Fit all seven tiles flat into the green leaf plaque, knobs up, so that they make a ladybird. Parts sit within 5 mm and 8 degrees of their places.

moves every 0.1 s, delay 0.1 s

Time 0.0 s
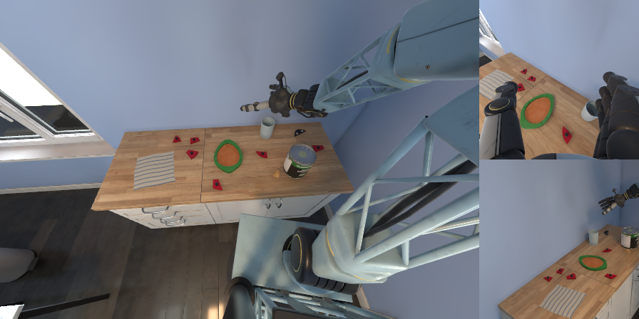C556 R521613407443547568578503563152t500408676i530590678m500590678r470590678e554501276 E508556

hold
B499500503
B497500510
B494500521
B490500532
R498500499 B487500541
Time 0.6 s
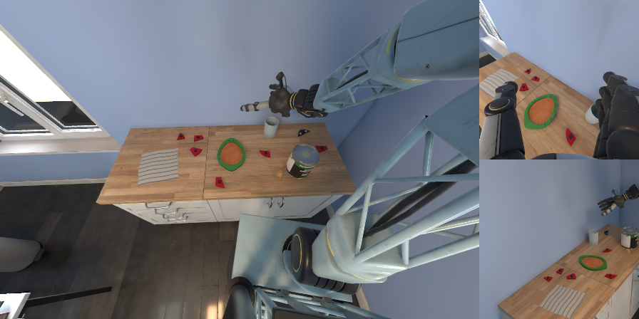C556 R521613407443547568578503563152t500408676i530590678m500590678r470590678e554501276 E508556

B485499549
B483499557
B481499563
R500499499 B479499567
B478498571
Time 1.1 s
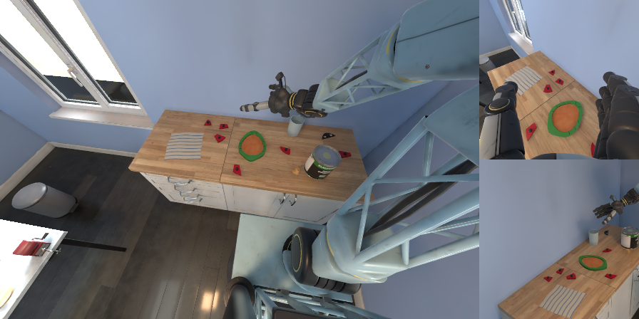C556 R521613406443547568578503563152t500408676i530590678m500590678r470590678e555501277 E508556

B477498574
R499500500 B477498574
B478498572
B479498570
B479499565
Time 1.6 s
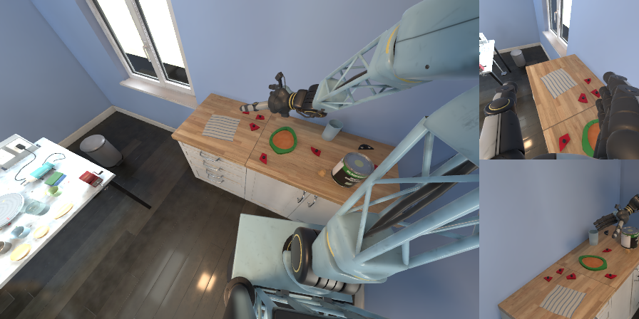C556 R521613407443547568578503563152t500408676i530590678m500590678r470590678e555501277 E508556

B481499560
B483499555
R501500501 B485499548
B488499539
R502500500 B491499529
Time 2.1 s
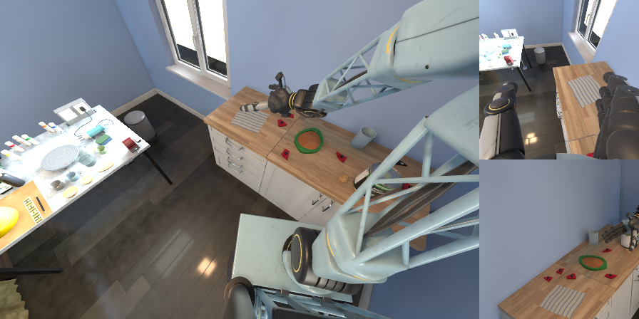C556 R521613407443547568578503563152t500408676i530590678m500590678r470590678e555501276 E508556

B495499519
B498500509
R502500500 B506500502
B519500500
B534500501
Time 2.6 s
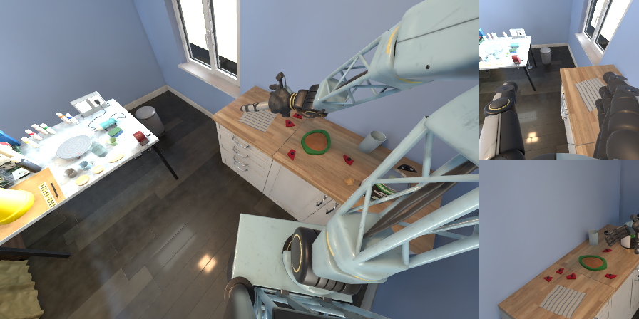C556 R521613407443547568578503563152t500408676i530590678m500590678r470590678e554501276 E508556

R500502504 B546500502
B554500502
B557500502
B555500502
B548500501
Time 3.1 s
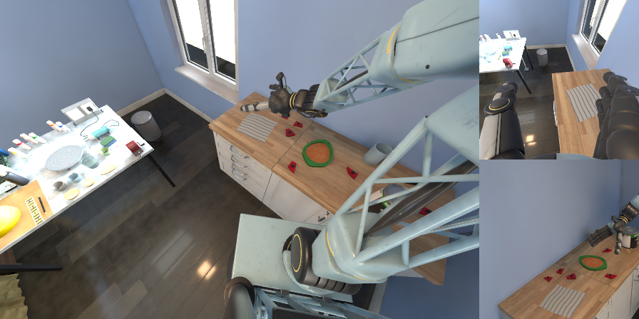C556 R521613407443547568578503563152t500408676i530590678m500590678r470590678e553501273 E508556

B538500500
B525500500
hold
hold
hold
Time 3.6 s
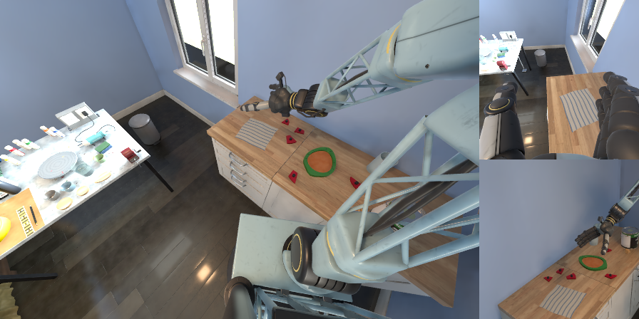C556 R521613406443547567577503563152t500408676i530590678m500590678r470590678e554501276 E508556

hold
hold
hold
hold
hold
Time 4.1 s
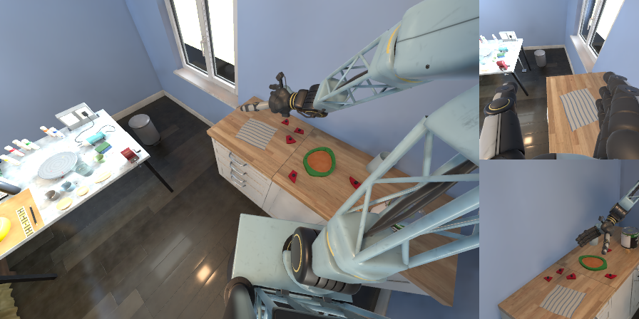C556 R521613407443547568578503563152t500408676i530590678m500590678r470590678e554501276 E508556

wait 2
E497500
E480500
E451500
E417500
E389500
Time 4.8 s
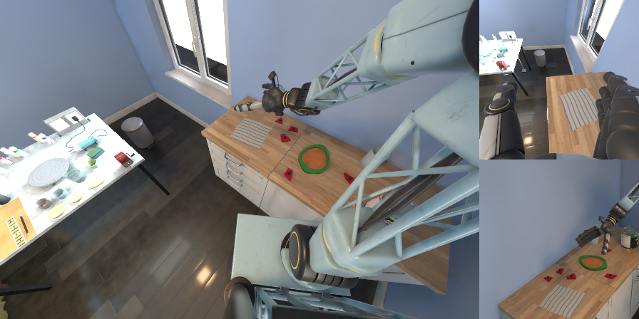C556 R508613408438547563573503569152t500408676i530590678m500590678r470590678e551501280 E504556

E372500
E370500
E384500
E412500
E448500
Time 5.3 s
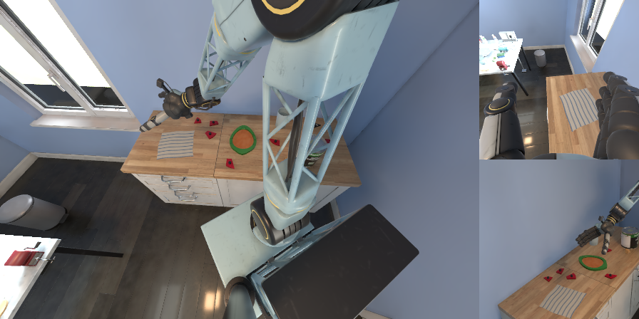C556 R401613381413547514517503598152t500408676i530590678m500590678r470590678e512501304 E467556

hold
hold
hold
hold
hold
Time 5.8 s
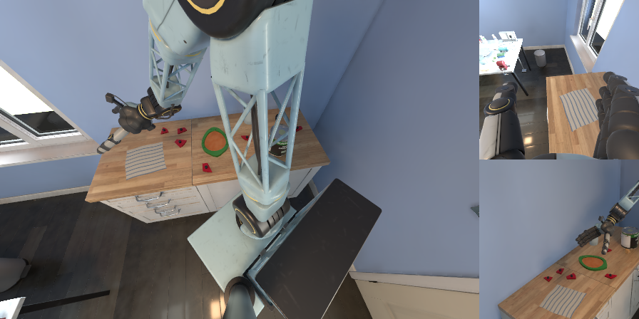C556 R376613361412547498499503600152t500408676i530590678m500590678r470590678e499501305 E457556

hold
Ri500501500r500501500
Ri500507497r500507497
Ri500517491r500517491
Ri500524487r500524487
Ri500522487r500522487
Ri500518487r500518487
Ri500509493r500509493
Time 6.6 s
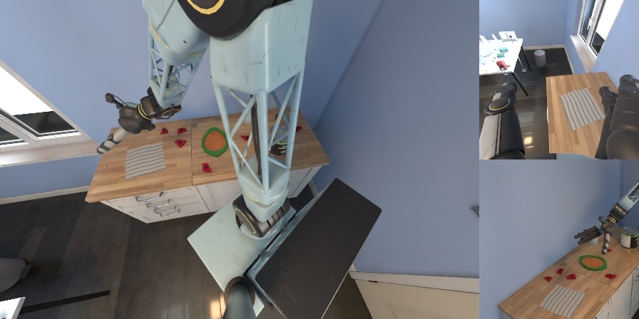C556 R376613361412547498499503600152t500407676i530616664m500590678r470616664e499501305 E457556

hold
Ri500505496r500505496
R500500501t500502500i500505495m500498500r500505495
R499500506t500506500m500495500
R500502515500500499500t500509500m500492500
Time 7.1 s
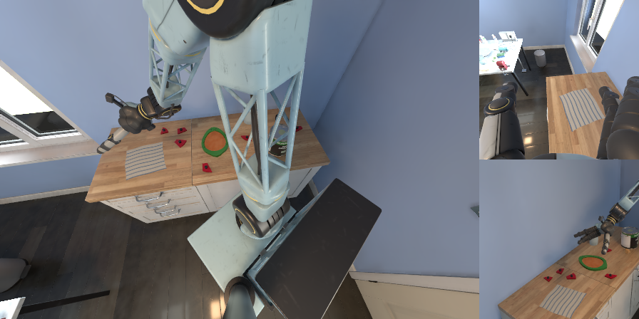C556 R376613362412547498499503600152t500408676i530622659m500589678r470622659e499501305 E457556

R504505531500501497500t500510500m500490500
R509508546499502495500t500510499m500489499
R517512552499503494500t500509499m500489499
R523515552500504493500t500507500m500490500
R528515549501504492500t500506500m500490500
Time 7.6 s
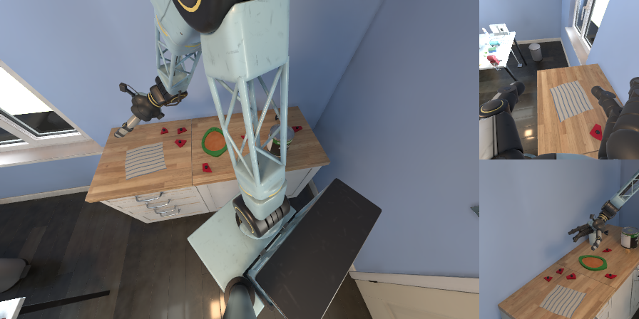C556 R382618382416554500503504600126t500423676i530624657m500573678r470624657e495503314 E457556

R532516547501504492500t500506500m500489500
R535517546501504492500t500507500m500488500
R537518544501504491500t500508500m500488500
R538517541501505491500t500508500m500488500
R540518539501505491500t500509500m500488500
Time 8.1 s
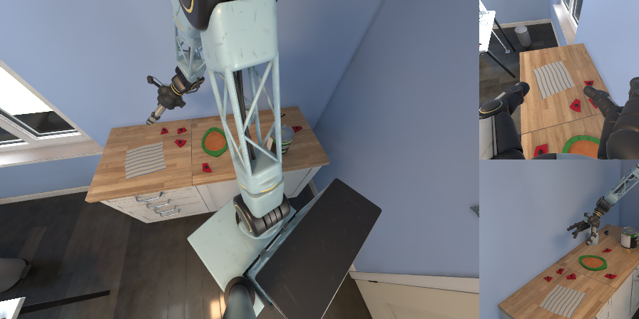C556 R401627408425566506510502599102t500431676i530624657m500557678r470624657e493506325 E457556

R542518538502505491500t500509500m500488495
R542519536502505491500t500509500m500488490
R543518535503505491500t500509499m500489485
R544519534503505490500t500510499m500490486
R545519533503506490500t500510499m500490491
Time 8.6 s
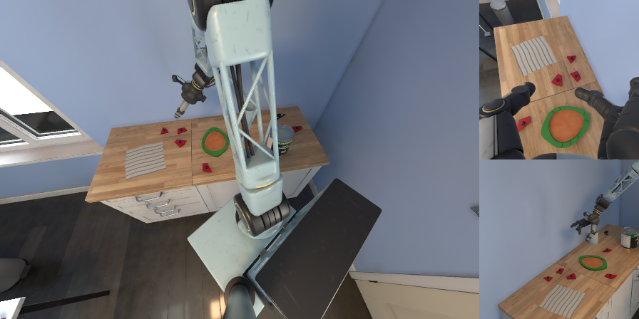C556 R424638428437577515519497598071t500443676i530624657m500537666r470624657e493509333 E457556

R546519532503506490500t500510495m500496496
R546519529503506489500t500511491m500497499
R547519529503506489500t500511486m500497500
R547519528504506489500t500511486
R548520527504506489500t500510490e493508513
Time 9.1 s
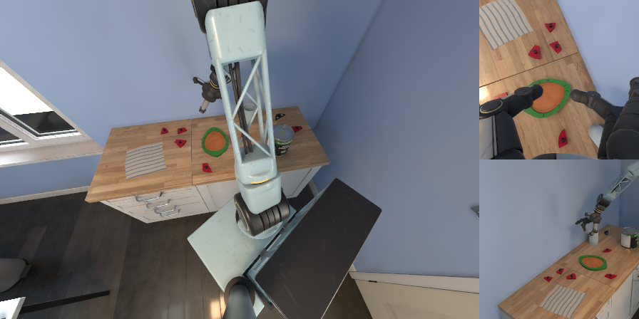C556 R451649445455586524528487595046t500460665i530624657m500530660r470624657e492512341 E457556

R549520525504506488500t500505499i500500501m500496499r500500501
R549519524505506488500t500504502i500496504m500487494r500496504
R550519524505506488500t500496500i500500501m500501500r500500501
R551519523505506488500t500500498m500503501
R550520522505506488500t500502498i500502498r500502498
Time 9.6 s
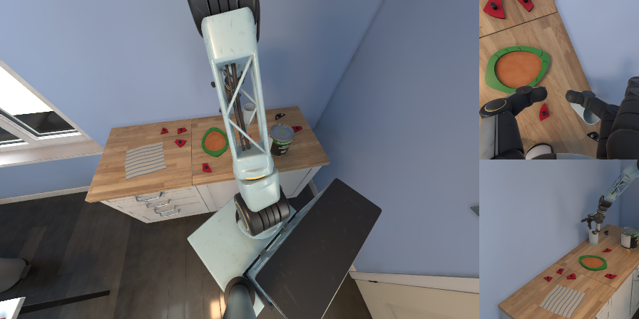C556 R479660459477591535534474590033t500466660i530624658m500523658r470624658e490517349 E457556

R550520520505507488500
R551520519504506489500
R552520518503506490500i500503497r500503497
R553520517501505493500e500518525
R553520516498504496500e506519528
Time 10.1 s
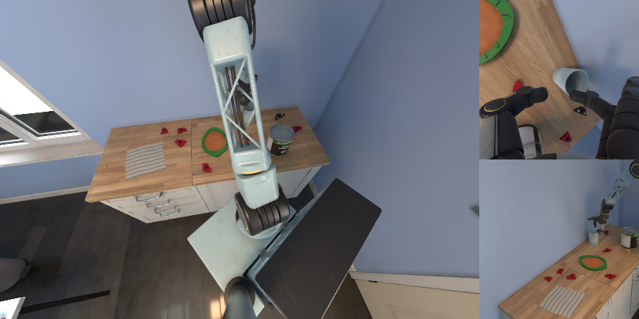C556 R508671469498591541537462585036t500469658i530622659m500528660r470622659e489524361 E457556

R554521515496504497500
R555520514496504498500
R555520512495504498500
R555520510494504499500
R555520509493504499500
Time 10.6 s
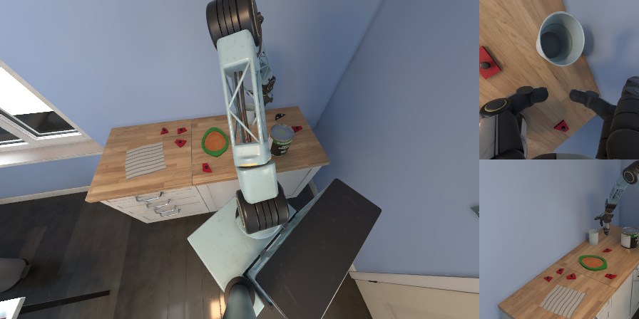C556 R538682477505594533542468585035t500469658i530622659m500528660r470622659e495537377 E457556

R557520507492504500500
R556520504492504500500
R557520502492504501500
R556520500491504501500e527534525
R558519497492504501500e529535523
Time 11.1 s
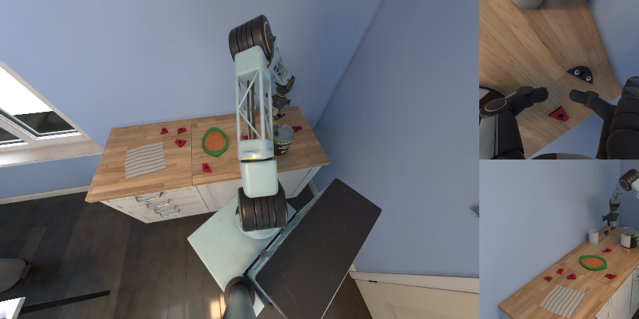C556 R569694478505598517549482586035t500469658i530622659m500528660r470622659e508553392 E457556

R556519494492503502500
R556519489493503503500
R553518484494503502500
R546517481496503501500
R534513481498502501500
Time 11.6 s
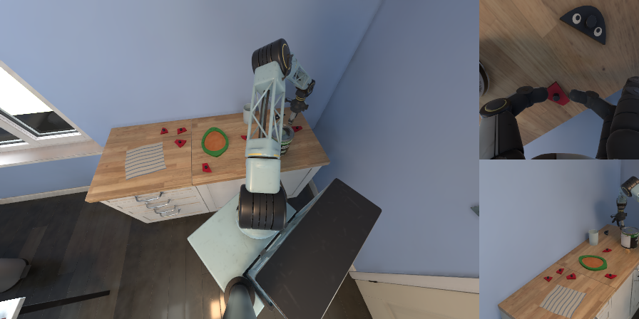C556 R599704472501600503554497584035t500469658i530622659m500528660r470622659e527571401 E457556

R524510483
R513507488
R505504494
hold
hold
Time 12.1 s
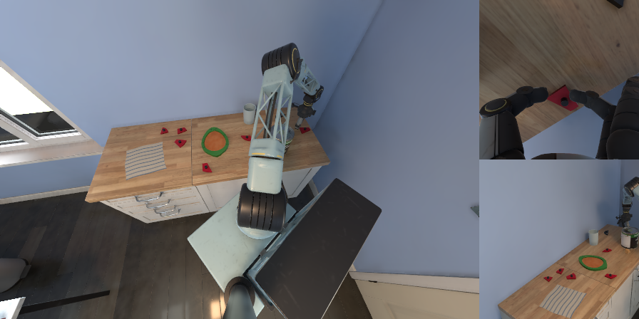C556 R608709466501600502555498583035t500469658i530622659m500528660r470622659e536574401 E457556

R500499499
R504500499
R509501498499501500500e502506502
R517505496499502500500e508510503
R524508494500503500500e515511502
R525508494501503500500
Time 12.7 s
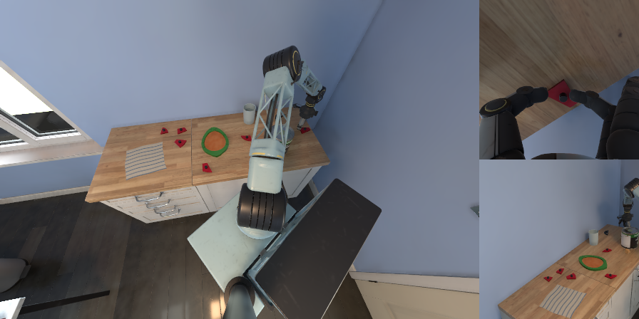C556 R614710464501600501557499582035t500469658i530622659m500528660r470622659e538576402 E457556

R520508495501503500500
R511507497
R504504499
hold
hold
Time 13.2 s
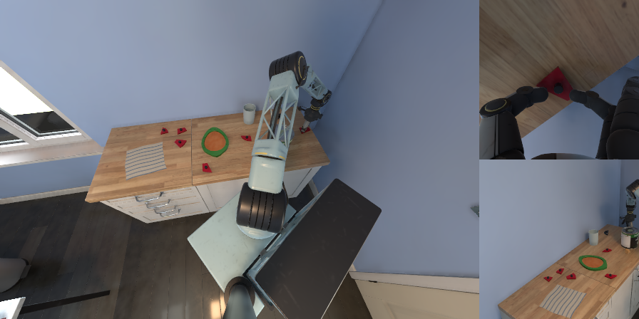C556 R621714463501600502560498580035t500469658i530622659m500528660r470622659e544580402 E457556

hold
R500503500t500502500i500503497m500499501r500503497
R500507501t500505500m500495501
R500509501499500500500m500495500
R500508500t500504500i500503497m500495500r500503497
R500505499t500503500m500494500
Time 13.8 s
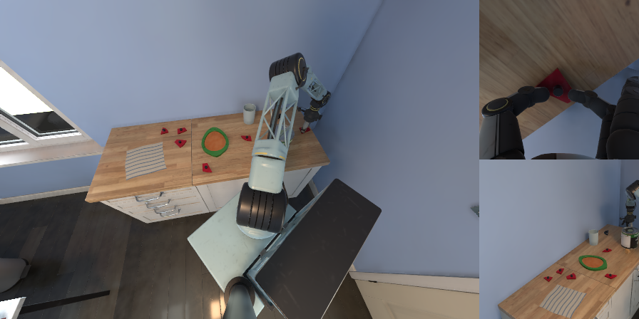C556 R621716463501600501560499580029t500472658i530622660m500525661r470622660e545582403 E457556

R500502499t500503500
Rt500503500m500495500
Rt500504500m500494500
Rt500504500m500494500
Rt500504500m500494500
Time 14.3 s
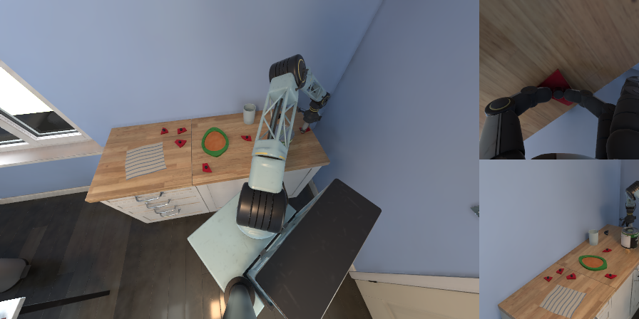C556 R621718463501600501560499580018t500476658i530621660m500518660r470621660e545583403 E457556

Rt500500499m500499499
Rt500501498i500502498m500496497r500502498
R500500500i500499501r500499501
R500494500500499499500t500503499i500497502m500495498r500497502
R498485500501496499500i500497502r500497502
R491469501504489497500i500497502r500497502
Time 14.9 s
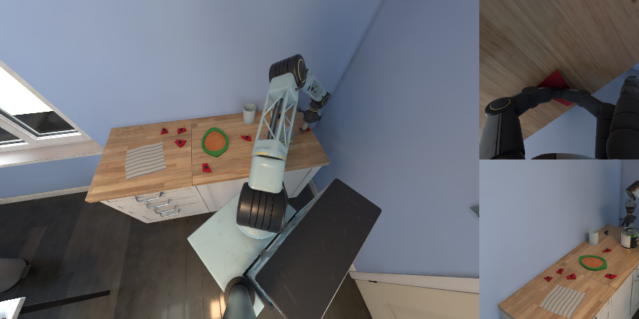C556 R621717463501600501559499581014t500477658i530619662m500515660r470619662e545583403 E457556

R483456501506482495500i500494504r500494504e478454484
R473452502507478492500t500502499i500493505r500493505e468448481
R465457502508477491500e468447476
R460463502509476490500i500495503r500495503
R457467500508476489500
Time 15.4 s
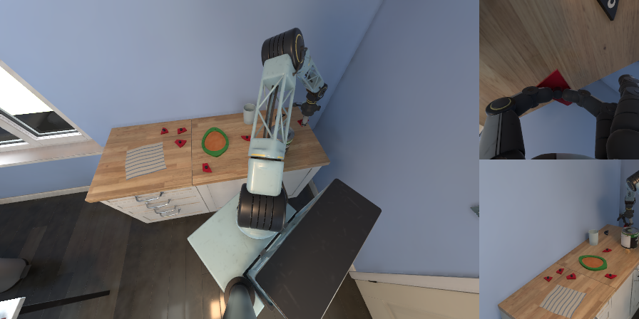C556 R610696464510598515529483594014t500478658i530611667m500515661r470611667e533558394 E457556

R451470500508476489500
R446473500508475489500
R443475498507475489500
R441478497506475489500
R440482497504475490500
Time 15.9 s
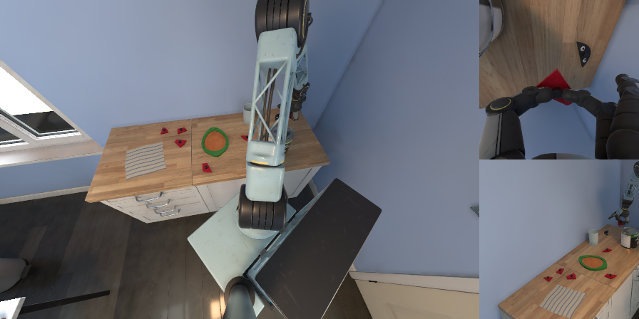C556 R583680465519591537477467592014t500478658i530608669m500515661r470608669e524533374 E457556

R441486495502475491500
R440488494500475492500
R439490492499475492500
R439493491498475492500
R439497490497475493500
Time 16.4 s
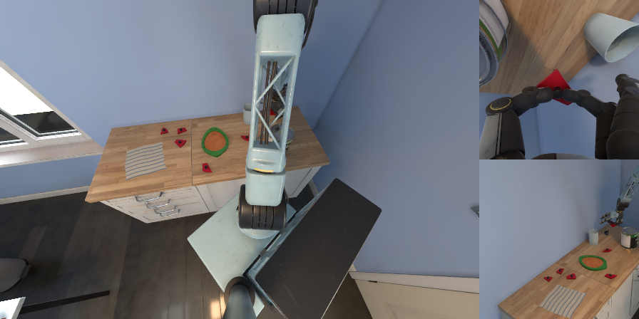C556 R549671463514586549432472568014t500478658i530608669m500515660r470608669e519521360 E457556

R439499489497475493500
R440501488498475493500
R440503486498475493500
R440505485497475493500
R441509484495475493500
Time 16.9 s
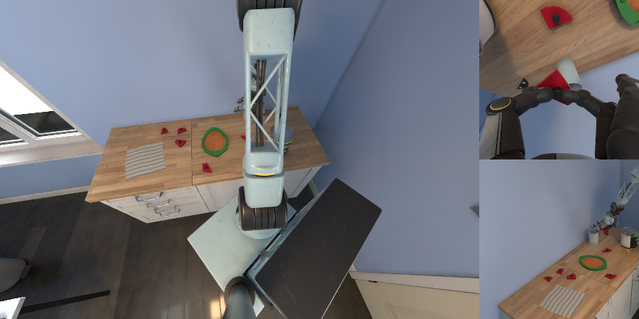C556 R516671456503587549405487529014t500478658i530608669m500515660r470608669e510518354 E457556

R442511483493475493500
R443514482492475494500e478505503
R444516481490475494500e477507507
R445519481488474493500e478510511
R447522480487474493500
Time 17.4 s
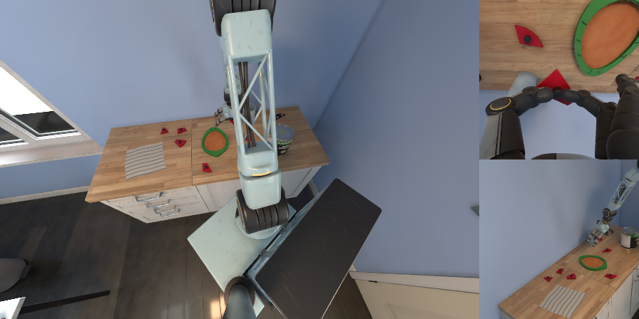C556 R484678447494593537402501481014t500478658i530608669m500515660r470608669e497519355 E457556

R449527480487474493500
R452530479487473493500
R455535480487473494500
R462539482488475495500
R472539486490479496500e479531527
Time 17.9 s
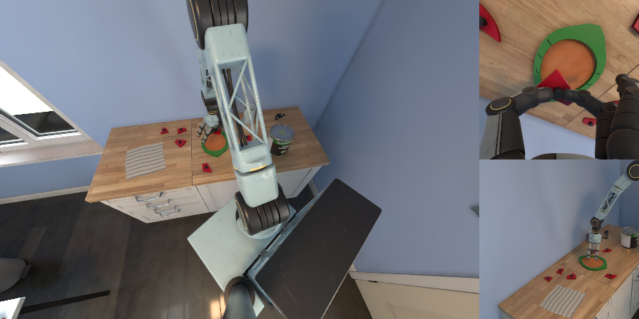C556 R456694435495599510424503435014t500478658i530608669m500515660r470608669e485530367 E457556

R483534491494484497500e484526521
R492524495497490499500
R498513498
R500505501500499501500
hold
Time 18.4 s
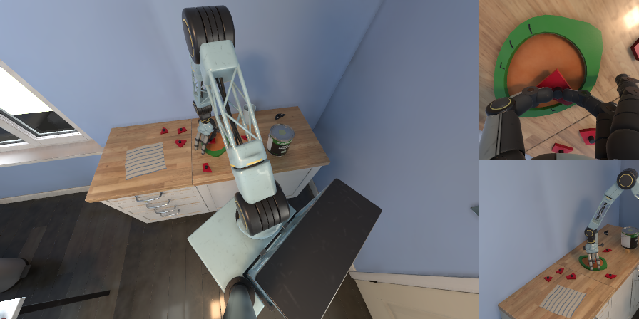C556 R447709430499600498444498417014t500478658i530608669m500515660r470608669e478543377 E457556

hold
hold
hold
R499502499501500500500
R498504499502500500500
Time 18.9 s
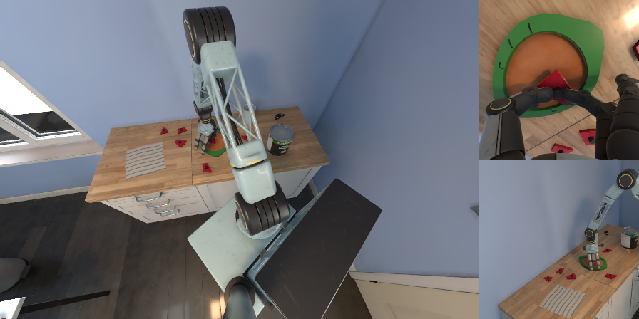C556 R447710430499600498444498417014t500478658i530608669m500515660r470608669e478543378 E457556

R498505499502501500500
R499504500
R499505500501500500500
R499506500
R499505499
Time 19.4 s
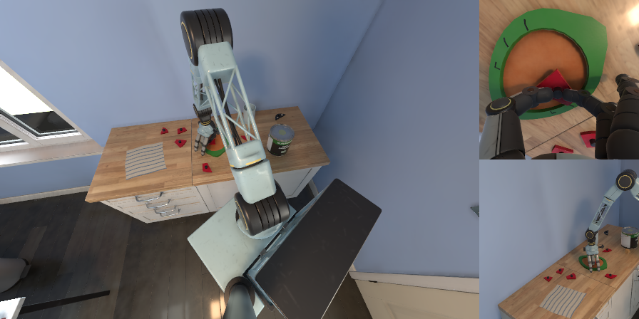C556 R447713430498600501443500418014t500478658i530608669m500515660r470608669e476544378 E457556

R499503499
R500502499
R500502500
R500502500
hold
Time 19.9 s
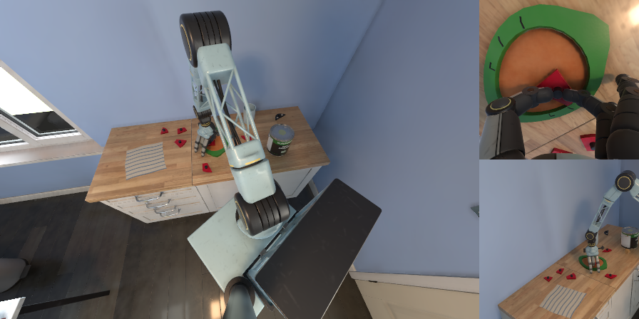C556 R446715430499600501444500417014t500478658i530608669m500515660r470608669e475545379 E457556

hold
R500500500
hold
hold
R500501500m500497498
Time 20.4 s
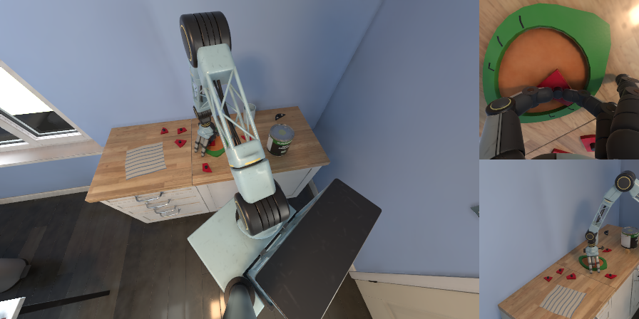C556 R446715430499600501444500417014t500478658i530608669m500515660r470608669e475546379 E457556

Rt500501500m500499500
Rt500499500m500501500
R500499500
R500498500t500498500m500501500
R500497500m500501500
R500492499t500496500m500503500
R502487500501500501500t500494500i500505497m500508500r500505497
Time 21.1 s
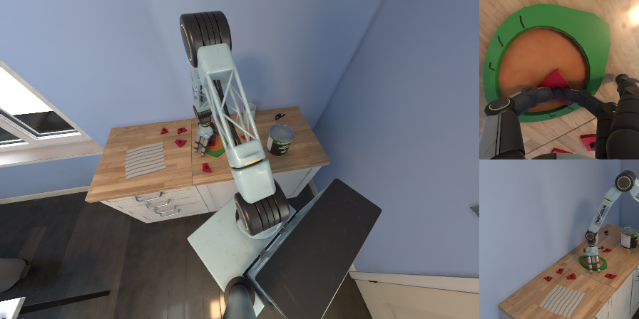C556 R446714430499600501444500417017t500476658i530608669m500517661r470608669e476545379 E457556

R510480502506500505500t500491501i500511493m500511500r500511493
R520477504512500509500t500494500i500512491m500510500r500512491
R528479505517501511500t500497500i500510492r500510492
R530485506519501512500t500500499i500506495r500506495
R537490507519501511500i500508493r500508493
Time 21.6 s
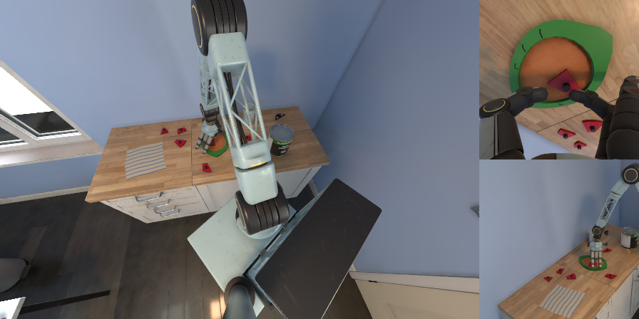C556 R453705432488598517443507418036t500468658i530618663m500528661r470618663e487535373 E457556

R545491509519501509500
R552493510514501504500i500504497r500504497
R557498511507501499500
R558503513499502495500
R557507513493502492500
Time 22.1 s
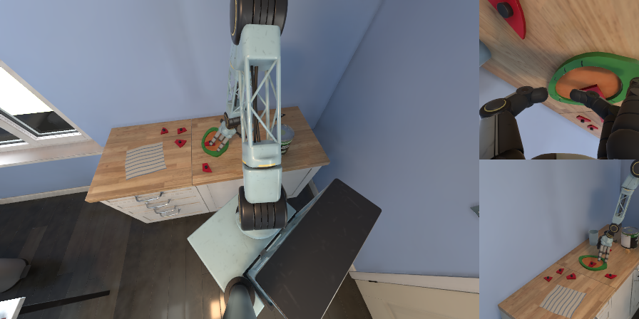C556 R479700438479587544440524424036t500469657i530624657m500529661r470624657e510531372 E457556

R549509511486501491500
R539511509481501491500
R533512508479501491500e517516516
R527513507479501492500e511521520
R521515505482501495500e508523521
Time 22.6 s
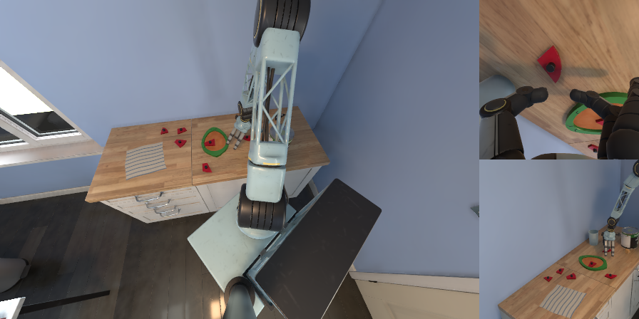C556 R504706442493598519441512420036t500469657i530625657m500529661r470625657e523536377 E457556

R515516503486501497500e505522520
R508513501492500498500e501516514
R502508500e498508507
R500503500500500499500e498503502
hold
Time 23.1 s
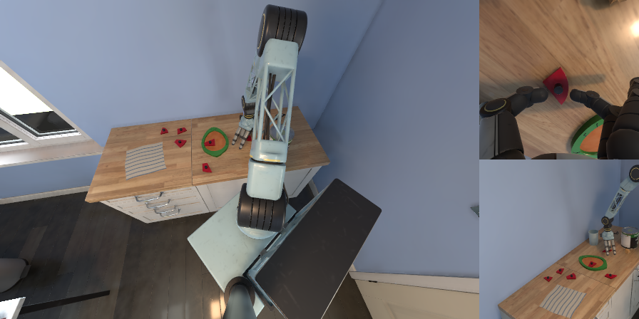C556 R511713443498600498441497419036t500469657i530625657m500529661r470625657e526545385 E457556

hold
hold
R499503500t500503500m500496499
R498507500t500505500m500494499
R498510500
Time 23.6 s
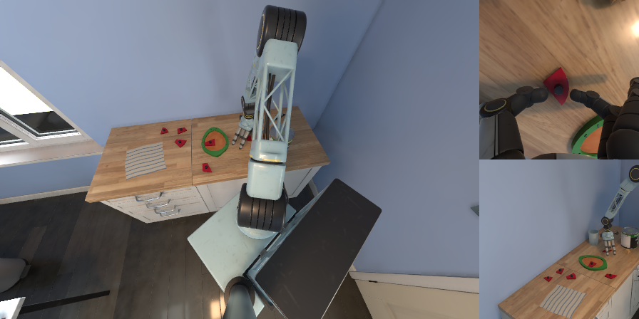C556 R511713444499600499441498419036t500469657i530625657m500529661r470625657e526545386 E457556

R499509500m500495500
R500505500t500503500m500495500
R500502501m500495500
Rt500503500m500495500
Rt500504500m500495500
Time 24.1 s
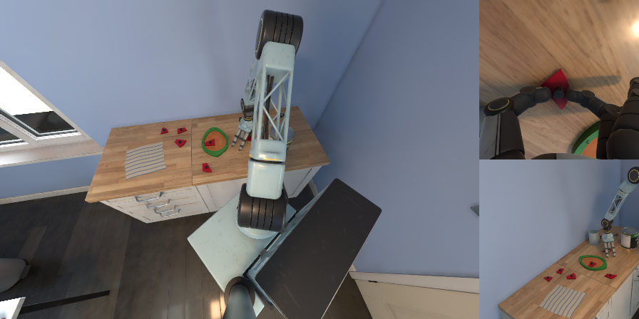C556 R511717444499600499441498419022t500474658i530625657m500520660r470625657e525548388 E457556

Rt500504500m500495500
Rt500504500m500500501
Rt500501500m500501500
Rt500501499i500498502m500497498r500498502
Ri500493506m500495498r500493506
R500495499t500501499
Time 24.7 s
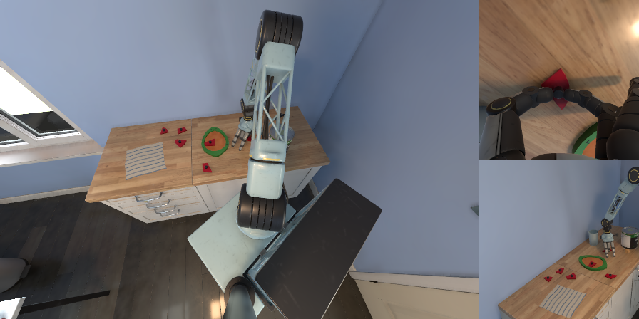C556 R511717444499600499441498419015t500478658i530624658m500517660r470624658e525548388 E457556

R498488499502500500500i500492506r500492506
R491479496509500502500t500502499i500492506r500492506
R483474493516500505500i500492505r500493505
R478476490520500506500i500493505r500493505
R473480488521499506500
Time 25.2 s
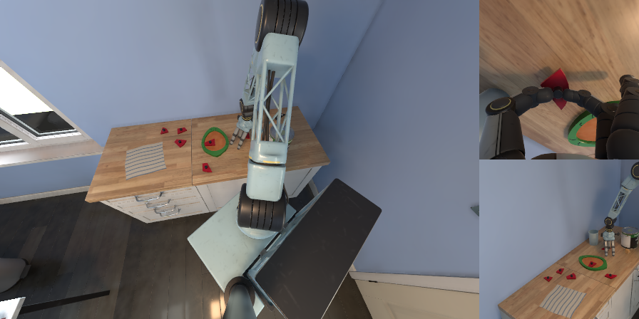C556 R506708442494599516441509420014t500478658i530612667m500516660r470612667e524539381 E457556

R464483486521499507500
R457485482519499508500
R451488479512498506500e464490487
R447492479504498503500e464493488
R444498479496498501500
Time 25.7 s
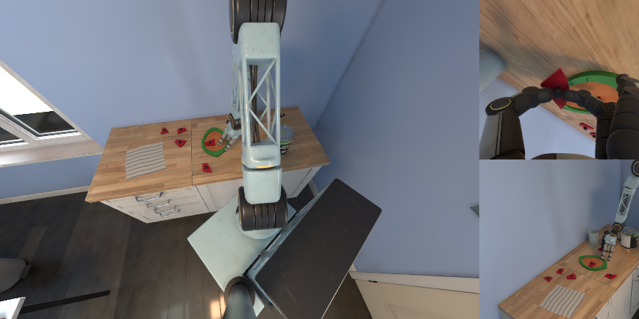C556 R483700434483588544440527424014t500478658i530609669m500516660r470609669e507529370 E457556

R445502479490498499500
R453505482484499495500
R462508485480499492500
R468510488479499492500
R473511490481499492500
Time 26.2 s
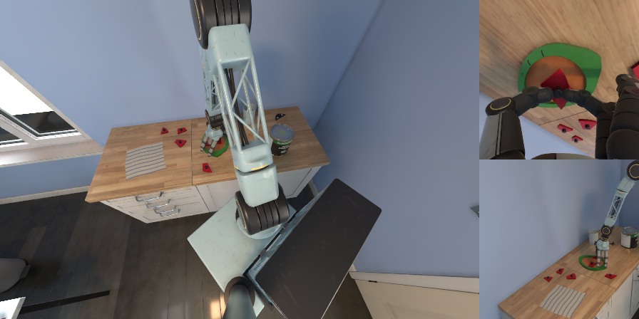C556 R458702423489597520444511418014t500478658i530609669m500516660r470609669e487529366 E457556

R478513492484499493500
R483514493488500494500
R492511497494500497500e485513508
R497507499498500499500e492507504
hold
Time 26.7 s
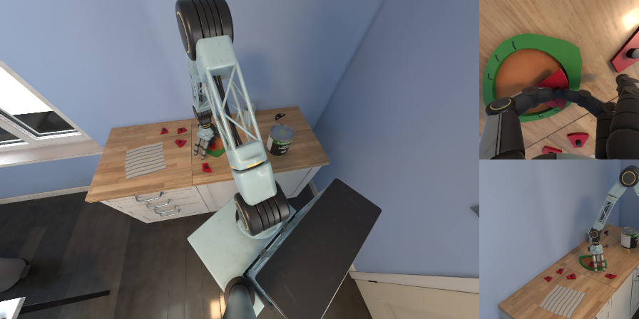C556 R449709419499600498445498417014t500478658i530609669m500516660r470609669e477538372 E457556

hold
hold
hold
R500502500
R500505500499499500500
R500507500
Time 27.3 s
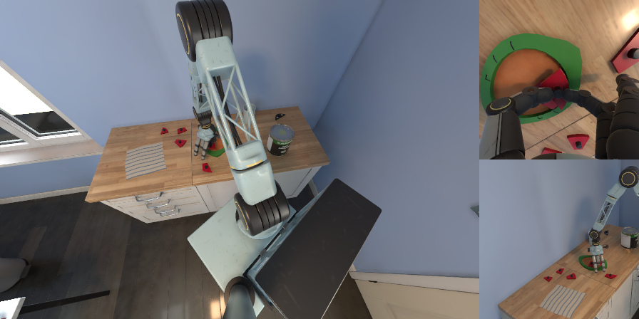C556 R448710419499600498445498417014t500478658i530609669m500516660r470609669e476539373 E457556

R501507500
R501507500
R500507500
R500505501
R499503501
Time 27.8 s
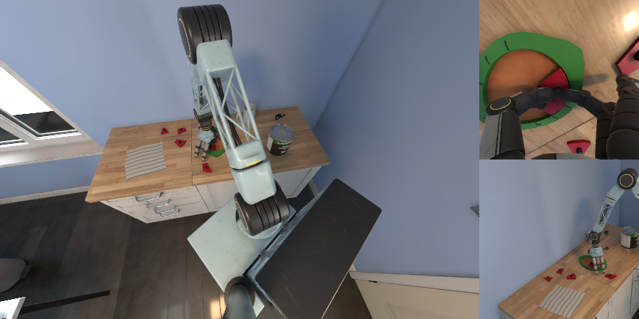C556 R449714419499600497445497416014t500478658i530609669m500516660r470609669e476542376 E457556

R499502500
R500502500
R500502500
hold
hold
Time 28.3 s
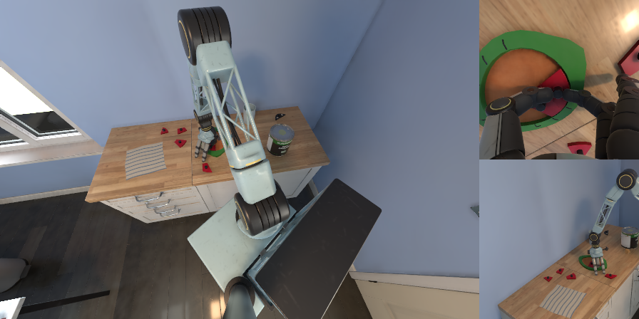C556 R448715420499600497445497416014t500478658i530609669m500516660r470609669e475543376 E457556

hold
R500501500t500501500m500498499
Rt500501500m500499500
Rt500499500m500501500
R500500500
R500498500t500498500m500502500
R500497500t500498500
R500492500t500494500i500501499m500506500r500501499
R500489497t500492500i500508494m500510500r500508494
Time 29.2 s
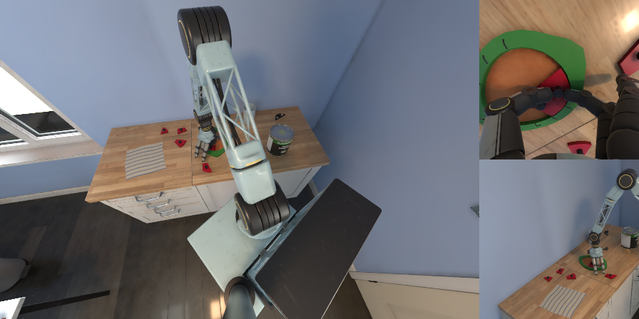C556 R448714420499600497445497416018t500476658i530609669m500518660r470609669e476542376 E457556

R499487483506499503500i500512491m500510500r500512491
R497488466513498507500t500496500i500512491r500512491
R495492451513497507500t500499500i500509493r500509493
R494496444508497505500i500506496
R494501445499497500500r500503497
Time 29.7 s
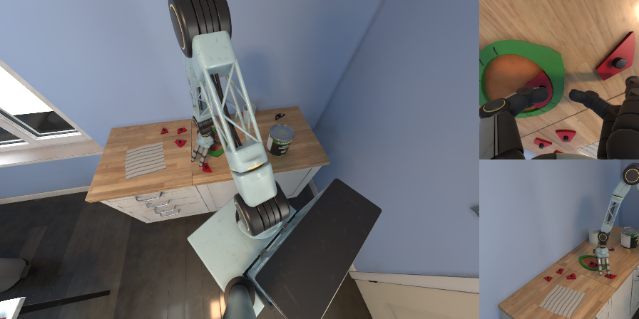C556 R447709407492599511448505415035t500469657i530621660m500528660r470621660e475532365 E457556

R496504450491497495500
R496507462489498493500
R497508473490498493500i500501499r500501499
R498507485
R499505494497500499500
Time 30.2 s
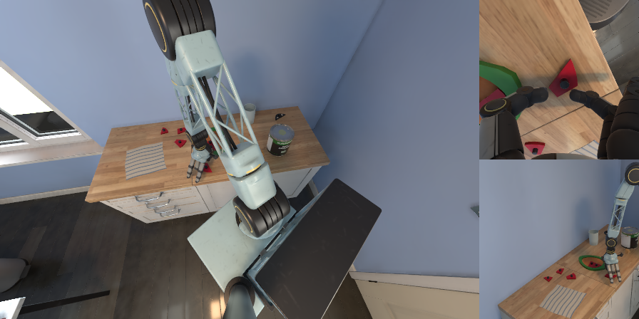C556 R444711383498600501452500412035t500469658i530623658m500528660r470624657e467531358 E457556

hold
R500501500i500502498
hold
hold
R500504500t500502501i500502498m500498500
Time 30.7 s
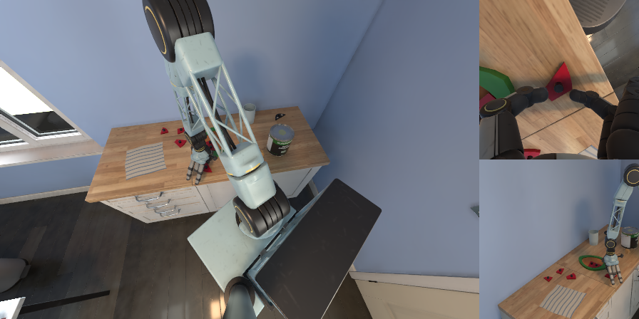C556 R444713381499600498452498412035t500469658i530623659m500528660r470624657e466532359 E457556

R501508499500500499500t500505501m500495500
R501510499t500505500
R500509499m500495500
R500506500t500503500m500495500
R500503500t500503500m500495500
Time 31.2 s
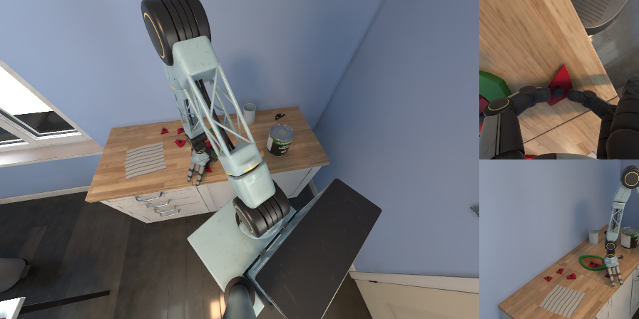C556 R444716381500600498452498412027t500473658i530622659m500524660r470624657e463535361 E457556

Rt500503500m500495500
Rt500503500m500495500
Rt500504500m500495500
Rt500504500m500495500
Rt500504500m500500499
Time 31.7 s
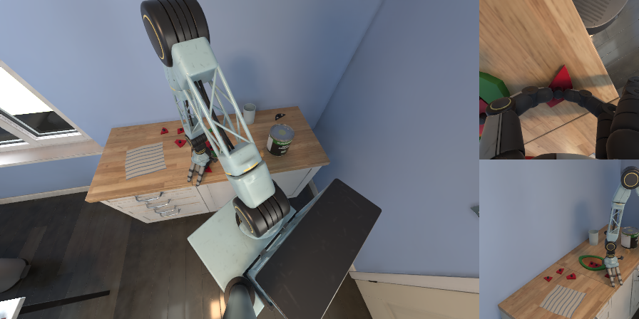C556 R444717381500600498452498412016t500477658i530622659m500517661r470624657e463536362 E457556

Rt500500499i500502498m500497498r500499501
R500500500t500500499i500499501m500496498r500496503
R499495501500501501500t500501499i500496503m500494498r500495505
R497489503502504501500i500496504m500495498r500494505
R492483510506511504500i500496503r500494505
R485481517509518508500i500495503r500492506
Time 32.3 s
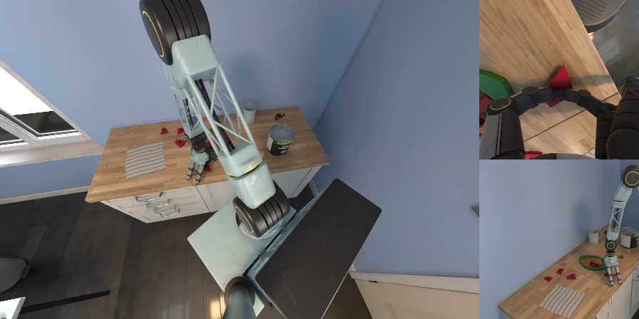C556 R442713383497600502445500417014t500478658i530619662m500515660r470618662e464532358 E457556

R483483524512521511500i500497502r500492506
R484487528513523513500r500492505
R483489533512525513500e503499500
R485491539509527512500
R489493547505530511500
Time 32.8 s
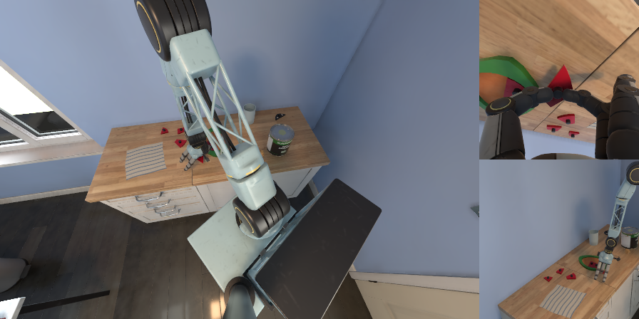C556 R434706398484595526416500446014t500478658i530611668m500515660r470608669e465529355 E457556

R493495551501532509500
R500497553497533507500
R506500551493532505500
R510502545488529502500
R513503538484525500500
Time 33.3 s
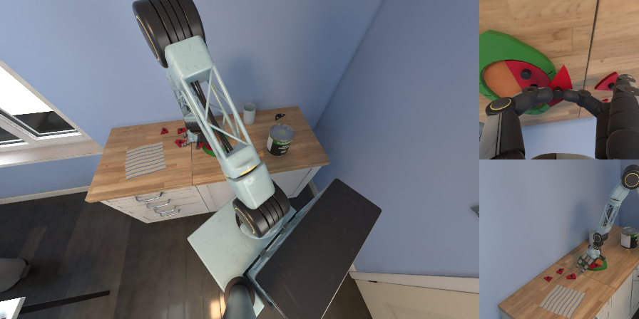C556 R434705425489595529401487504014t500478658i530611668m500515660r470608669e461534358 E457556

R514503532483522499500
R516504528484521498500
R515506523488517498500e482527514
R513507517491513498500e489523514
R508506510495508499500
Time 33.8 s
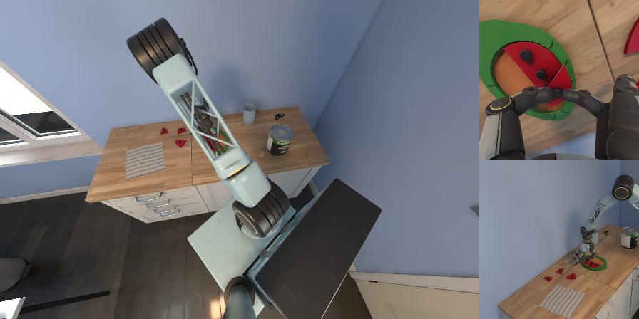C556 R442708440498600504410496544014t500478658i530611668m500515660r470608669e449548364 E457556

R505504505
R502502501
hold
R500500500500500500500
hold
hold
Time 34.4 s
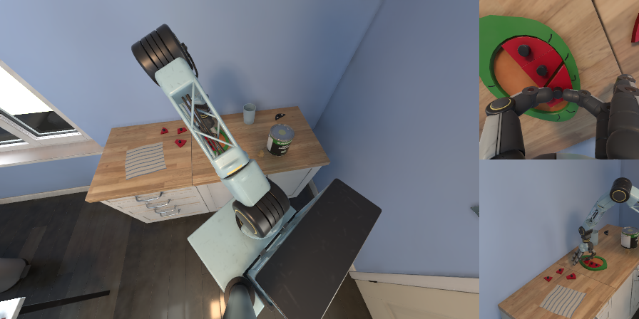C556 R444709442498600501413498549014t500478658i530611668m500515660r470608669e448552367 E457556

R501503500
R502505500
R502507501499500500500
R501507500
R500507500
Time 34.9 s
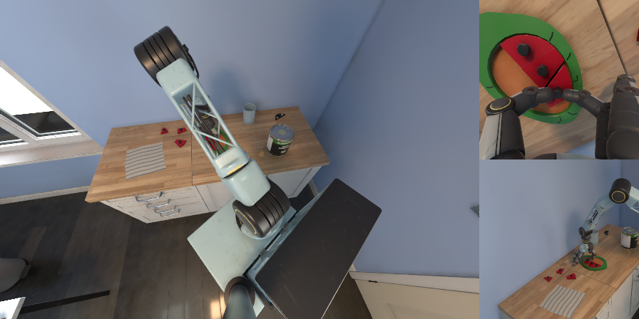C556 R444712442498600500413499549014t500478658i530611668m500515660r470608669e448553369 E457556

R499507500
R499505499
R499503497
R499502497
R499502498
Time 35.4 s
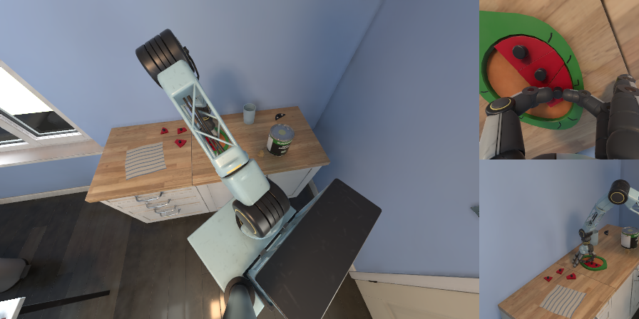C556 R444715442498600500413499549014t500478658i530611668m500515660r470608669e448555370 E457556

R500502499
hold
hold
R500501500i500504497m500498499r500500501
Rt500501500i500501499m500499500r500500501
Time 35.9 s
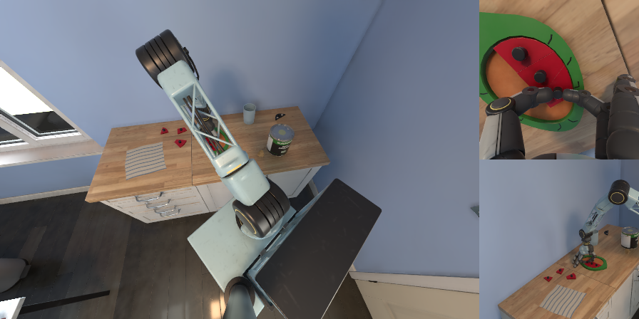C556 R444715441498600500413499549014t500478658i530611668m500515660r470608669e448555370 E457556

Rt500499500i500501500m500501500r500499500
R500500500r500499500
R500498500t500498500m500501500
R500497500t500498500i500501500m500501500
R500493500t500496500m500503500
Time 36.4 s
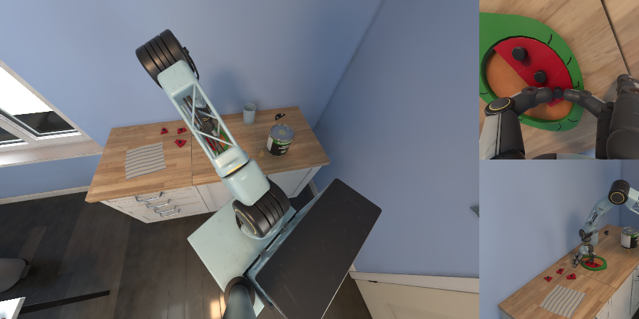C556 R444715441498600500413499549017t500476658i530611668m500517660r470608669e448555370 E457556

R497489501501499500500t500494500i500504497m500508500r500506496
R484486509507497500500t500491501i500508494m500511500r500511493
R471487516514495499500t500494500i500511492r500513491
R464491518519495499500t500497500i500509493r500510493
R461494517522494499500i500506495r500507494
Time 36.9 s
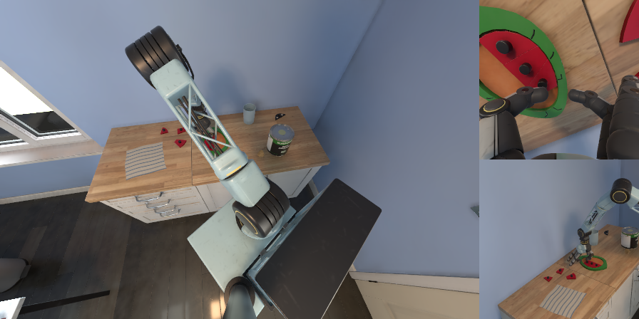C556 R435709446499599513410493543035t500469658i530618663m500527660r470619662e445552365 E457556

R459496517523493500500t500501500i500505495
R454497517522493501500
R449498517517492503500i500503497r500502498
R444498517512491503500i500503497
R443500515507491503500i500503497
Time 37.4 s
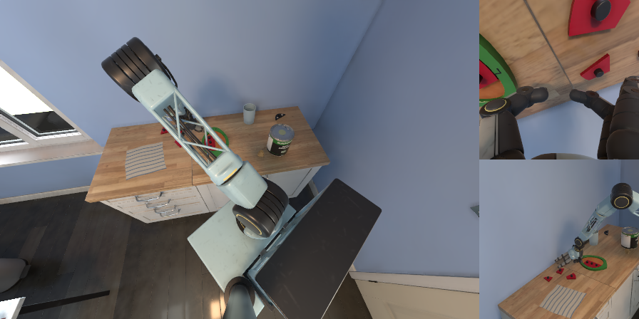C556 R411707457493588546406479527036t500469658i530620661m500528661r470624657e434554356 E457556

R441501513502491503500i500503497
R442502510495490502500i500503497e489522507
R444502509489490500500i500503497e489527510
R449503505484492498500e495529519
R459504503482493496500i500503497e501532526
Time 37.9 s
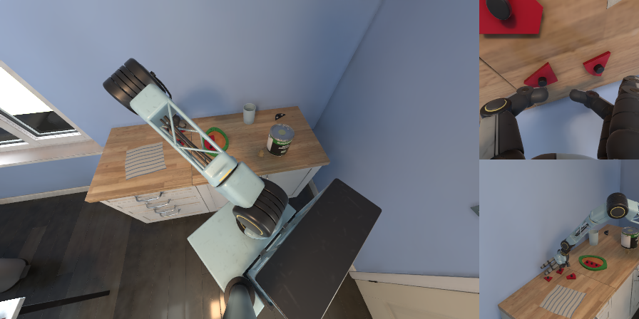C556 R380708463484592537403478512035t500469658i530618663m500528661r470625657e425566357 E457556

R468504503483494496500i500504497
R473504502485495496500
R474504500486496496500
R475505499488496497500i500505496
R477507500490497497500i500505496
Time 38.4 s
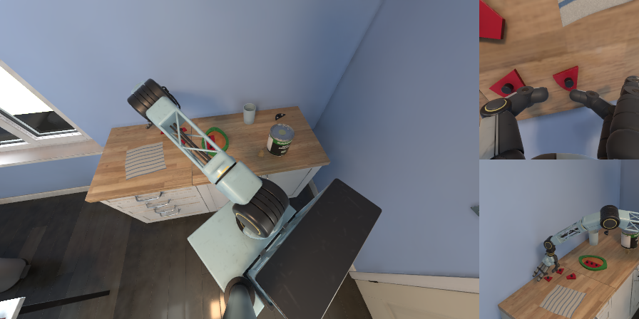C556 R363710463490599508401490507035t500469658i530620661m500528661r470625657e424587369 E457556

R484506499494498498500i500504496
R492505499
Ri500503497
R500501500i500503497
hold
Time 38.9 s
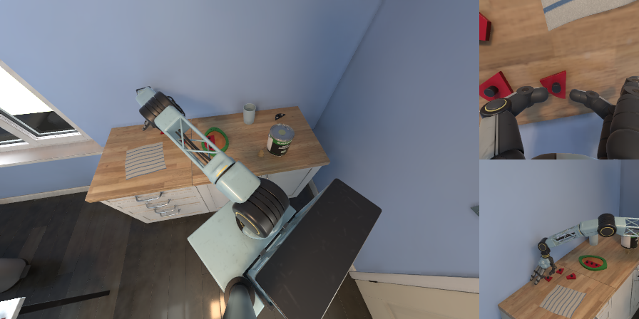C556 R357712463493600500400493505035t500469658i530621660m500528661r470625657e424602374 E457556

hold
R502504500t500501500m500498499
R503508501t500505500m500495499
R502511501499500501500m500495500
R501510500m500495500
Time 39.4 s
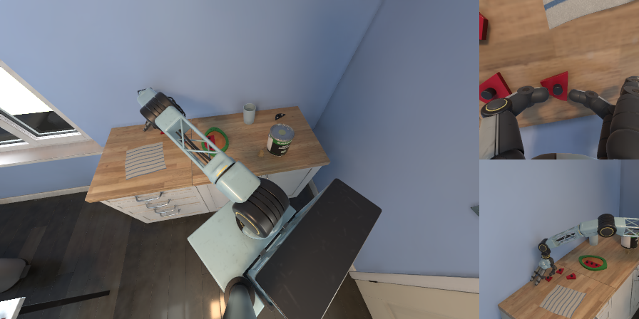C556 R358715463492600500400492505031t500471658i530620661m500526660r470625657e424603375 E457556

R500506500500500500500t500503500m500495500
R499503499m500495500
Rt500503500m500495500
Rt500503500m500495500
R500501500t500503500m500495500
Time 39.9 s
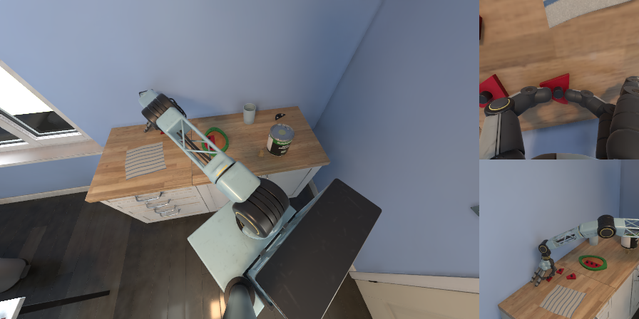C556 R358717463492600500400492505019t500476657i530620661m500519660r470625657e424605375 E457556

Rt500503500m500495500
Rt500504501m500501500
Rt500499500m500498499
R501500500t500500499i500501499m500496498r500495504
R501496500i500499501r500493506
R503490501501501500500t500501499i500497502m500495498r500493506
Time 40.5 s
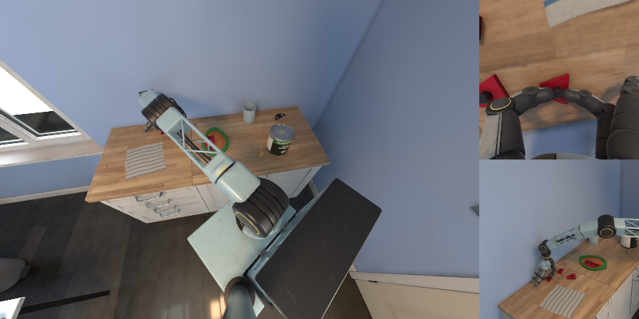C556 R358717463492600500400492505015t500478657i530620661m500516660r470623658e425604375 E457556

R512484501503505501500t500502500i500498502r500493505
R521482501506510503500i500498502r500492506
R527482501507512503500i500496503r500493505
R529486499509513503500t500503499i500497502m500497499r500495504
R530491496510514504500i500499501r500495503e499457475
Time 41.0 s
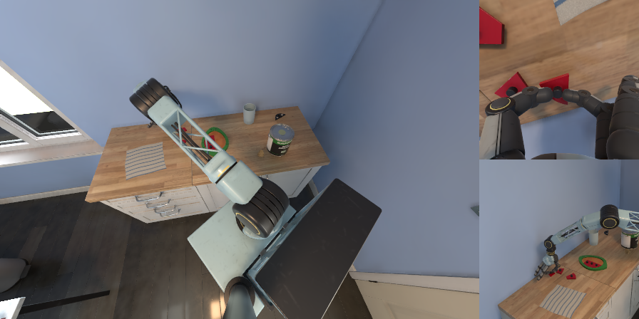C556 R367709464489599510403487519014t500477658i530614666m500515660r470612667e425587370 E457556

R532492494511514505500e500460475
R537492494511516505500e502463476
R542493492512518506500
R547494488511520507500
R554495484509523507500
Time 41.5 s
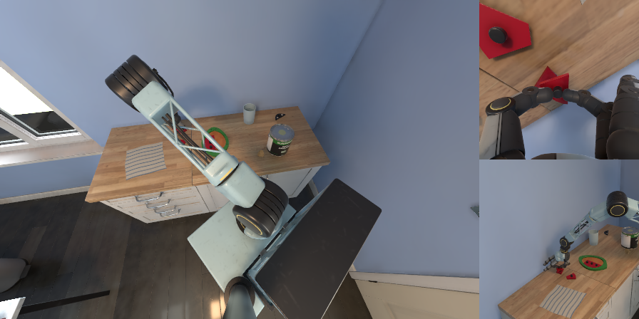C556 R387705460485593535415470544014t500478658i530614666m500515660r470608669e427565358 E457556

R558496483505525507500
R558497481501525507500
R558498480498525506500
R557500478497525506500
R556501476495525506500
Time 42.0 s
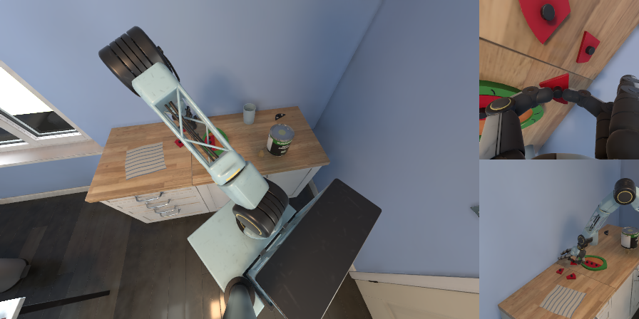C556 R418703450493589545448458575014t500478658i530615666m500515660r470608669e437549353 E457556

R556502475491525505500
R554502475487524505500e497495491
R549503474483523504500e492501492
R546505474482523504500e491506497
R544506474483522503500
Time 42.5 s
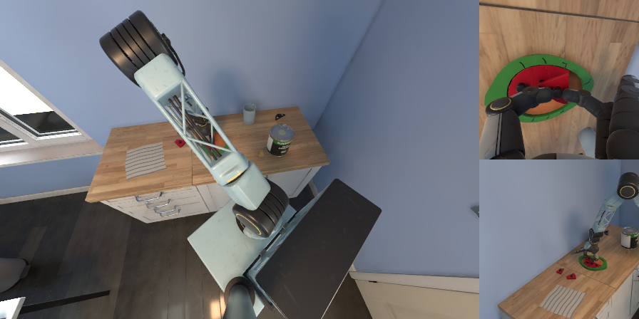C556 R448704435500596527492473596014t500478658i530615666m500515660r470608669e443542352 E457556

R536507475485519502500
R528508479489515501500
R518508485493510501500
R508507492
R502504497499501500500
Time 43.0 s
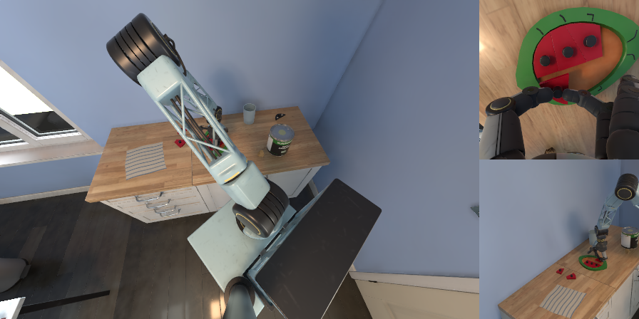C556 R463708423501600507521493597014t500478658i530615666m500515660r470608669e443544355 E457556

hold
hold
hold
R500503500499500500500
R500505500499500501500
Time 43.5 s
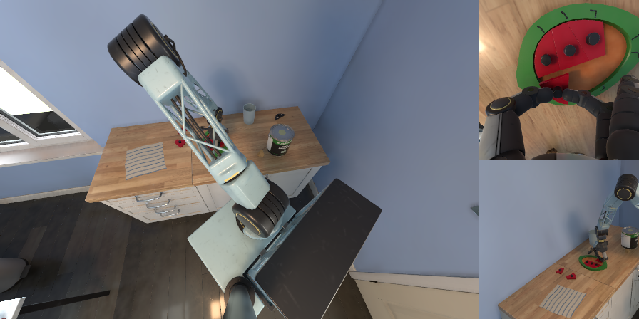C556 R463709423501600507522493597014t500478658i530615666m500515660r470608669e443545356 E457556

R500506500
R500506500500501501500
R499507499
R499507500
R500505499
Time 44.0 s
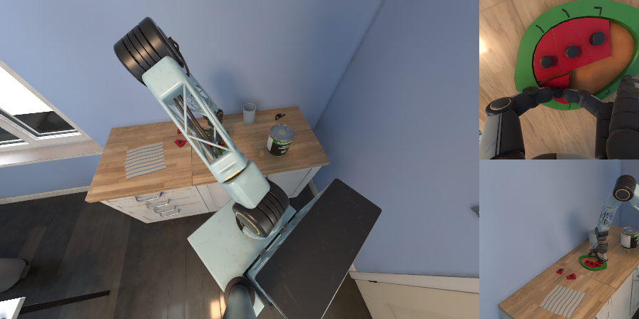C556 R463713422500600506522494597014t500478658i530615666m500515660r470608669e444546359 E457556

R500503497
R500502496
R499502498
R499502499
hold
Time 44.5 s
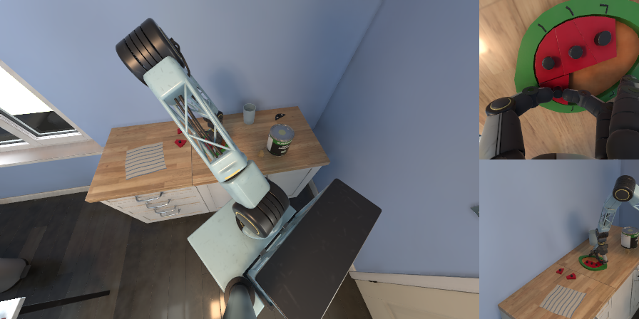C556 R463715421500600506522494597014t500478658i530615666m500515660r470608669e444547360 E457556

hold
hold
R500501500t500501499m500498499
Rt500501500m500499500
Rt500499500m500501500
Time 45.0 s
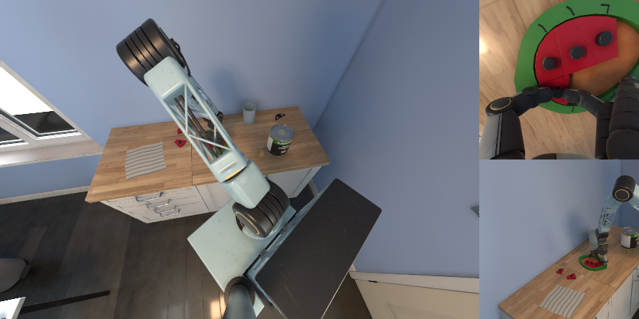C556 R463715421500600506522494597014t500478658i530615666m500516660r470608669e444547360 E457556

R500499500
R500498500t500498500m500501500
R500496500t500498500m500501500
R500492500500499500500t500494500m500506500r500501499
R501485500501498500500t500492500i500505496m500510499r500509494e499492489
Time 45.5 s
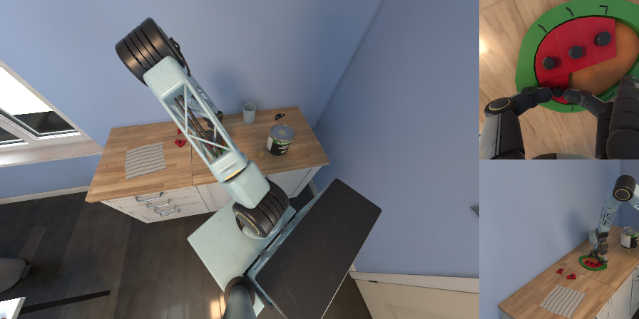C556 R463714421500600506522494597018t500476658i530615666m500517661r470608669e445547359 E457556

R505469502504494499500t500492500i500506495m500511499r500511492
R510454504507490499500t500496500r500513491
R519449509511487498500t500499500i500505495m500504500
R527451513514485496500i500505496r500506496
R533455518515485494500r500503497
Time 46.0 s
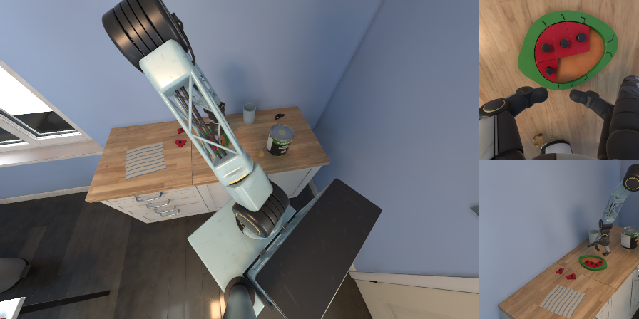C556 R469693425500598520505480598036t500469657i530618663m500529660r470622659e453532349 E457556

R537459520515485493500r500502498
R536468520512487493500i500505496
R532477518509490493500i500504496
R529482517508491493500i500503497r500503497
R532483519507491493500
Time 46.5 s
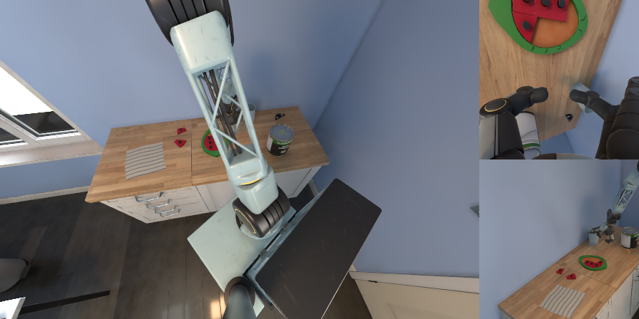C556 R487675435504591542477460589036t500469658i530623658m500529660r470620661e476517341 E457556

R538483522506491492500r500503497
R541485525505490490500r500503497
R545487529503488489500r500503497
R549489532501487489500r500503497
R552493534499487489500r500503497
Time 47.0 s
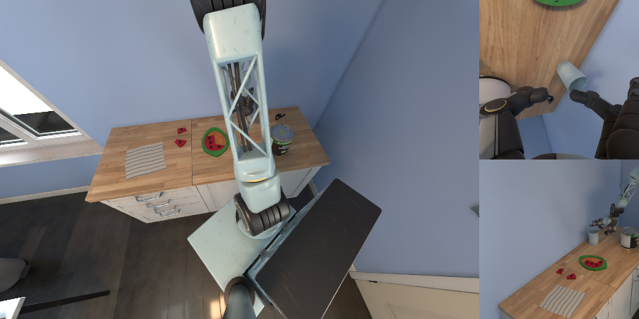C556 R510666449510585551452459578036t500469658i530625657m500529660r470618663e492514345 E457556

R551498535498487489500r500503497
R549503535498487490500
R549506535498487490500r500505496e528515529
R549511535497487491500e527519532
R547515536495487492500e529524535
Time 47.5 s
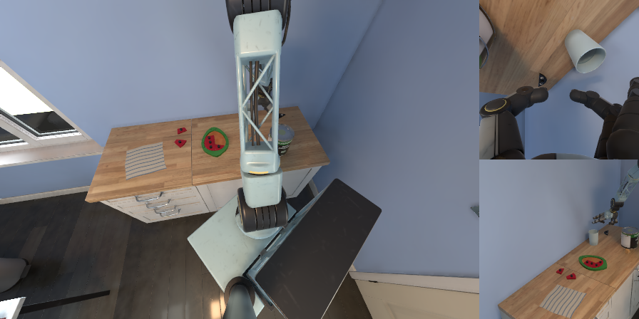C556 R538667468514586550427474564036t500469658i530625657m500529660r470617664e506520358 E457556

R546520537491486494500r500505496
R545524536488486495500r500504496
R540528533487486497500
R535530531486486499500r500504496
R531530526486487500500r500503497e540545533
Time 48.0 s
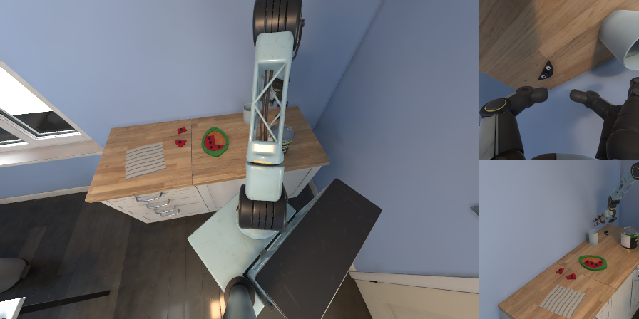C556 R562680487510593534411493545036t500469658i530625657m500529660r470621661e522538379 E457556

R526531522487488501500e540546529
R524530520488489502500
R518532518489490502500r500503497
R514534514489490502500
R512534512490490502500r500503497
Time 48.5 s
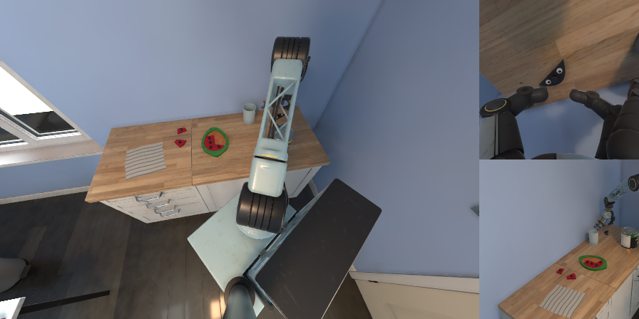C556 R575698497502599511403499524036t500469658i530625657m500529660r470619662e540564396 E457556

R509532509493491502500r500503497
R505530505495493502500r500506495
R502520502497496501500
R501511501
hold
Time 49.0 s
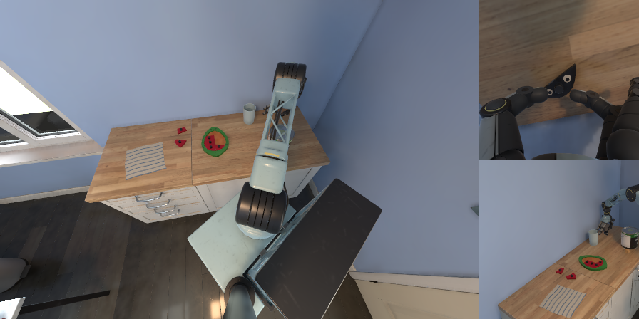C556 R578712501497600500401497512036t500469658i530625657m500529660r470622659e547588404 E457556

hold
hold
hold
R499503501t500501500m500499500
R498507501t500505500m500495500
R498509501
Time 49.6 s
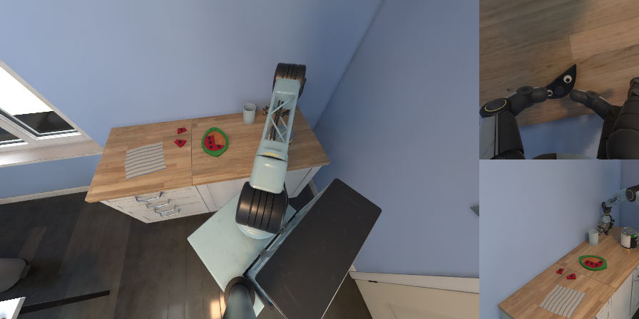C556 R578713501498600500401498512036t500469658i530625657m500529660r470624657e547589405 E457556

R499508501501499500500m500495500
R500506500t500503500m500495500
Rm500495500
R500501500t500503500m500495500
Rt500503500m500495500
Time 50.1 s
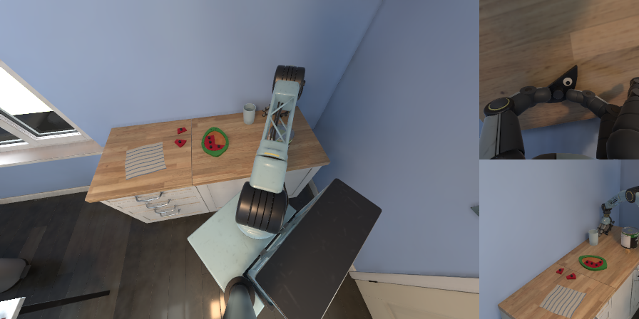C556 R578717501498600501401497511023t500474658i530625657m500521660r470624657e548591405 E457556

Rt500504500m500495500
Rt500504500m500495500
Rt500504500m500499500
Rt500500499m500499499
R500499499t500501499i500496504m500497498r500498502
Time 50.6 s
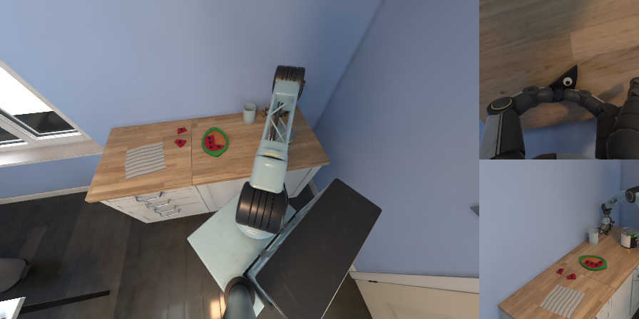C556 R578717501498600501401498511015t500478658i530625657m500517660r470624657e548591405 E457556

R499494499i500493506m500496498r500495504
R499487499501501500500t500502499i500493506m500495498r500493506
R498476494504502499500i500494505r500494505
R496467488507503498500i500494505m500496499r500494505
R493463485509503497500i500494504
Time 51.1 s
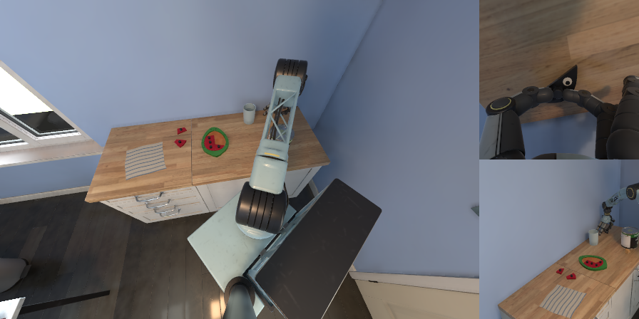C556 R577710499499600505401498513014t500478658i530617663m500516660r470618663e547584403 E457556

R490468481510502497500i500497502r500498502
R487472478511502497500
R486473476511503497500i500497501
R482473473511503497500
R477475469512503497500i500496503
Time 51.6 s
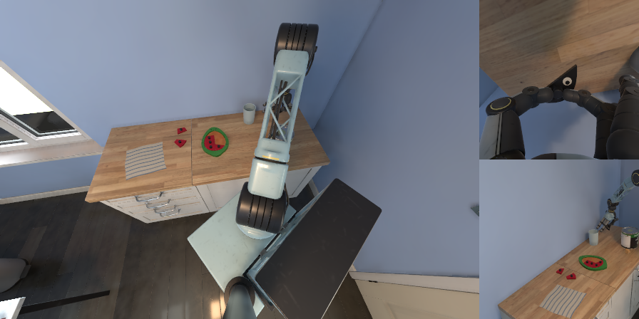C556 R571693489506597525402501519014t500478658i530611667m500516660r470613667e540554390 E457556

R472475466513504498500
R465476462513504499500
R458479461512504500500
R452483463509504501500
R448487466505503503500i500501499
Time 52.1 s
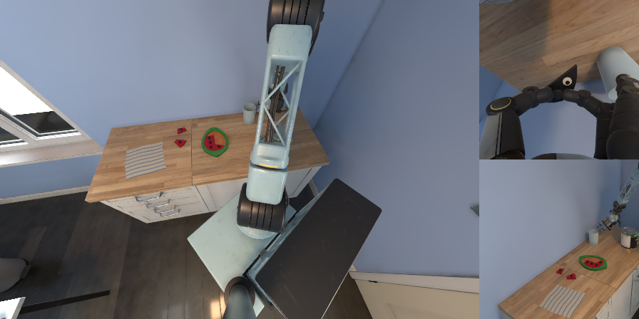C556 R552680470511588547403498526014t500478658i530609669m500516660r470613667e529530370 E457556

R446492470502503505500
R445496474501503506500
R442500479500503506500i500499500
R440503482499503506500
R439506486498503507500
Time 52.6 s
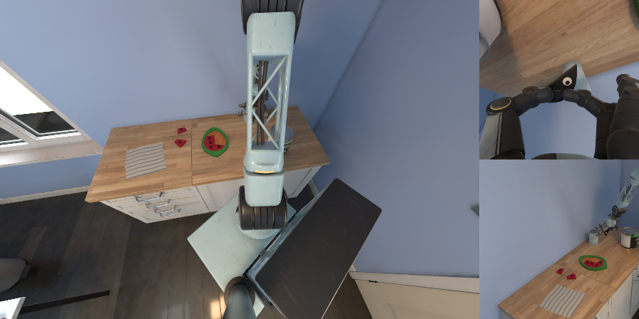C556 R521678456506586550406488532014t500478658i530609669m500516660r470613667e513521359 E457556

R441509489497503507500
R446511493495503506500
R449512496493502505500
R452513498491502505500
R455514500489502504500
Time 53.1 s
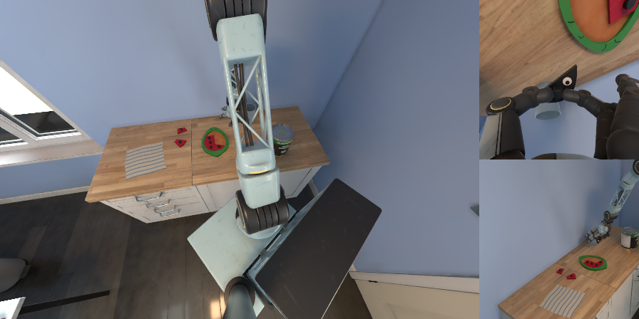C556 R491683451499591542410481539014t500478658i530608669m500516660r470613667e495522359 E457556

R457515500488503503500
R452519502486503502500
R448525504483504502500
R449531506482504500500
R454534507484504499500
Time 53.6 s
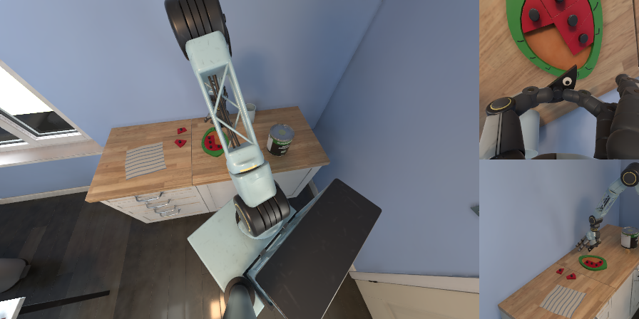C556 R464695452496599516413489549014t500478658i530608669m500516660r470613667e474534367 E457556

R467532505489503499500
R481528503493502500500
R492518502497502501500
R498509501499501501500
R500503500
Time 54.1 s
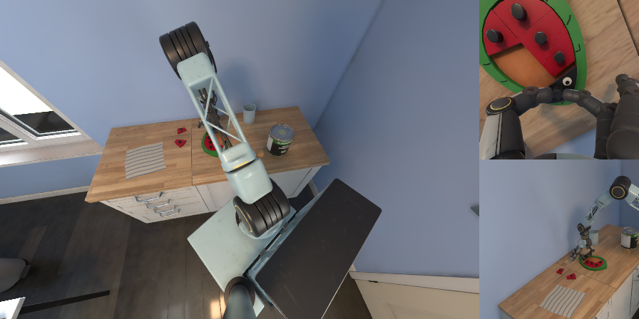C556 R451709453498600500416499554014t500478658i530608669m500516660r470613667e461553378 E457556

R500500500
hold
hold
hold
R500502500501500500500
R500504501502500501500
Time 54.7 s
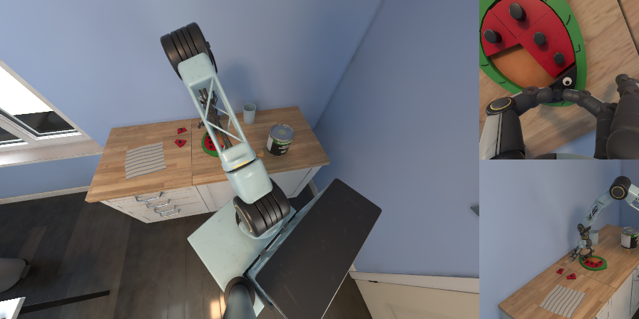C556 R451710454498600500416498554014t500478658i530608669m500516660r470613667e462553378 E457556

R500506501
R500506500501499501500
R499507499
R500507500
R500506501
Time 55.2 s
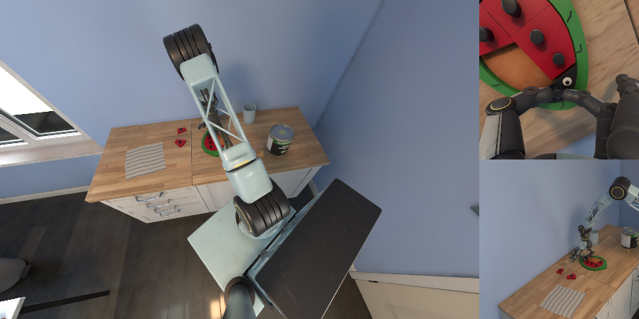C556 R451713454496600502415496553014t500478658i530608669m500516660r470613667e463554380 E457556

R500505500
R501503500
R501501500
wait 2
R500501500t500501500m500498499r500501499
Rt500501500m500499500r500501500
Rt500499500m500501500
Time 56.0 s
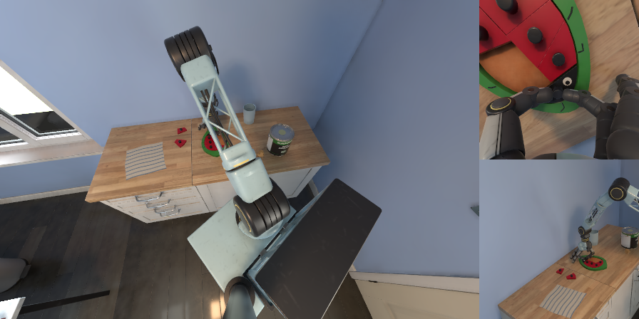C556 R451715454496600502415496553014t500478658i530608669m500516660r470612667e462556381 E457556

R500500500r500501499
R500499500t500498500m500501500
R500497500t500498500m500502500
R500493500t500494500i500501499m500506499r500499501
R497489500501500500500t500492500i500508494m500510500r500506496
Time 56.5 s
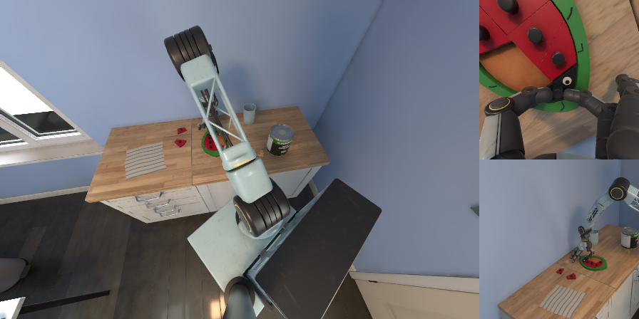C556 R451714454496600502415496553018t500476658i530608669m500518661r470613666e463555381 E457556

R482487504505497502500t500492501i500511492m500510500r500508493
R464487508511493505500t500496500i500513491m500507500r500509492
R453490510514491507500i500510493r500507494
R448494510514491507500r500505496
R446497510510490505500i500503498
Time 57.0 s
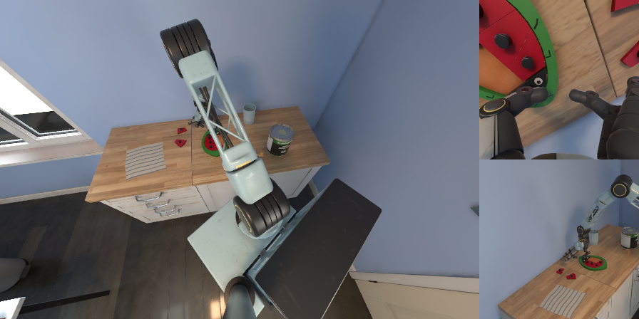C556 R435708458488598518411482543036t500469658i530623659m500528660r470623659e462550377 E457556

R444499508505489503500r500501499
R444501507501489500500
R445503507497490498500
R448504506492491495500e467533501
R454506504489491493500i500502498e467541504
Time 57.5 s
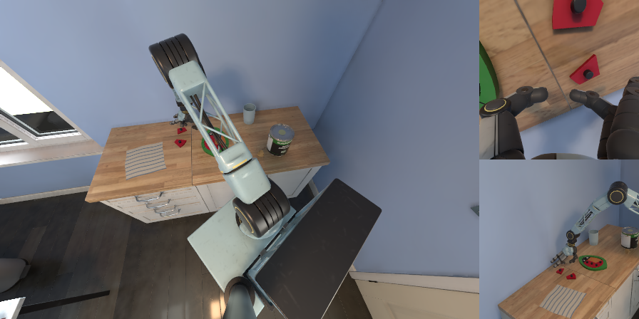C556 R405708463484597517405480524036t500469658i530623658m500528660r470624657e452558376 E457556

R462507503489492494500e475541507
R470507502492495495500e482536508
R482506501496497497500e490523505
R492505499e495511503
R498502500
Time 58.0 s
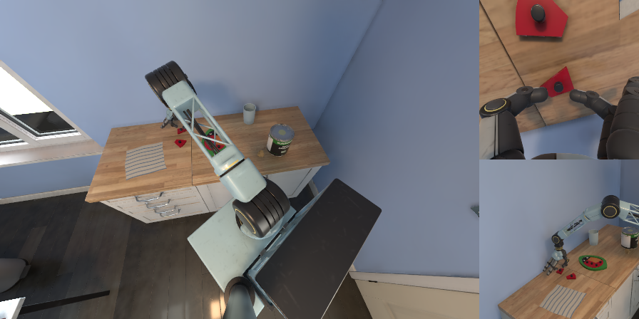C556 R389712464493600501402493516036t500469658i530623659m500528660r470624657e440577379 E457556

R500500500500500501500
R500500500
hold
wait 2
R500504500t500503500i500502498m500497500
R500508500t500505500m500495500
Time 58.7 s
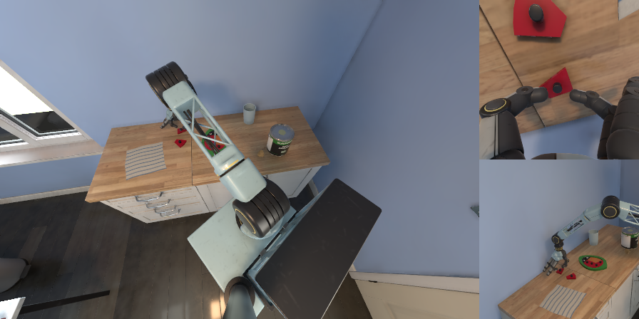C556 R389713464492600501402492516036t500469658i530623659m500528660r470624657e440579380 E457556

R501510500t500505500m500495500
R501509500t500504500m500495500
R500505500t500503500m500495500
R500502500t500503500m500495500
Rt500503500m500495500
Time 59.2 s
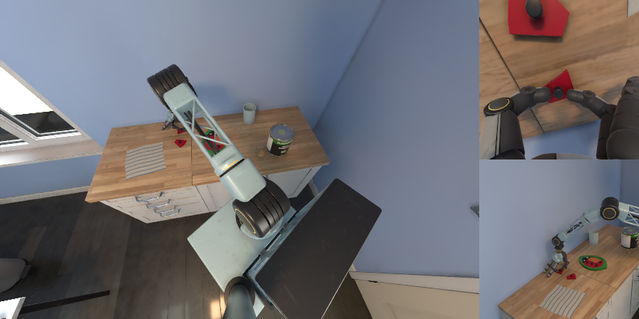C556 R389717464492600501402492516023t500474658i530622660m500521660r470624657e439581380 E457556

Rt500503500m500495500
Rt500504500m500495500
Rt500504500m500498500
Rt500504500m500501500
Rt500500499m500497499r500499501
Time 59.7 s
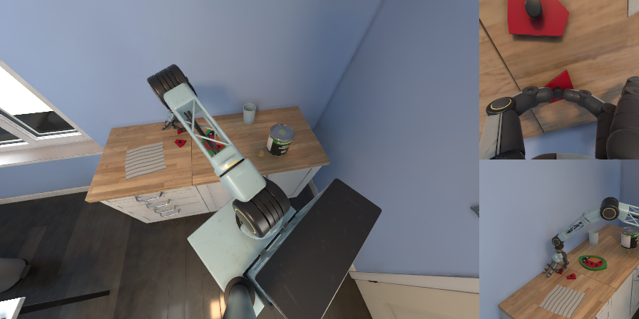C556 R389717464492600501402492516015t500478658i530622660m500517661r470624657e439581380 E457556

R500500500t500500499i500499501m500495498r500494505
R500495500i500497503r500493506
R503489499502500501500t500502499i500496503m500495498r500492506
R512484497507501504500i500496503r500492506
R521482494511501507500i500497503r500492506
R527482492514501508500i500495504r500493505
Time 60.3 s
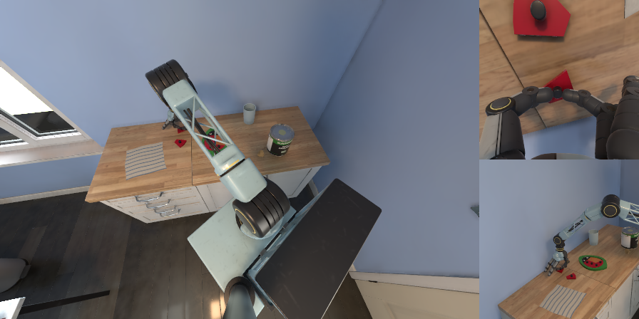C556 R391713463490599505402489516014t500478658i530617663m500515660r470616664e441574378 E457556

R530486491516502509500e526454488
R532490491515502508500i500499501r500497502e531462494
R532493491513501506500
R532494492511501505500
R535494490508502504500
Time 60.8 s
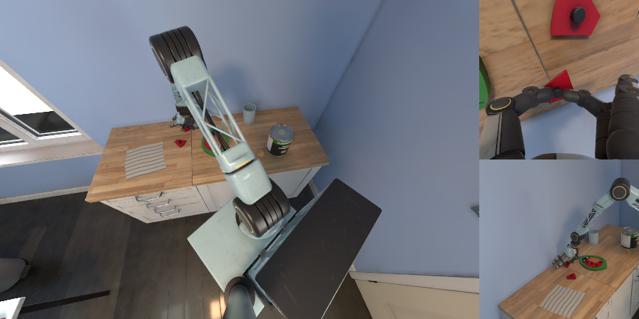C556 R407706459476592532405471513014t500478658i530613667m500515660r470609669e457552375 E457556

R544494488505502502500
R552496486501502500500
R555499485496502498500
R553501486491501495500
R549503487485501492500
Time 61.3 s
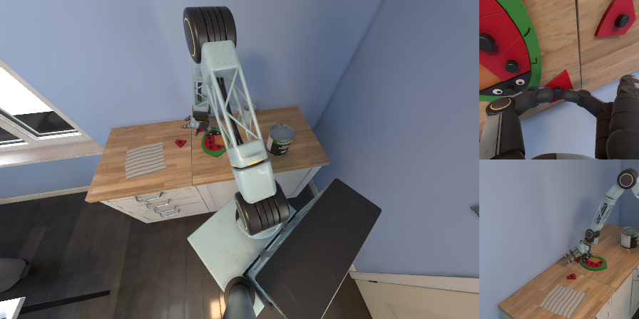C556 R431704452475589540406468514014t500478658i530615666m500515660r470609669e480542377 E457556

R543504489481501491500
R537505491480501491500e484505498
R533506493481501492500e485509503
R527507493485501494500e491511507
R521507495490501496500
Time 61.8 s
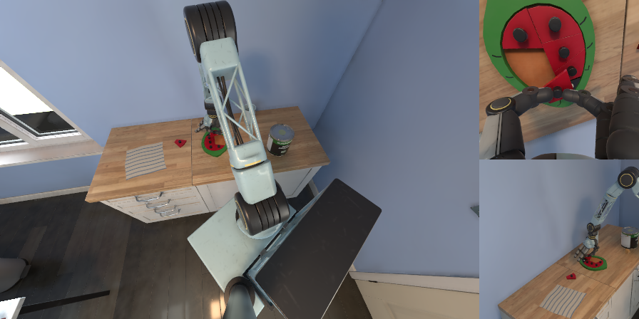C556 R455706445488599510404486522014t500478658i530615666m500515660r470609669e479541377 E457556

R511506497495500497500
R504504500
hold
hold
R500502500500501500500
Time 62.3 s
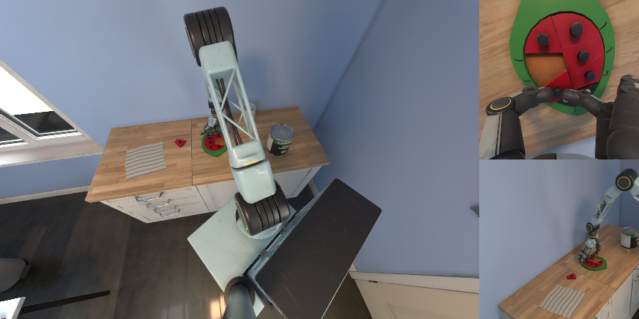C556 R461709443492600501403492524014t500478658i530615666m500515660r470609669e478544379 E457556

R499505500501501500500
R499507501
R499507500
R499507500500501499500
R500507500
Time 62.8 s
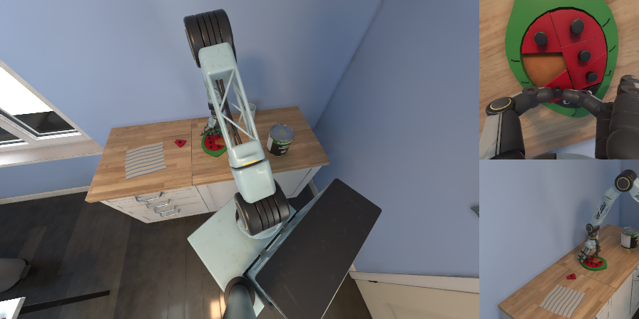C556 R460712444493600502403492525014t500478658i530615666m500515660r470609669e478546380 E457556

R499505501501500500500
R499502503
R499502503
R498502502
R499502501
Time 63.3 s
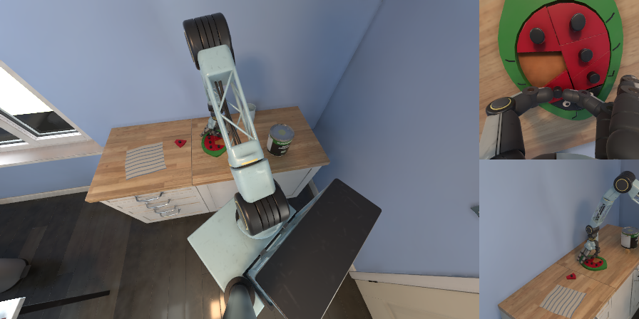C556 R460714445493600503404493525014t500478658i530615666m500515660r470609669e476548382 E457556

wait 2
R500501500m500497499r500499500
Rt500501500m500499500r500499500
Rt500499500i500501500m500501500r500501500
R500500500i500501500r500501500
R500499500t500498500m500501500
R500497500t500498500m500501500
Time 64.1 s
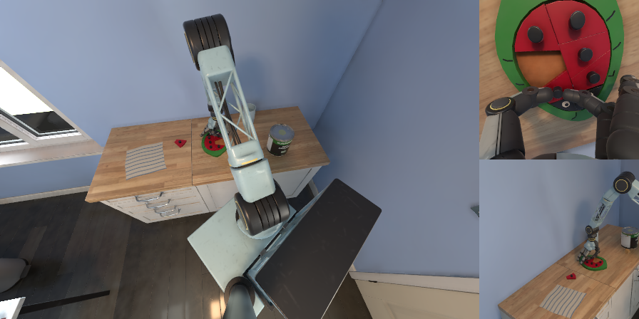C556 R460715445493600503404493525016t500477658i530615665m500517660r470609669e476548382 E457556

R500492500t500496500i500499501m500503500
R497488499501500500500t500494500i500502498m500508500r500505496
R484486497508500501500t500491501i500506495m500511500r500510492
R470486494516500501500t500494500i500508493r500513491
R462489492521501501500t500497500i500507494r500511492
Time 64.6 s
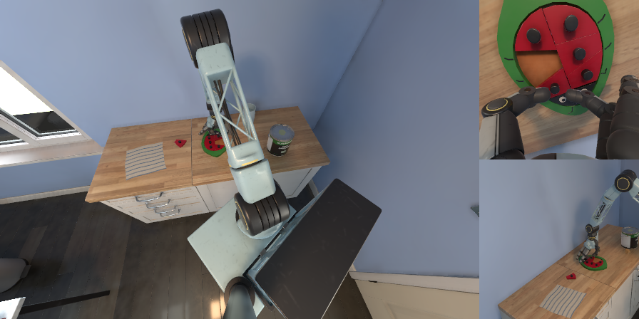C556 R457710445492599508404491525028t500472658i530616664m500523660r470612667e475545378 E457556

R458493492523501503500i500505496r500507494
R452496491520500504500r500503497
R445497490515499505500t500501500i500502498r500501499
R439499488508499504500r500505496
R439501489500499503500r500505496
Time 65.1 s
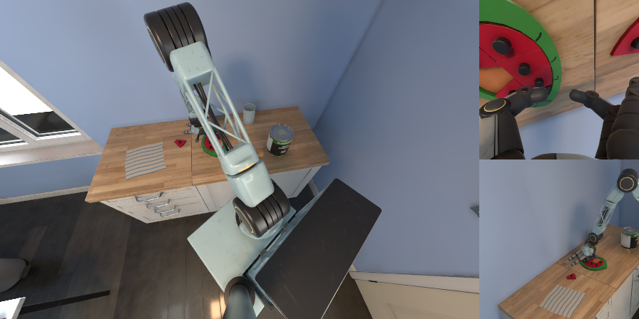C556 R432706441487590541405477520036t500469658i530624658m500528661r470620661e459540365 E457556

R445503491491498501500
R454505492484498499500
R460505493480499497500
R465506495479499495500
R471507496482499495500
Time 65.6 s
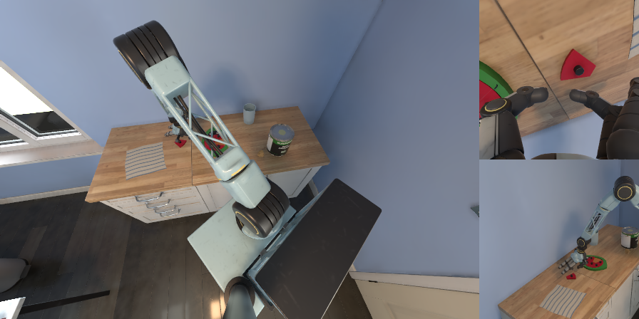C556 R404708436487596523404481522035t500469658i530625657m500528661r470623658e442548359 E457556

R477508496486499496500r500502498
R485507497491500498500
R492506499
R497503500499500500500
R500501500
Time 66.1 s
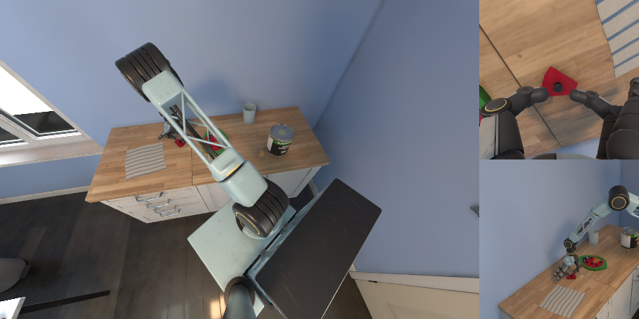C556 R393712434493600502403492524035t500469658i530625657m500528661r470623659e435559362 E457556

hold
hold
R501503500m500499500r500502498
R500507500500500501500t500504500m500495500
R500510500t500505500
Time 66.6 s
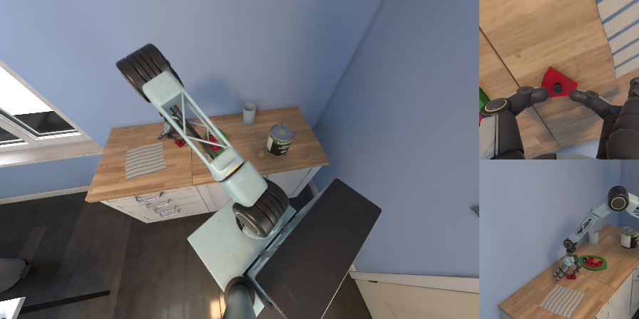C556 R393713434493600501403493524035t500469658i530625657m500528661r470623659e435560363 E457556

R501509501m500494500
R500506500t500504500m500494500
R500503500m500494500
Rt500503500m500494500
Rt500503500m500494500
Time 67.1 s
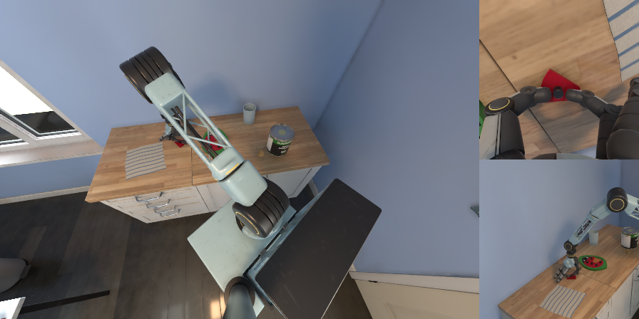C556 R393717434492600501403492524022t500475658i530625657m500520661r470622659e435562365 E457556

Rt500504500m500494500
Rt500504500m500500499
Rt500501500
Rt500501499i500498502m500496498r500501499
R500499500i500493506m500494498r500498501
R500494500r500496503
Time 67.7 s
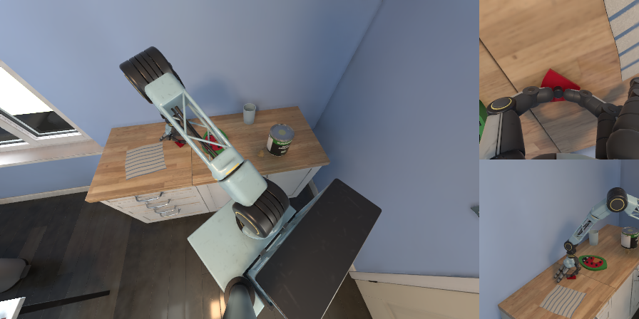C556 R393717434492600501403492524015t500478658i530625657m500517660r470622660e435562365 E457556

R503488500502499501500i500492506r500496503
R512481502509496503500t500502499i500492506
R522477504516494506500i500492506r500501499
R528479504519493507500i500493505
R532485504520493507500
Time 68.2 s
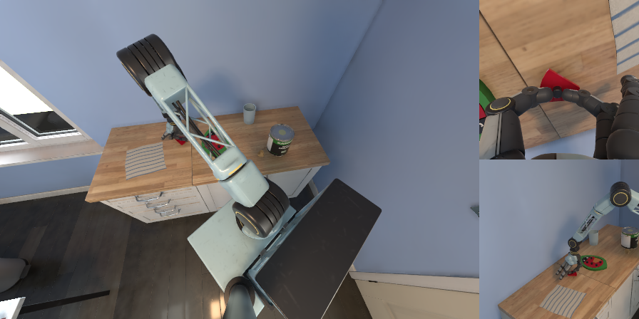C556 R398710435487598514403485518014t500477658i530613666m500515660r470612667e441552362 E457556

R536489504519493505500
R542489504518492503500
R547490503515491500500e542484513
R554492502509489497500e541486511
R559496500502488494500e543488511
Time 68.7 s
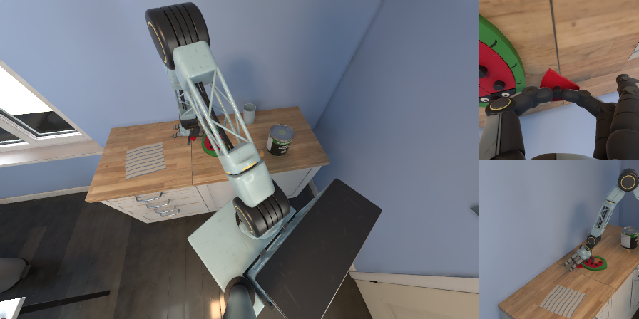C556 R419703438476587543403475496014t500477658i530609669m500515660r470611668e464539366 E457556

R561500499496488491500e545490511
R557503498490488489500
R547505498484490489500
R540506497480491489500
R536508497479492490500
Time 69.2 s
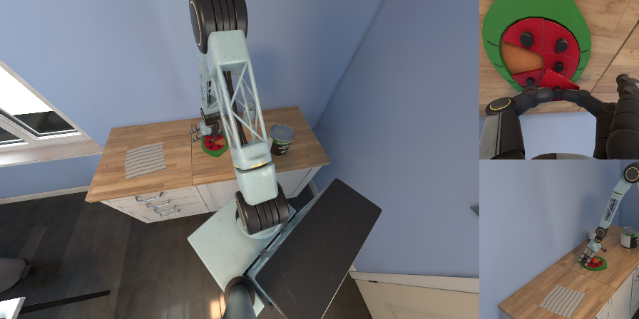C556 R451703436483595525404490474014t500477658i530609669m500515660r470611668e491535374 E457556

R531509497481493492500
R525510497485494494500
R517510497490495496500
R509508498495498498500
R503505499
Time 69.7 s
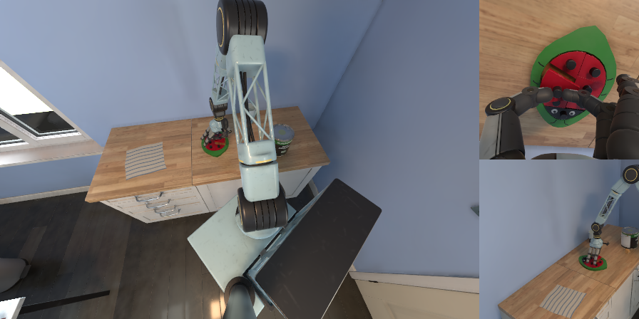C556 R465708433492600498407492464014t500477658i530609669m500515660r470611668e499541382 E457556

hold
hold
hold
R499502500
R498505500
R498506500499500499500
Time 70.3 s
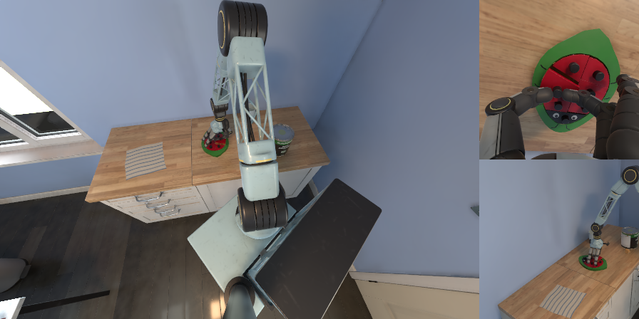C556 R465709433492600497407492465014t500477658i530609669m500515660r470611668e499542382 E457556

R499506500
R499507501
R500507501
R500506500
R499504500
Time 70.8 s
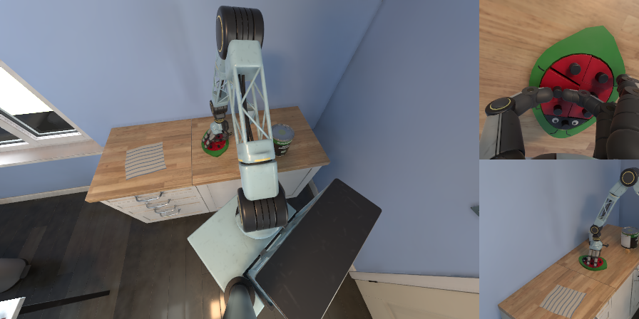C556 R464713433493600496407492465014t500477658i530609669m500515660r470611668e497545384 E457556

R499503500
hold
hold
hold
R501501500i500499501m500498500r500503498
Rt500501500i500499500m500499500r500501499
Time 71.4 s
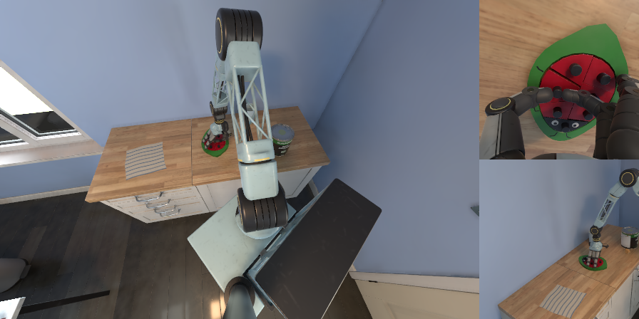C556 R464714434493600496407492465014t500477658i530609669m500515660r470611668e497546385 E457556

Rt500499500i500500499m500501500r500501500
R500500499i500501500
R500498499t500498500r500499501
R500497500t500498500m500501500r500499501
R500493500t500496500m500503500
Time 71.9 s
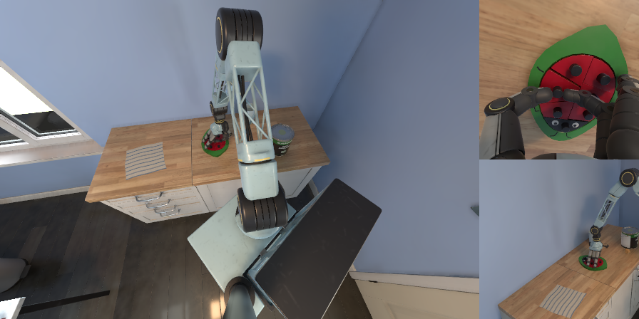C556 R464714433493600496407492465017t500476658i530611668m500516661r470611668e497545385 E457556

R500488499501500500500t500494500i500504497m500509500r500504497
R502479494507500502500t500491501i500509493m500512500r500508494
R503471489513500503500t500494500i500511491r500506495
R505467485517500503500t500497500r500506495
R504467485518501503500t500500499i500507494r500507494
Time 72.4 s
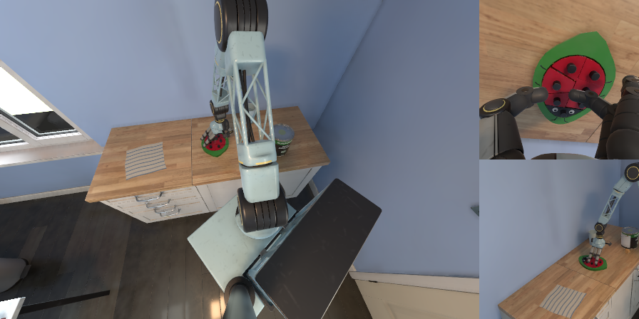C556 R465704431491599510407495464036t500468658i530618662m500528661r470616664e498536377 E457556

R504468486518501503500t500501500i500505496r500508493
R505469486518500503500
R504475488515500503500
R503482490510501502500
R503490494505501501500
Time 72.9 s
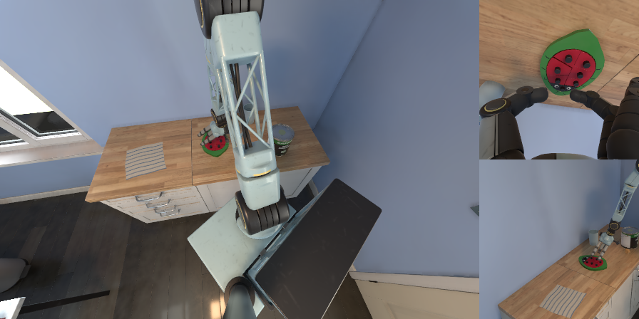C556 R468688424485591540407501464036t500469658i530625657m500529661r470624657e492520354 E457556

R502496496502500500500
R500499499
R500500500
R500500500
hold
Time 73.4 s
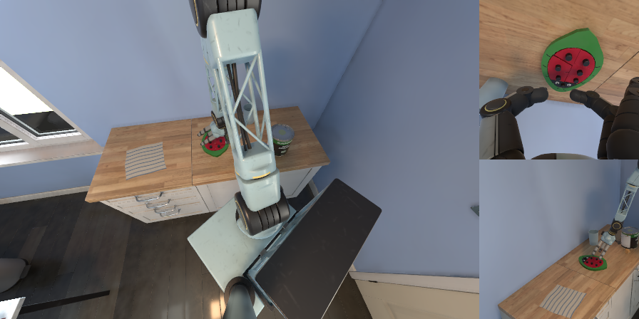C556 R468686422485589542406501465036t500469658i530624657m500529661r470624657e490517350 E457556

hold
hold
hold
hold
hold
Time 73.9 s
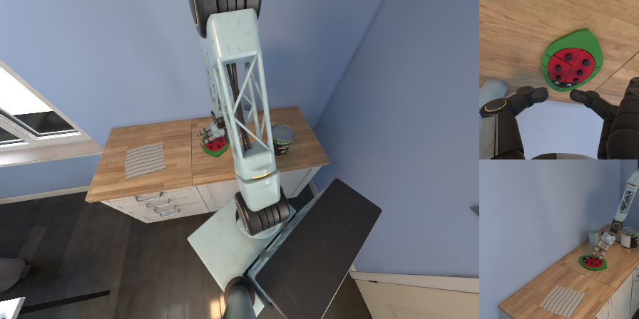C556 R468686422485589542406501465036t500469658i530624657m500529661r470624657e490517350 E457556

hold
hold
hold
hold
hold
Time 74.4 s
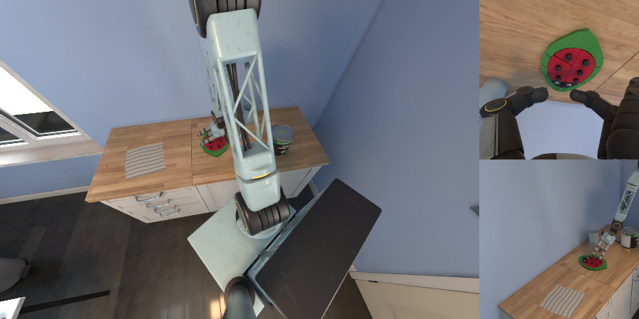C556 R468686422485589542406501465036t500469658i530624657m500529661r470624657e490517350 E457556

done
